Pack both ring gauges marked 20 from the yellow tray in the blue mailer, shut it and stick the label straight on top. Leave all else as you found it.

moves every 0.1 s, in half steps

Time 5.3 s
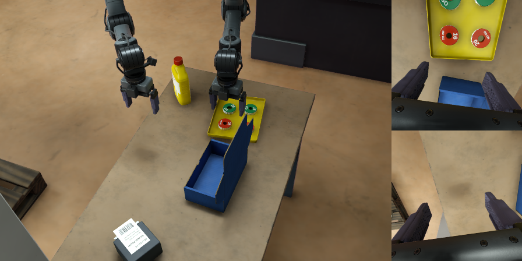C548 R436753509500600500592500461094e413724592 L509767515500600500592500462094e521720604

hold
hold
Re487500495
Re477500492
Re477500492
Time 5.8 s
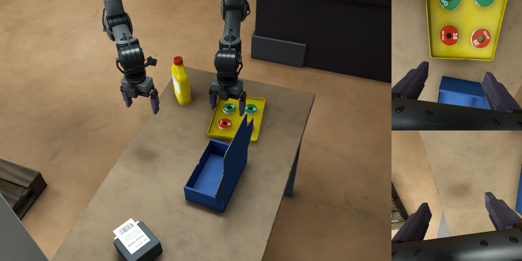C548 R436753509500600500592500461094e410724592 L509767515500600500592500461094e521720604

hold
hold
hold
B500500501
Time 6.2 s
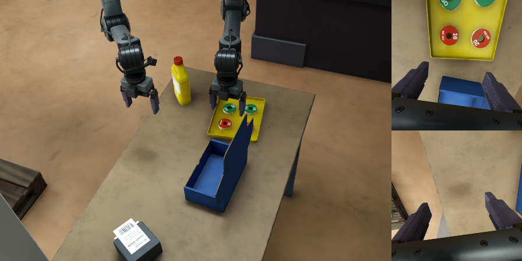C548 R436753509500600500592500461094e409724591 L509767515500600500592500462094e521720604

B501500508
B504500520
B506499532
B508499543
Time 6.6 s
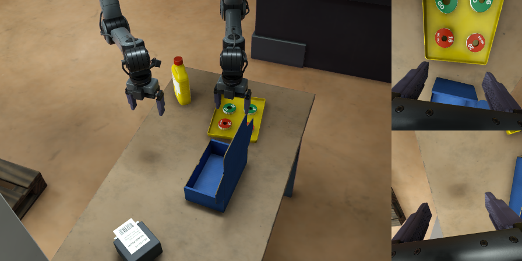C548 R442753505500600500595500468094e409724587 L515767517500600500595500468094e520720606

B510500553
B511500561
B512499568
B513499572
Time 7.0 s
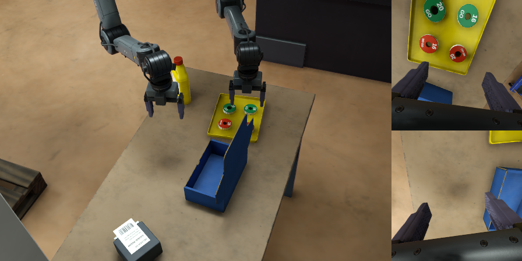C548 R460753498500600500599500488094e411724572 L529767523500600500599500488094e516720612

B514500574
B514500574
B513499571
B512499567
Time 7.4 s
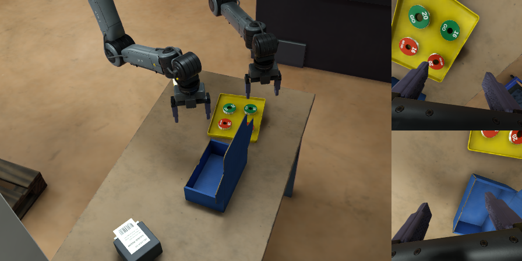C548 R481753494500600500599500510094e417724555 L543767534500600500599500510094e510720618

B511500561
B510500554
B508500545
B506499534
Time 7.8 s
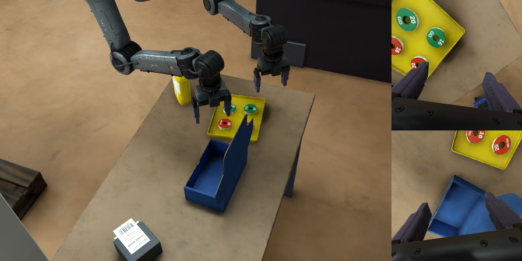C548 R497753494500600500597500526094e424724543 L551767543500600500597500526094e505720621

B504499521
B502500509
hold
hold
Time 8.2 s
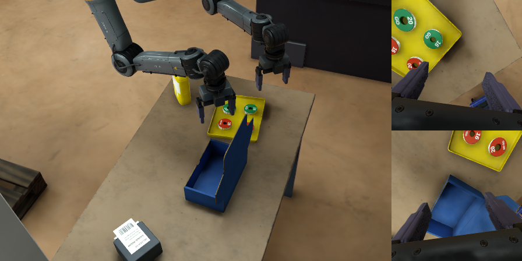C548 R499753494500600500596500528094e426724541 L552767545500600500596500529094e504720622

hold
hold
hold
hold
R509516512495492496475
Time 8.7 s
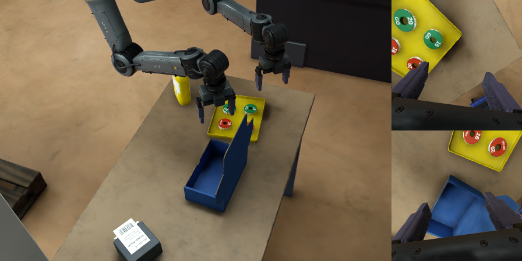C548 R499753494500600500596500528094e426724541 L552767545500600500596500528094e504720622

R519534524488484492500
R527552537482476490500
R535562544479468486500
R538568549477464486500
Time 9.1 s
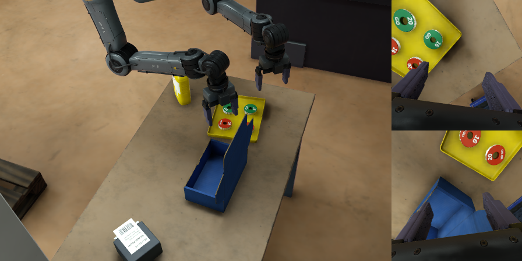C548 R505763501509599488589498545080e419726544 L552767545500600500596500528094e504720622

R542566551476464483500
R550564551478460484500
R559556550482456485500
R566546547488454487500
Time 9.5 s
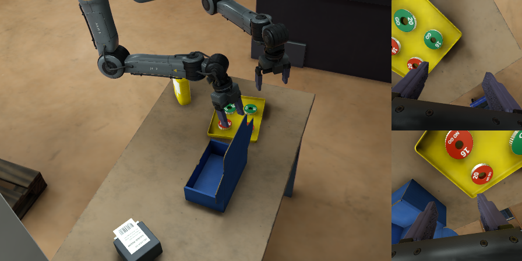C548 R516777513525594477571498571069e413726541 L552767545500600500596500528094e504720622

R568534543491452490500
R558522533492460493500
R545514522495470496500
R524506510498484499500
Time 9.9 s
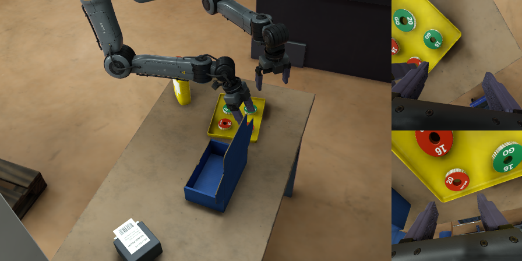C548 R528783521536591481546500589069e419725540 L552767545500600500596500528094e504720622

hold
hold
hold
hold
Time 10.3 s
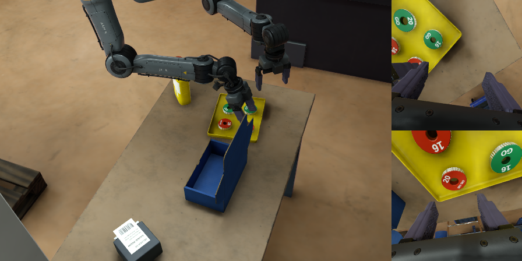C548 R529783521536591482545500589069e420725540 L552767545500600500596500528094e504720622

hold
R500520500
R500542500501500498500
R500550500
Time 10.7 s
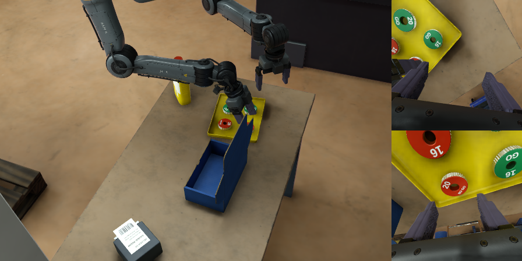C548 R529790521537591482545500589069e420725540 L552767545500600500596500528094e504720622

R498548499
R499542497
R500534500
R502520501
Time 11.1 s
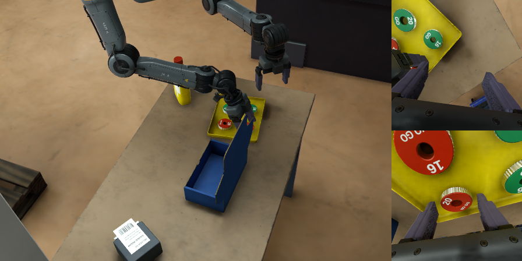C548 R529798521537591482545500589069e422725541 L552767545500600500596500528094e504720622

hold
hold
R498500499500500500460
R497500501500500500460
R499500502500500500460
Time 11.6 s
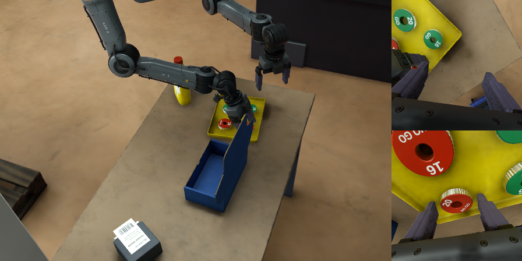C548 R529798521537591482545500589068e422725541 L552767545500600500596500528094e504720622

hold
R500500500500500500460
R500500500500500500490
R500500500500500500490
R500500500500500500490
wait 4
R501476498
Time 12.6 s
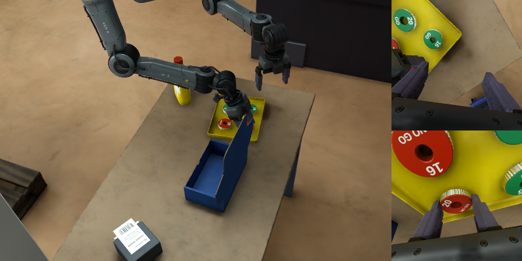C548 R529798521537591482545500589051e422725541 L552767545500600500596500528094e504720622

R498452495
R490432480
R478424459
R467434438
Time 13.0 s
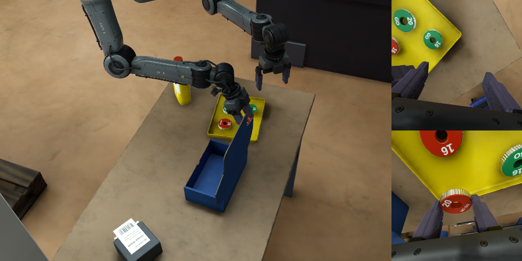C548 R526785516537591482545500589051e417725541 L552767545500600500596500528094e504720622

R458452422
R454466414
R455472412
R455478412
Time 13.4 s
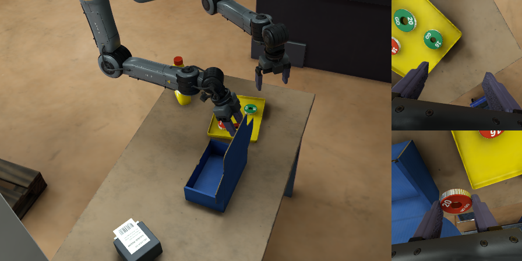C548 R516776498537591482545499589051e414726543 L552767545500600500596500528094e504720622

R455484410
R455490412
R458492415
R466494433e510494478
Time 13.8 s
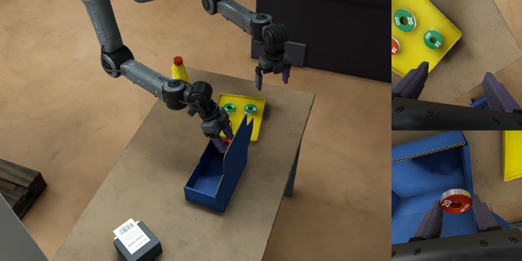C548 R506774478537591482545499589051e416726542 L552767545500600500596500528094e504720622

R477494452
R486496474
hold
hold
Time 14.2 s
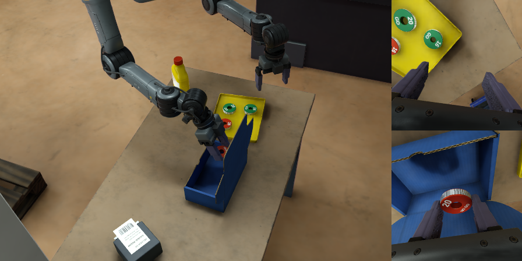C548 R503773472537591482545500589051e417725539 L552767545500600500596500528094e504720622

hold
R501522498
R501550498
R500568500
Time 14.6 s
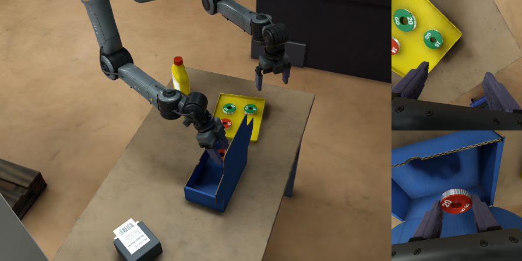C548 R503779472537591482545500589051e415725537 L552767545500600500596500528094e504720622

R500576500
R499572502
R502558501
R500542500
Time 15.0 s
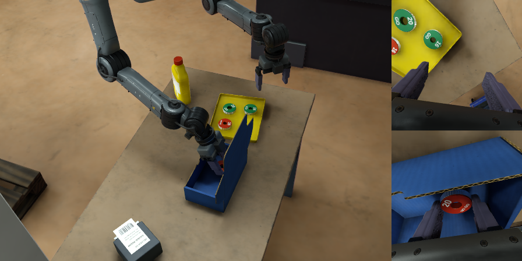C548 R503795472537591482545500589051e414724534 L552767545500600500596500528094e504720622

R500528500500500500513
R500514500
hold
hold
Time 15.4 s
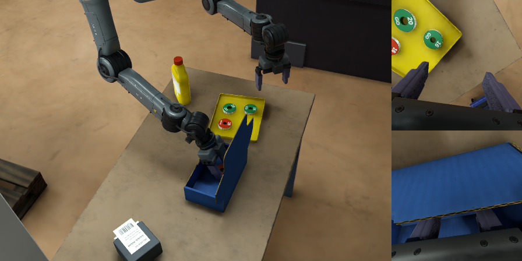C548 R503799472537591482545500589063e414724533 L552767545500600500596500528094e504720622

hold
hold
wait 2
R500478500
R500452500
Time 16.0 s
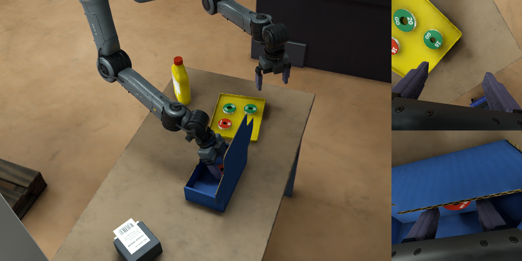C548 R503795472537591482545500589064e414724533 L552767545500600500596500528094e504720622

R498428499
R499416504500498500505
R506420525494490500500
R509438552487482500500
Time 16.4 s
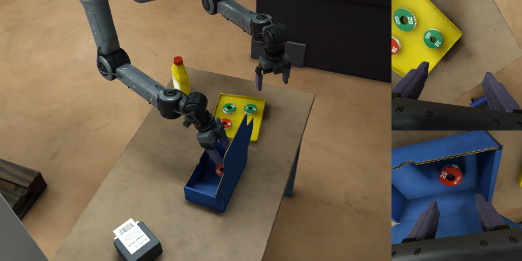C548 R504778475538590480540503592064e413725538 L552767545500600500596500528094e504720622

R511470576481474500500
R514500592477466498500
R517512597477464498500
R518512600479464499500
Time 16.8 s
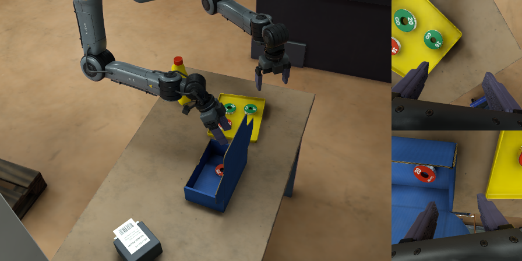C548 R507777496544586476516519597069e399725538 L552767545500600500596500528094e504720622

R517512601485464499500
R515512603493464502500
R514512605502464505500
R515514603509464510500
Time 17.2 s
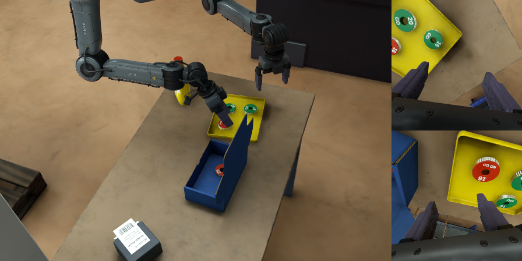C548 R510780519547587486489522597069e395725537 L552767545500600500596500528094e504720622

R514512600513466511500
R511512595517468512500
R509512594519468513500
R509510588519470513500
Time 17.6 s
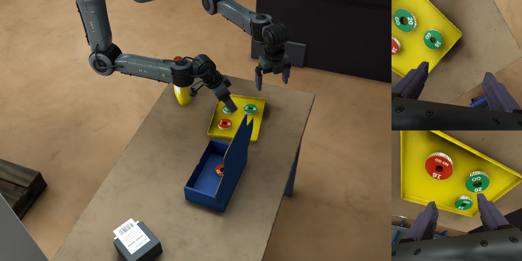C548 R513782540540591508463508593069e404727548 L552767545500600500596500528094e504720622

R507508570514476509500
R504506550510484508500
R500504525505492504500
R500502506502498501500
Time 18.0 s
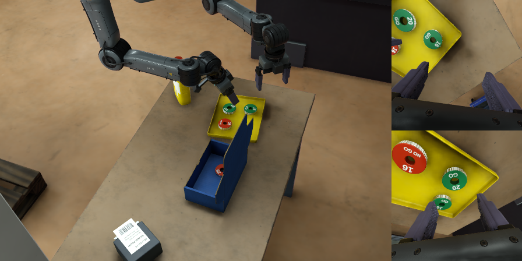C548 R514783550535592518453500588069e412728555 L552767545500600500596500528094e504720622

hold
hold
R502520501
R500542500
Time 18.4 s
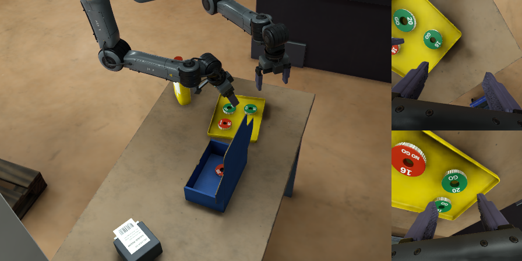C548 R514787550534592518454500589069e411727554 L552767545500600500596500528094e504720622

R499550497499498502500
R499548497
R500542500
R498534499
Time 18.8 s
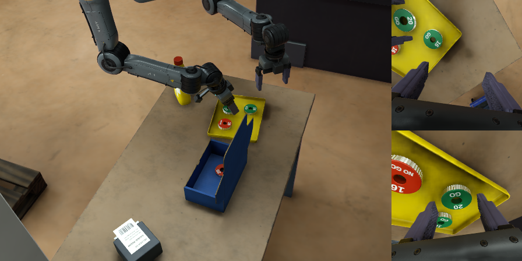C548 R514797549533592518453500588069e411727549 L552767545500600500596500528094e504720622

R498518499
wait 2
R500500500500500500460
R500500500500500500460
R500500500500500500460
hold
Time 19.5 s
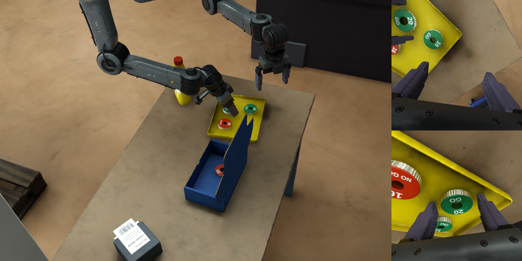C548 R513798549534592518453500588069e411727548 L552767545500600500596500528094e504720622

hold
R500500500500500500460
R500500500500500500490
R500500500500500500490
R500500500500500500490
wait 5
R500476500
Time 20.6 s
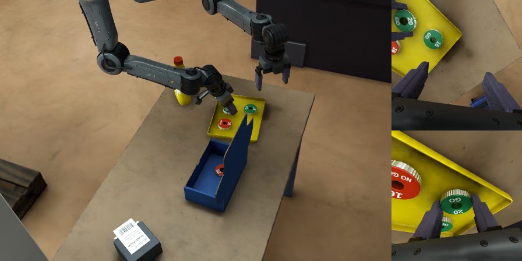C548 R513798549534592518453500588051e411727548 L552767545500600500596500528094e504720622

R500452494500502500500
R498436470500510500500
R493432442500520500500
R487446417500528500500
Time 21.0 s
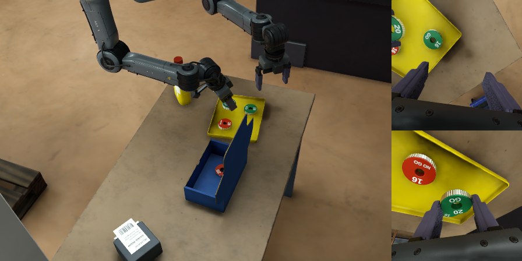C548 R512786543535592515460500592051e411727552 L552767545500600500596500528094e504720622

R483466403500532500500
R483474397500534500500
R484474395500536500500
R482476394500536500500
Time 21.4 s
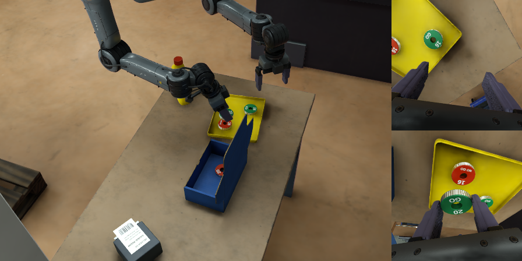C548 R509779520538592506485500599051e412727552 L552767545500600500596500528094e504720622

R482478394500534500500
R482482394500534500500
R479486395500534500500
R479490395498532499500
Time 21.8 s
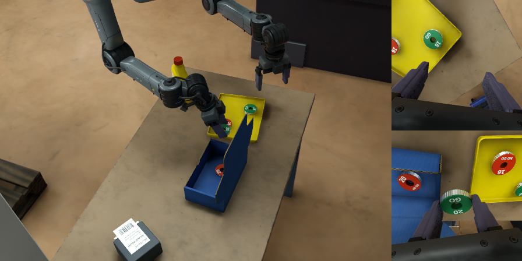C548 R504775496538592496512499599051e416727547 L552767545500600500596500528094e504720622

R478492395497532501500
R478492395499532502500
R478494395500530500500
R479494397498530499500
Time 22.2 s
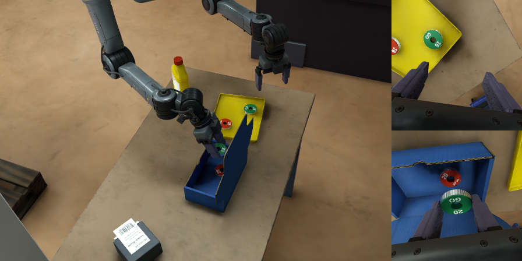C548 R499774473536593487535499594051e417724537 L552767545500600500596500528094e504720622

R477494401498530499500
R481496421500524500500
R488496445500516500500
R495496473498508499500
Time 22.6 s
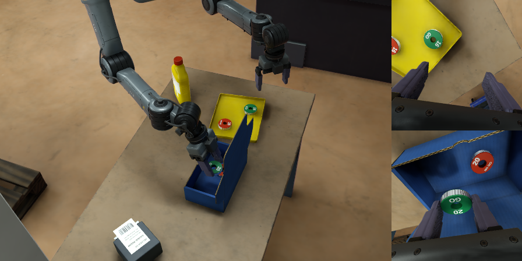C548 R495773455533593481552500586051e418722528 L552767545500600500596500528094e504720622

R498498493
hold
R500498500500500500500
R501502498
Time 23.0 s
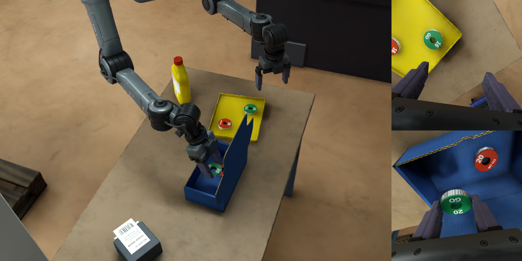C548 R495773454532592480553500585051e418721528 L552767545500600500596500528094e504720622

R502522501
R500546500
R497568501
R498578499
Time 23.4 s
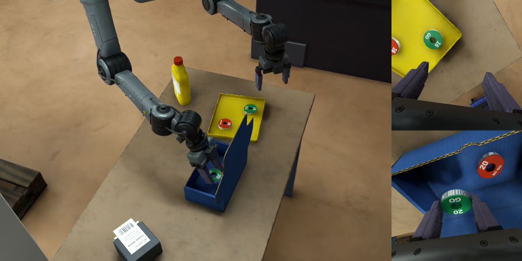C548 R495783454532592480553500585051e415721526 L552767545500600500596500528094e504720622

R500572500
R500558500
R499540502
R499528502500500500513
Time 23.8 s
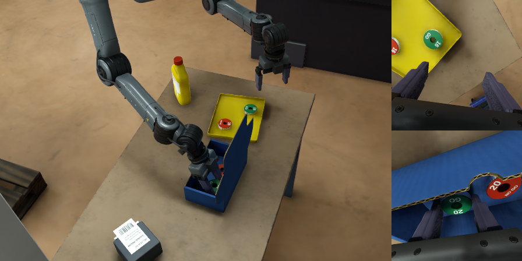C548 R495797454532592480553500585051e416720524 L552767545500600500596500528094e504720622

R500514500
hold
hold
hold
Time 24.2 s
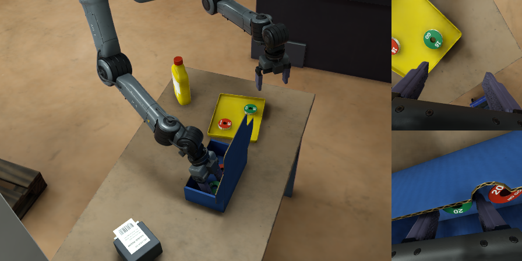C548 R495798454532592480553500585064e416720523 L552767545500600500596500528094e504720622

R497502501
hold
hold
hold
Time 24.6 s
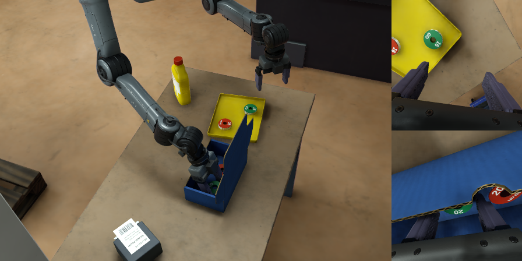C548 R495799454532592480553500585064e416720523 L552767545500600500596500528094e504720622

R500480500
R500456500
R500432500
R499418497500500500472
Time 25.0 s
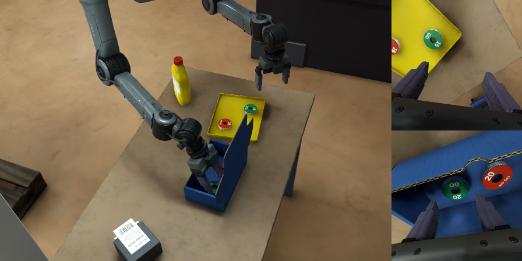C548 R495787454532592480553500585064e415721525 L552767545500600500596500528094e504720622

R488422487500496500500
R473438474501492503500
R456470457503488503500
R446502447503484503500
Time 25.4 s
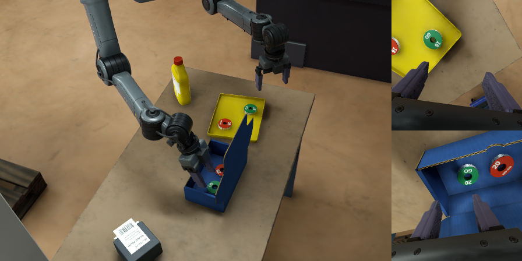C548 R487777447532593483547500589047e416720524 L552767545500600500596500528094e504720622

R457524453501486503500
R478536467501492503500
R500544483
R512546489500498500500
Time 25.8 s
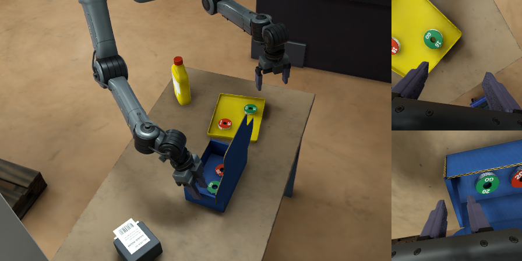C548 R484785440532594486541500591036e415716516 L552767545500600500596500528094e504720622

R513542494
R510532495
R507518498
hold
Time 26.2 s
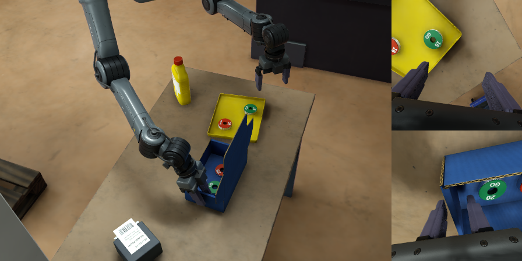C548 R486791440532594486541500591036e417714513 L552767545500600500596500528094e504720622

hold
R498500499500502500470
hold
R500500500500500500500
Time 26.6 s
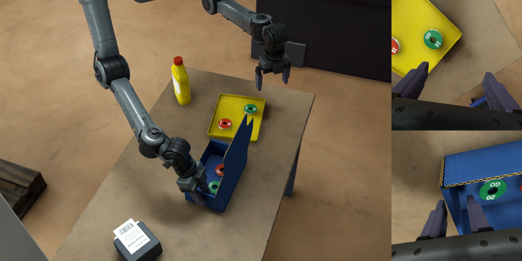C548 R486791440532594486542500591036e417714513 L552767545500600500596500528094e504720622

hold
hold
hold
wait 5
R502500501
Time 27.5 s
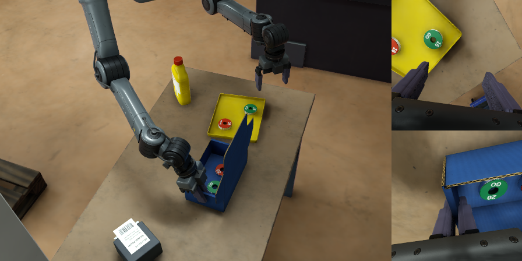C548 R486791439532594485541500591012e417714513 L552767545500600500596500528094e504720622

hold
R504500501
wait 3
R488498511500508500500 L500500500500500500462
R469496521500518500500
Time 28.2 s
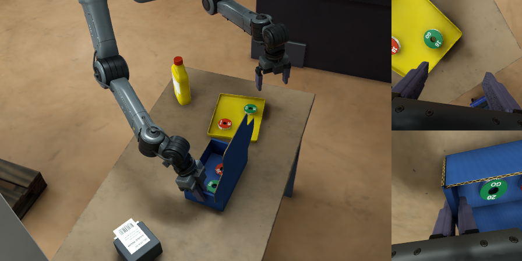C548 R484791441531594484545500589012e416715515 L552767545500600500596500528094e504720622

R451498532500530500500
R437498540500536500500
R433498546500538500500 L500500500
R434498549500540500500
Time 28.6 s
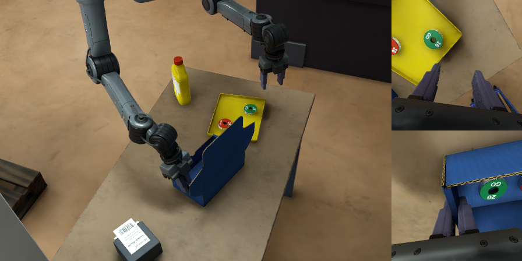C548 R470791451526594476569500573012e405723530 L552767545500600500596500528056e504720622

R435498552500542500500
R437498554500542500500
R438500555500542500500
R442500558500542500500
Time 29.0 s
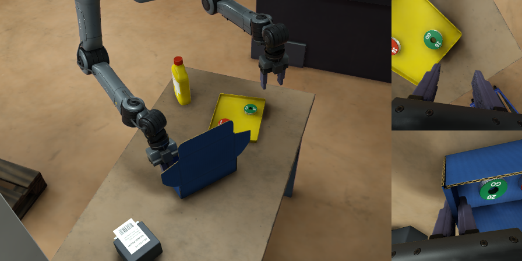C548 R456791463516594469589500546012e393726547 L552767545500600500596500528056e504720622

R443498559500542500500
R446496557500540500500
R458498547500534500500
R472502532500524500524
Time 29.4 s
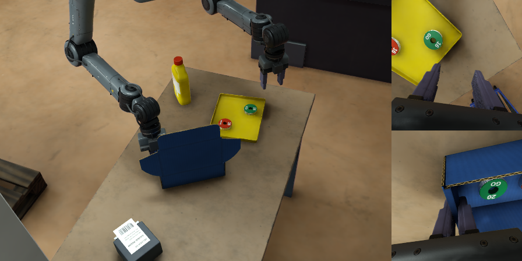C548 R446791475507594465598500519012e381724557 L552767545500600500596500528056e504720622

R486502514500512500500
hold
hold
hold
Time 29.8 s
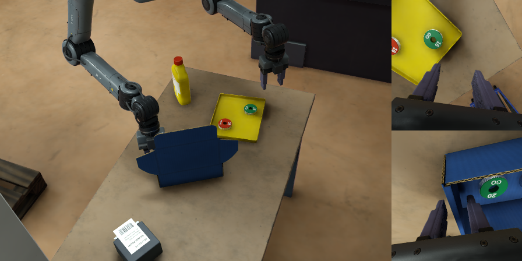C548 R445791476506594465599500516036e379723558 L552767545500600500596500528056e504720622

R499502502
hold
hold
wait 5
R497478508
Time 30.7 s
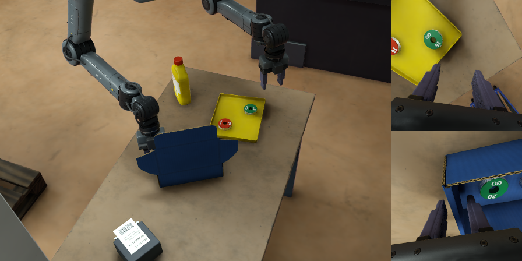C548 R445790476506594465599500516036e379723558 L552767545500600500596500528056e504720622

R497454516499500502520 L499500497
R492438516495494502500 L491500484496502494500
R488432511490486503500 L485498465489506488500
R484452498485476507500 L474496446481510483500
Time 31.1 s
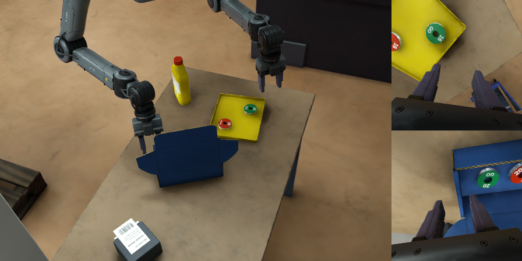C548 R443777479506592461597503523052e372721559 L549766540507600494597495526056e509720625

R483476483480470508500 L465496431476512479500
R483486475480472508500 L462496432478512479500
R488492479483474507500 L469496438479512482500
R490492481485476505500 L469496443480512485500
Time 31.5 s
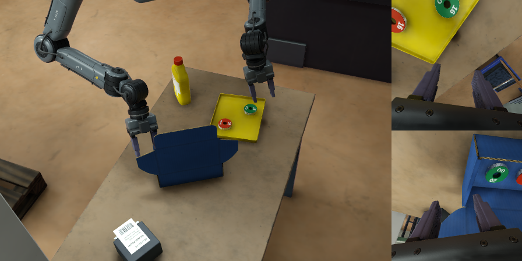C548 R439774474511586450590514542056e359713551 L542766525521595477597483518056e546717628

R489492483485478505500 L469496449483510488500
R489492483486480504500 L472498454483508488500
R488492485488482504500e472474477 L473498455483508488500
R490494486488482504500 L481496457486508486500
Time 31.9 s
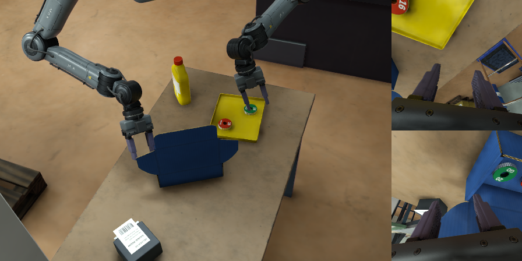C548 R437772471516581443582522553056e352708546 L536765516529589464596475515056e578707606

R490494486488482504500 L477496458487508489500
R489494488488482504500 L476498460487508489500
R490492486488480504500 L477498456488510487500
R488490479488474504500 L476496443486518486500
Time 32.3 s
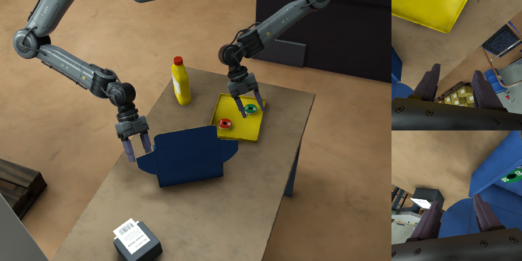C548 R435771468522576439571530563056e347703543 L531764506534581452594467511056e587698579

R486490474488466504500 L469496432485526488500
R484490473494466500500 L478496435491532495500
R487492476501468496500 L489498445499540504500e518454466
R492496480506470494500 L499502460506542508500e526456492
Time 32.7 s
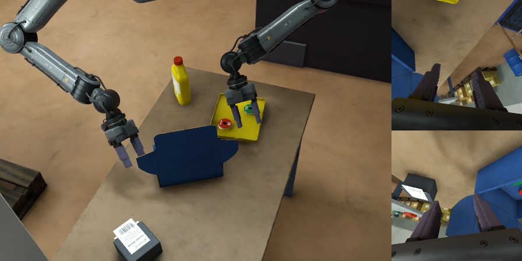C548 R431769462538574444554532578056e341694538 L527764492521577440593465487056e589687561

R494496481509474493500 L502500463507540509500
R491494482511476493500 L499500466507540509500
R490494481510476495500 L501500466507542509500
R491494482510474495500 L503498467509542512500
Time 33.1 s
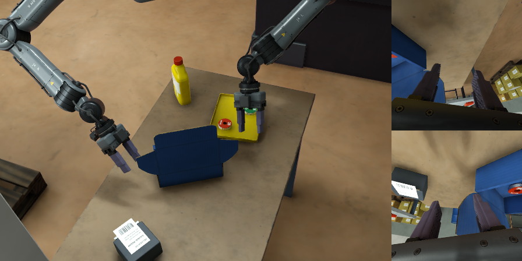C548 R429768458551575458539524589056e339688532 L527764484497582442586473457056e594680562

R493496483510474495500 L503498467509540512500
R492496480510476495500 L500498468507540509500
R490494481511476493500 L500498468507540509500
R490494481511474493500 L503498467509540512500
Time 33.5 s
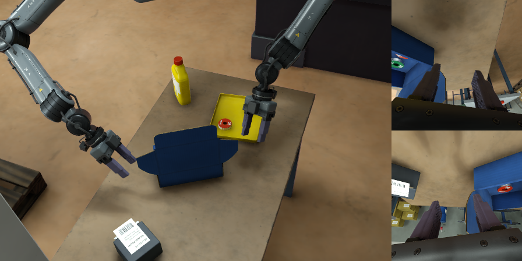C548 R427767454561575475522515597056e340686526 L528764477474584452570482431056e596675560

R491494482510474495500 L502500469509540512500e494480468
R491494482510476495500 L502500471507540509500
R490494481508476494500 L502498471507540509500
R489494483508474494500 L502498471509540510500
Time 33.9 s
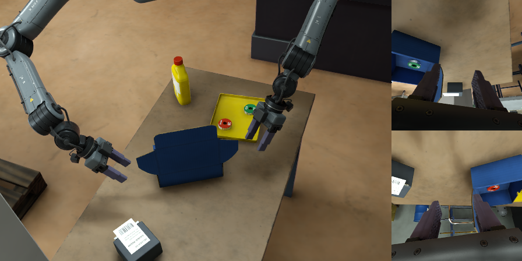C548 R425765450567574493503507600056e345686517 L528764470455584468546491412056e593671552

R491494484510474495500 L504498472509540510500
R493496483510476495500 L501500473507540509500
R499500485508478494500 L497504473507536509500
R515510495506486496500 L484514480504524506500
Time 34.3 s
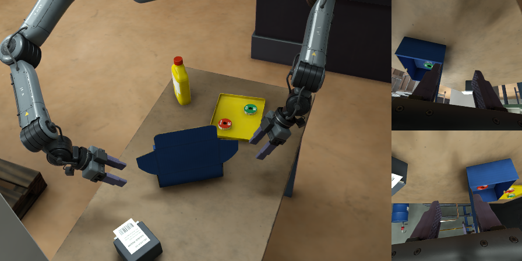C548 R425765446571570509486501599056e354686506 L528764464443581488520499402056e584669539

R527518501504492499500 L472522488501512503500
R523516508 L479520499502504501500
hold
hold
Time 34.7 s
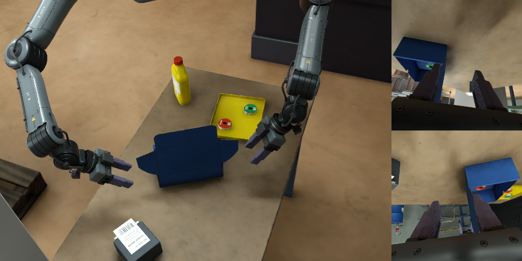C548 R428767447570570512483499599056e359688503 L524767463442581490516500401056e579671534

R499500497
hold
R502500501
R512502502 L486500497
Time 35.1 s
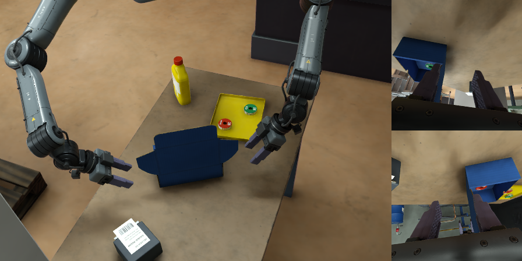C548 R429767447570570512483499599056e359688503 L524767463442581490517500401056e579671534

R522502503499500497500 L472498495
R524500504 L470498494
R520500505 L478500497
R518500502 L482502498
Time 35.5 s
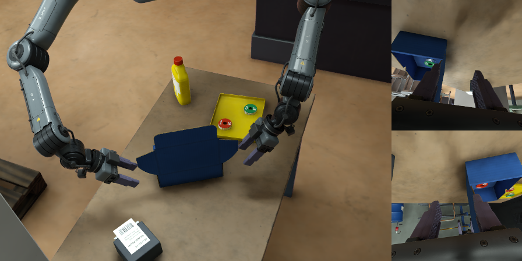C548 R433767448571570512483500599056e360689503 L519767462442581490517500401056e577672532

R518500502 L484500497
R518500504 L482500498
hold
R516500510 L482500504
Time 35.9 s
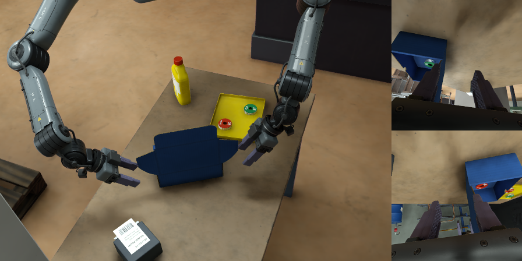C548 R433767448570570512482500598056e360689503 L519767462443582491516500401056e576672532

R516500514 L481500510
R515500518 L480500514
R515500518 L480500514
R514500520 L480500516e509500510
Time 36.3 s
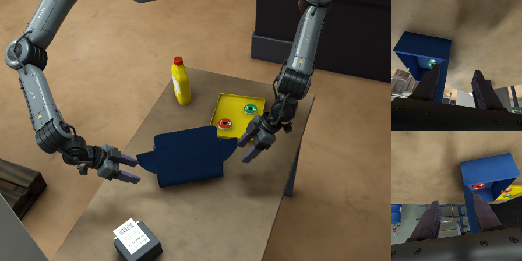C548 R434767452570570513482500598056e358689505 L517767465443582491516500401056e578672534

R513500524 L478500522
R515500529 L476500526
R517502531 L476502526
R517502531 L474502525
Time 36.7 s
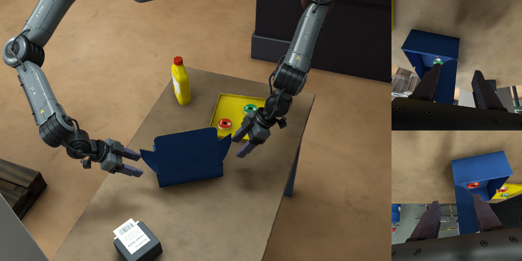C548 R436767458571570513482500598056e355690509 L513767471442581491516500401056e581672536

R516502527 L476502521
R513500517 L483502513
R506500506500502500500
L498500499
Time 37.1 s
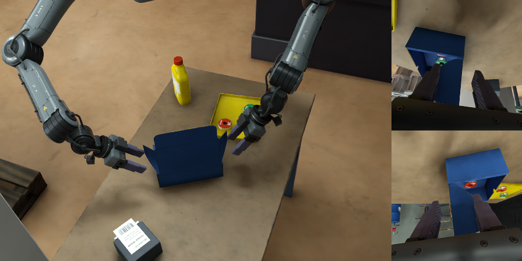C548 R437768461571570512483500599056e353690512 L511767473442581490516500401056e582673538

L498500499
R504500499 L496500499
R518500502 L482500498
R537500504 L464500494
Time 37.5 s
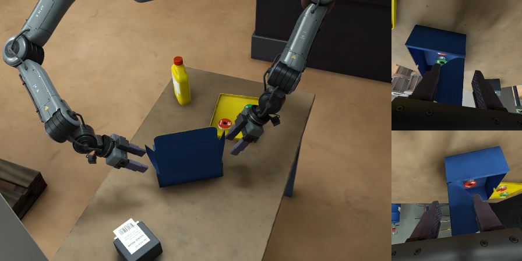C548 R440767462571570512483500599056e353691512 L508767473442581491516500401056e581673538

R548500502 L454502486
R552500497 L453502482
R549500494 L459500479
R541500493 L467500480
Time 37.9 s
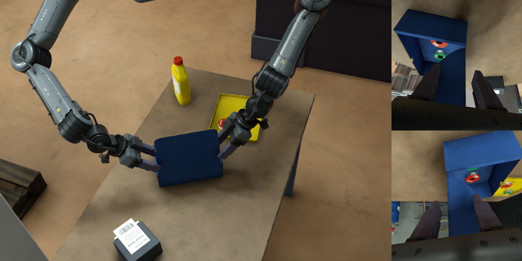C548 R450767462571570512483500599056e359694509 L499767469442581490516500401056e575675533

R525500496 L481500487
hold
hold
R501500498500500500460 L498500499500500500460
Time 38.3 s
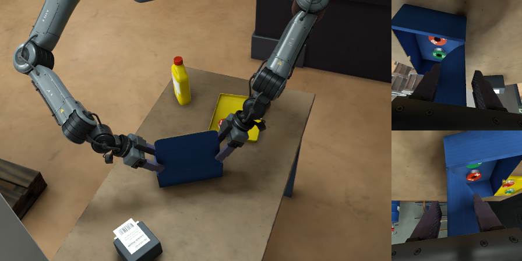C548 R452767461571570512483500599056e361695509 L497767468442581490516500401056e573676532

R501500498500500500460 L498500499500500500460
R501500498498502499460 L498500499500500500460
hold
R500500500500500500460
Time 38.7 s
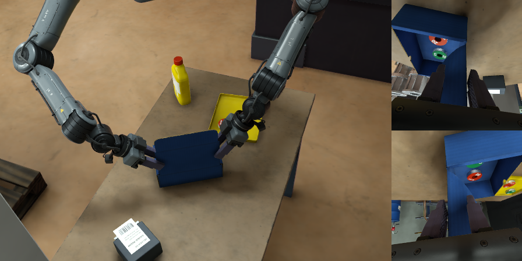C548 R452767461571570511484501599028e360695509 L497767469442581491516500401034e573676531

R500500500502500501464 L501500498500500500460
hold
R501500498
hold
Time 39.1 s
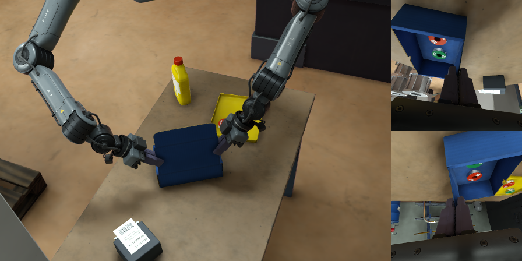C548 R452767461571570512484500599006e361695508 L497767468442581491516500401006e573676531

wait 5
R502500501498500499530 L501500498500500500530
hold
hold
hold
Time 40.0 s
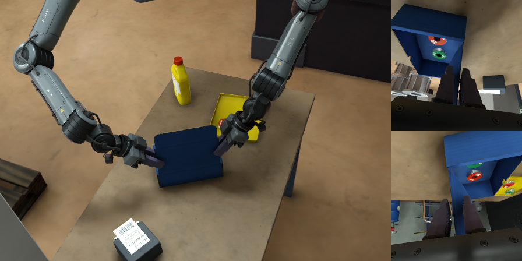C548 R453767461571570511483501599032e361695509 L497767468442581491516500401022e573676531

hold
L497500501
hold
hold
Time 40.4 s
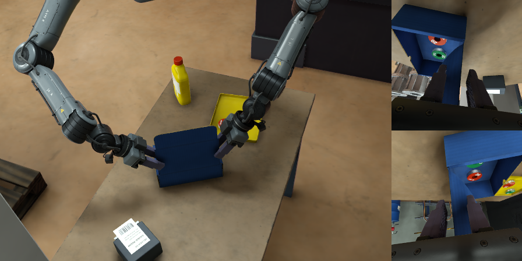C548 R453767461571570511484501599036e361695509 L497767468442581491516500401036e573676531

R492498499 L508498503
R473494499 L525494509
R456490499 L540488514
R447490500 L549484517e538480524
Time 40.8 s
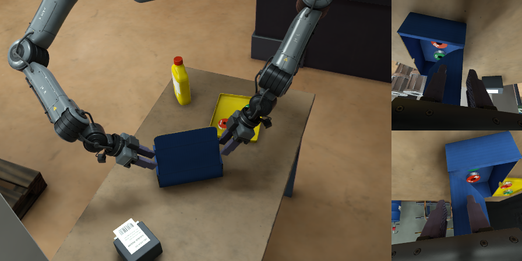C548 R445766461571570511484501599036e357693510 L503765471442581491516500401036e577674534

R453490502 L537472515501500498536e535472521
R468492501 L512450508501500496500e523472508
R483496500 L485430499502500494500e512462496
R494500500 L468418495501500492500
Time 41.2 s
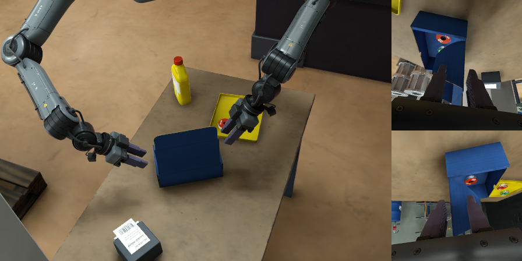C548 R439764461571570511484501599036e352690512 L504752472445583491516500401043e582668536

L457414489503500491500
L450422480504500489500
L441432469504500482500
L434446458505502479500
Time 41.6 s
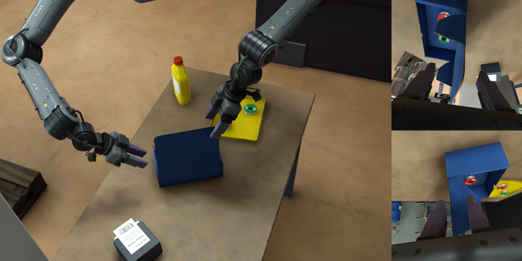C548 R439765461571570511484501599036e352690512 L492736467455589493516501401072e575658526

L432456451508502477500
L434464447508500477500
L441472452505500479500e383454448
L453480464504500482500e400464465
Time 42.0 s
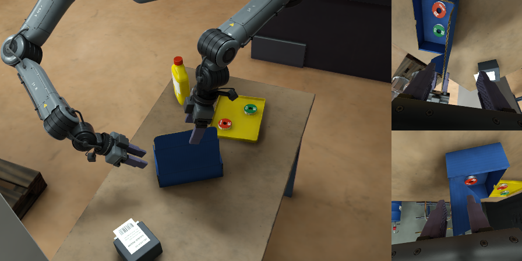C548 R439765461571570511484501599036e352690512 L478729456470595498516503401072e550648512

L472486477502500488500e431478478
L489494490e470488494
L499498497
hold
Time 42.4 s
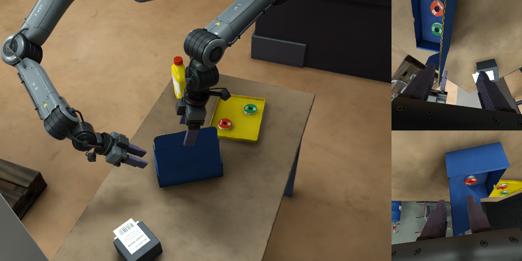C548 R439765461571570511484501599036e352690512 L476727454474596499516503401072e541645509

hold
R493504489491500501503 L499516496
R487510476480500502500 L501530492
R480518467471500505500 L499530496
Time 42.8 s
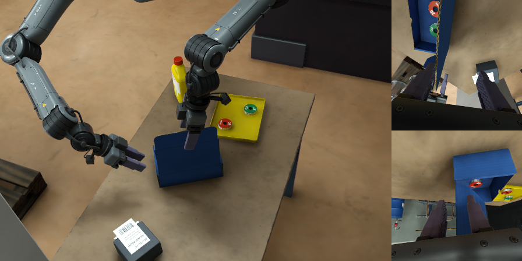C548 R437766458570571504483510598036e351690513 L476731453474596499516504401072e540647509

R478520459464502506500 L498522499
R478522454460502505500 L498516506
R474522453458500504500 L499516515502500501500
R472522454458500506500 L496520528
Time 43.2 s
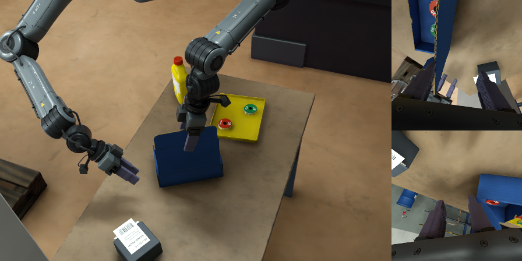C548 R432771447567572482483539590039e348689517 L476733454473596500516505401072e540648509

R473522457458502506500 L494522540502500501500
R475522457458502504500 L493526544502500501500
R475522457458502504500 L493530544502500501500
R475520455458500504500 L494536542500500500500
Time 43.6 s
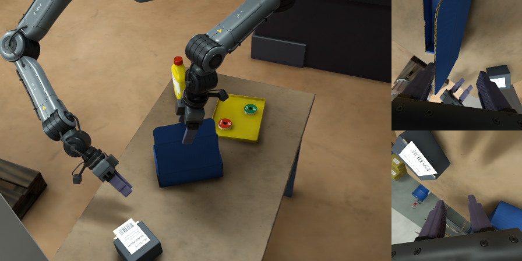C548 R426776437564565459481565573039e347692521 L474734463472596505516510402073e544650510

R475520457458500506500 L494544540498500499500
R473518457456502506500 L493552538
R473518457458502504500 L494552536496500499500
R477516456458502504500 L495548532498500499500
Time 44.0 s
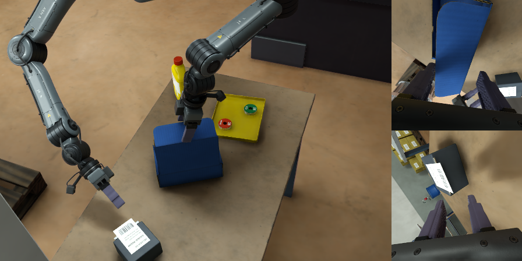C548 R421780427561551439478585549039e351697524 L473744472472596506516511402073e547656512

R479512457460502505500 L495550528500500500500
R482512468469500504500 L495556528
R486508478478500503500 L495560526500500500500
R491504488 L497562520e497530508
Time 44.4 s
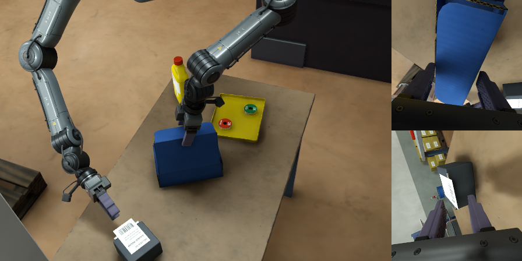C548 R417782421560538430475592529039e357703524 L472755478472596507516512402072e547664514

L497562516499500502496e495530507
R501500498498500499500 L496560518496500501500e499532508
R502500501 L496556518492500499492
L499548521486500497500
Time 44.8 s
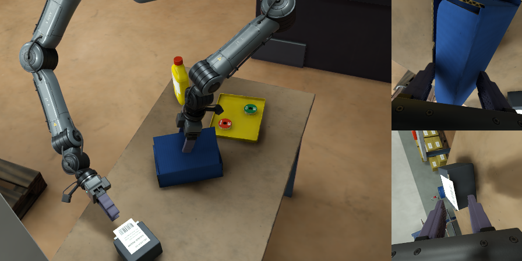C548 R417782420560537429476593528039e358704524 L471767481472596503516508402071e547670515

L498544525480500495500
L497540527480498495497
L498534525484500497500
L498522516492500499500
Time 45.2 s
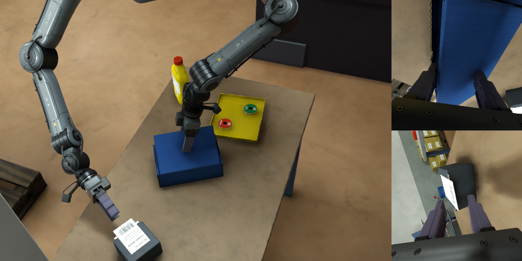C548 R417782420560538429476593529039e357704524 L470774485475596488516492402064e550675518

hold
L501506504
hold
L500506506504500499503
L499514508
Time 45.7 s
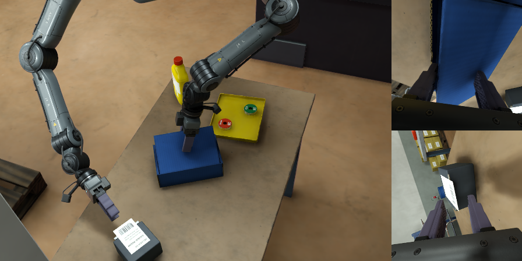C548 R417782420560537429476593529039e357704524 L470774485475596487517491402064e550675519

L500520513
L500524513
L498524512504500501530
L500518506
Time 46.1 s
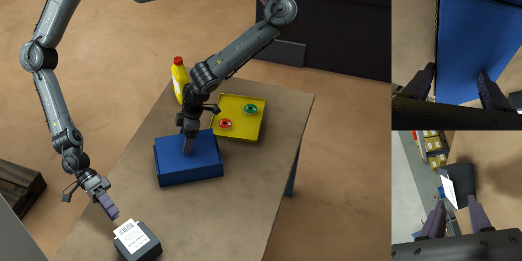C548 R417782420560538429476593529039e358704524 L470778488475596488516492402082e550678519

hold
hold
L500502500
L498508506
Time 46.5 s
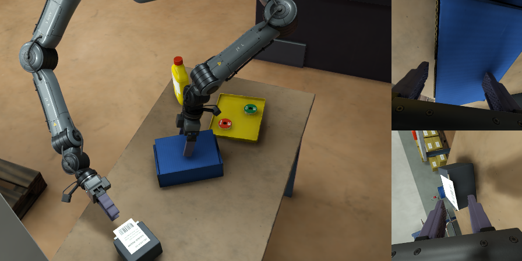C548 R417782420560538429476593529039e357704524 L470779488475596489517493402094e550678520

L499514510
L497520514
L496524518
L497522520
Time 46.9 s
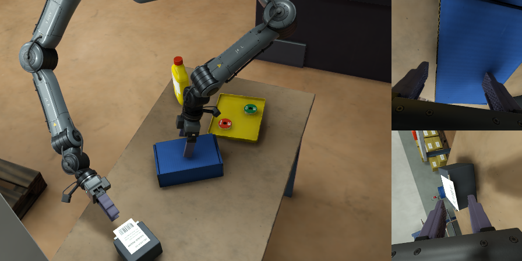C548 R417782420560537429476593528039e357704524 L470782489475596488517492402094e549680521

L496518518
L497512514
L497508514
L497490514
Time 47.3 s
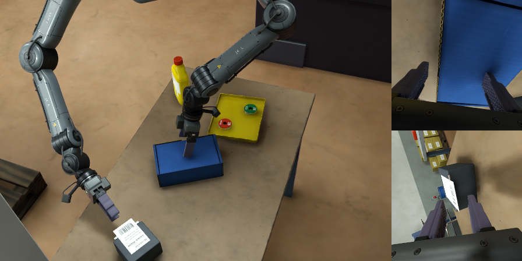C548 R417782420560537429476593528039e358704524 L470783490475596487517491402094e550681521

L497470514e505480491
L499456502
L502458494
L501476498
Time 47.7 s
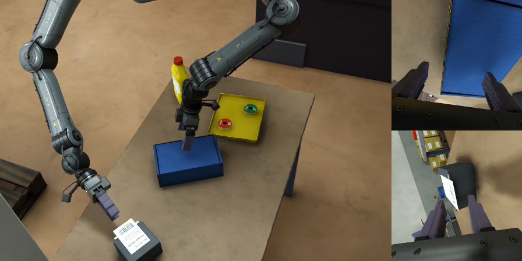C548 R417782420560537429476593529039e357704524 L469775491475596489517493402094e551677520

hold
hold
hold
R512500485
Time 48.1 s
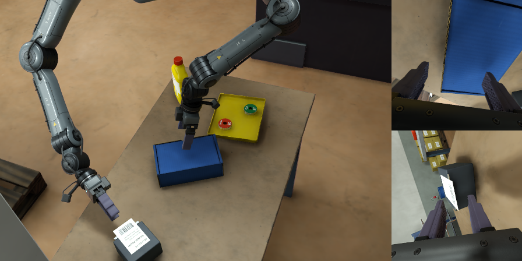C548 R417782420560538429476593529039e357704524 L469775492475596489517493402094e552676520

R524502474
R528500469
R524500473
R519500475
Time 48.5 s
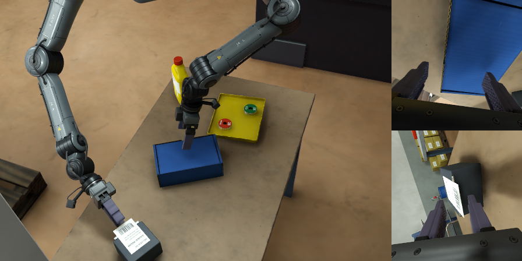C548 R422782414560537429476593528039e363706520 L470775492475596489517493402094e552676520

R516500478
R511500487
hold
hold
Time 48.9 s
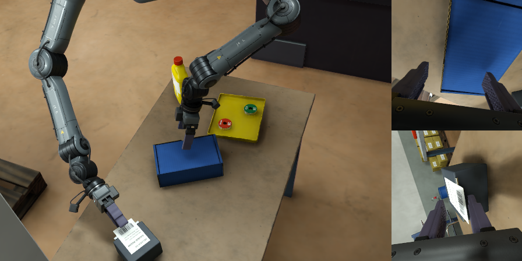C548 R425782411560538429476593529039e366706517 L469775492475596489517493402094e552676520

R499500502500502500461
hold
hold
hold
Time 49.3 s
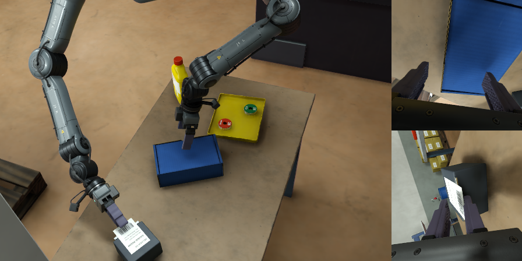C548 R425782411559538429476593529019e366706518 L469775492475596489517493402094e552676520

hold
hold
hold
hold
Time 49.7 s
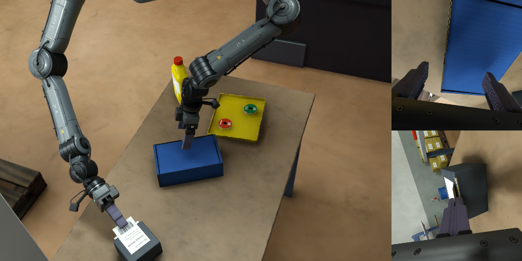C548 R425782411559538429476593529000e366706518 L469775492475596489517493402094e552676520

R503482497
R506464494
R507454492
R505452493
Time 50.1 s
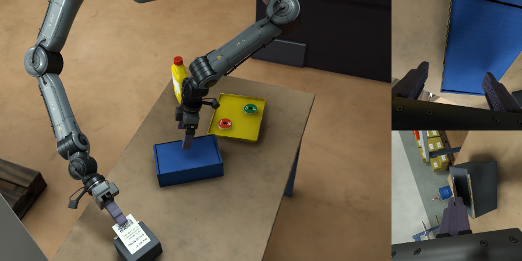C548 R426776410559537429476593529000e362704518 L469775492475596489517493402094e552676520

R501446496500498500500
R502440505500496500500 L500498500500500500460
R517448529500488500500 L508498496500500500460
R533464556502476501500 L517498493500500500460
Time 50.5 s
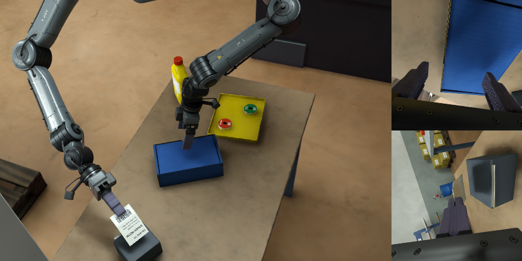C548 R427763413562538431474593528000e354698519 L470774491475596489517493402094e552676520

R548482574501468503500 L524498492501500503500
R554496582501464503500 L527496488
R557502586501464503500e487480495 L529496489499500502460
R557502586501462503500 L527498488501500503460
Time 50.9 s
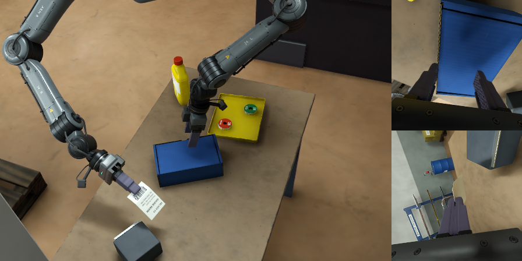C548 R439761430577540450466592521000e349693520 L476774489473596489517494402055e557675521

R557502586501462503500 L527498488502500501460
R555502585501462503500 L527496488500500500460
R554502587501462503500 L527496490499500502500
R554500587501462503500 L527498490501500503500
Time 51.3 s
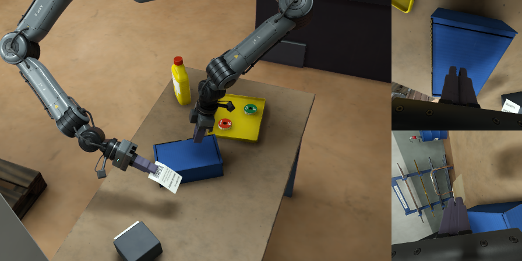C548 R451762450587542474459591511000e349691518 L482773487472595490517494402000e561673523

R552502586501462503500 L527496488
R551502584501464503500 L527496488501500503500
R551500584501464503500 L527498488
R548500580501466503500 L526498492
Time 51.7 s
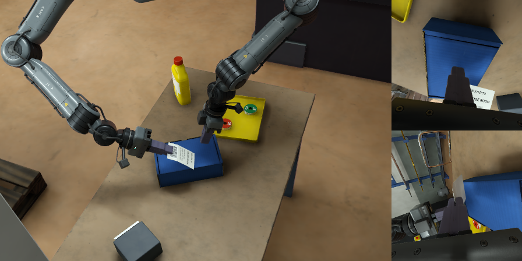C548 R463762469590544500456590500000e352691514 L488772484471595491517496401000e565672524

R537502564501472503500 L520498492
R525502545501480503500 L515498495501500503500
R511500523 Le504492499
R504500508500496500500 L501500498500500500500
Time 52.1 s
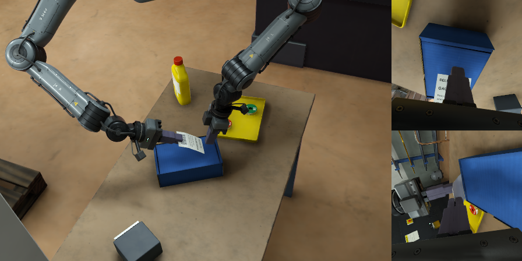C548 R469762479588545513455589493000e355692511 L491772483469595491517496401000e567671525

L498500499
hold
R501502498 L498500499
R500520500 L486502497
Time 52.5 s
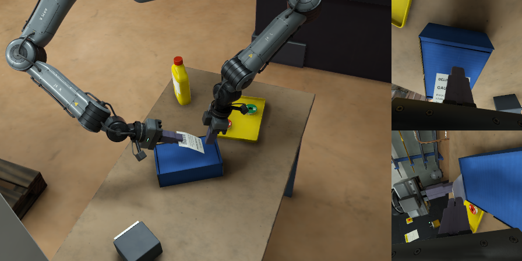C548 R469762480588545514455589493000e356692511 L491772483470595491517496401000e567670525

R498538499 L472506496
R492542499 L463510496
R486540497 L460512494
R482538498 L464516494
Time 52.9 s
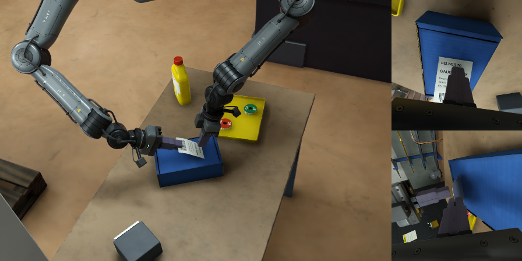C548 R467771479588545514455589493000e358695511 L484774482470595491517496401000e561673522

R482534498 L470518496
R486530497 L478518497
R490526499 L484518497
R494516500 L492512499
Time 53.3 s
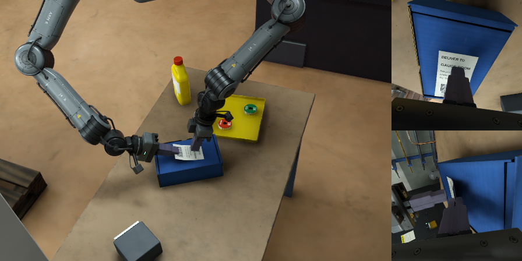C548 R464778479588545514455589493000e360697511 L478778481470595491517496401000e555676521

hold
hold
hold
R500500500500500500513 L499510497
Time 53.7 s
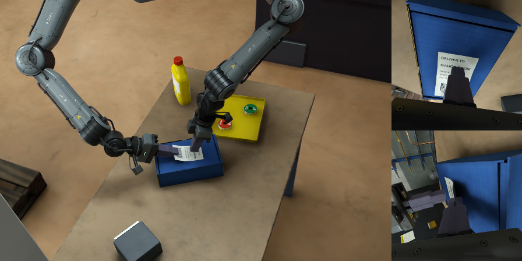C548 R464779479588545514455589493000e360697511 L478779481470595491517496401000e555677521

L498520499
L498524499
L498522499
L498516499
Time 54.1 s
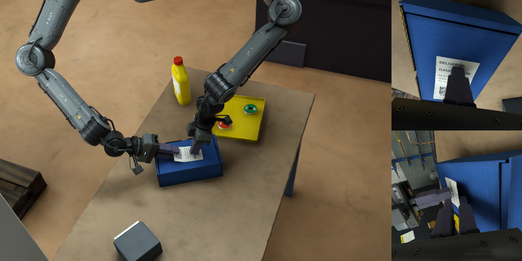C548 R464779479588545514455589493013e360697511 L478782480470595491517496401000e553678521

hold
hold
R496498501
R480498497
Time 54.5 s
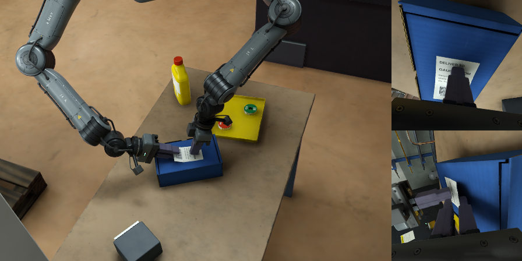C548 R464779479588545514455589493013e360697511 L478782480470595491517496401000e553678521

R462496493 L497512501
R448490492 L492500499
R446482492 L480488497
R450476493 L460486494e473492486
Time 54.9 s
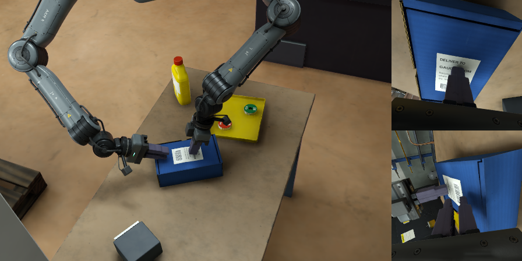C548 R454777477588545514455589493013e355693512 L476781480470595491517496401000e552678521

R456474493 L454498492
R468476493 L468514493
R480482497 L488524498
R494490500 L499518502
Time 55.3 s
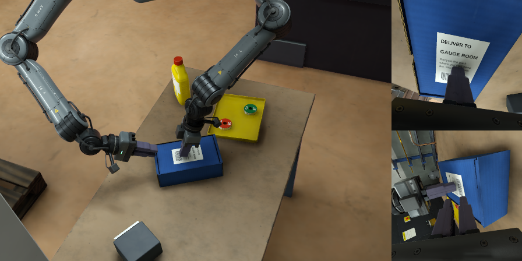C548 R446771476588545514455589493013e349688513 L469782479470595491517496401000e545679519

hold
hold
R497502501 L502514501
L494500500
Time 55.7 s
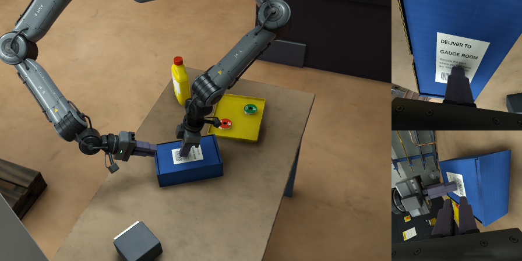C548 R446771476588545514455589493013e349688514 L469782479470595491517496401000e545679519

L484486498
L463486496
L456498491
L470516496
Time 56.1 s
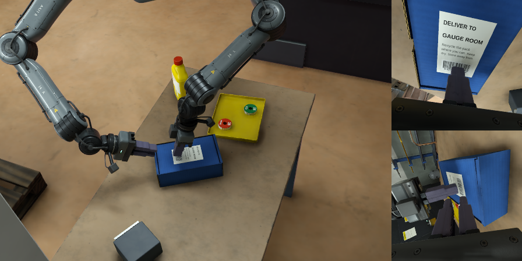C548 R446771476588545514455589493013e349688514 L462780478470595491517496401000e540679518

R500500500 L488524498
L500518500
hold
hold
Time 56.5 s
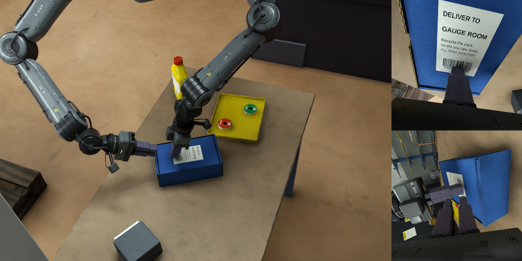C548 R446771476588545514455589493013e349688513 L460782478470595491516496401000e537680518

hold
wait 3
R496498501
hold
R498500499
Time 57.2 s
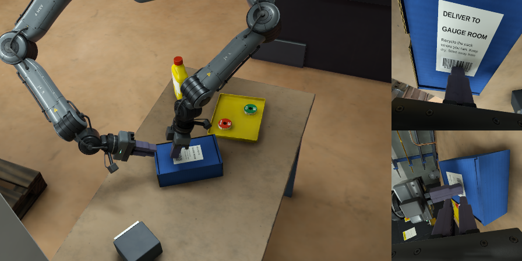C548 R446771476588545514455589493013e349688514 L460782478470595492516496401000e537680518

hold
hold
R497498501 L502498501
R494494500500500500517 L506478502498500499530
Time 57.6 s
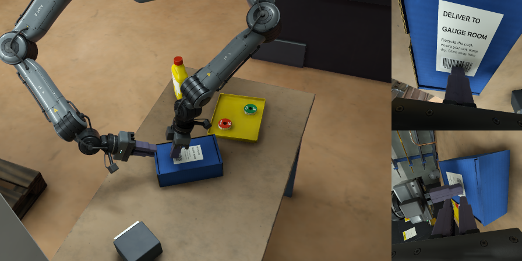C548 R446771476588545514455589493013e349688514 L461782478470595492517496401000e538680518

R488484498 L518452504e534468493
R482472496 L530434504
R472460495 L541434504
R468456495 L544442509
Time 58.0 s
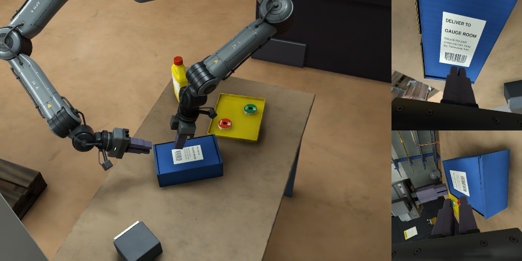C548 R441765475588545514455589493020e345683515 L467769479470595490517495402009e548673517

R472464496 L537456509502500501500
R482476498 L526470505
R491488497 L514484503
R498496499
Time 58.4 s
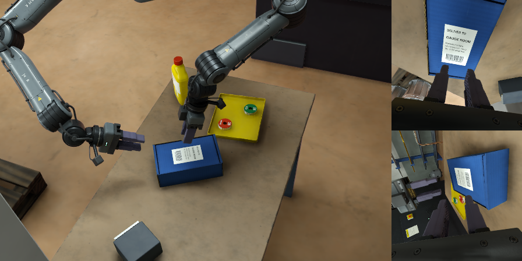C548 R437759474588545514455589493030e341678516 L473762480470595491517496401030e555669518

hold
hold
hold
hold
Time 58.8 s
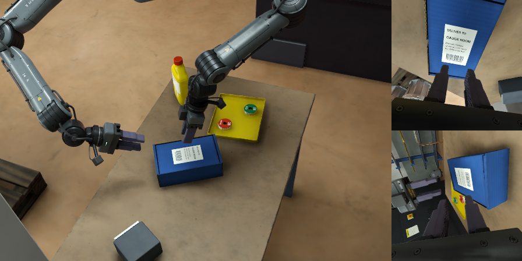C548 R437759474588545514455589493030e341678516 L473762480470595491517496401030e555669518

hold
hold
hold
hold
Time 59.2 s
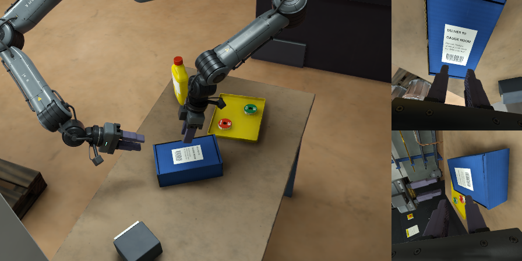C548 R437759474588545514455589493030e341678516 L473762480470595491517496401030e555669518

done
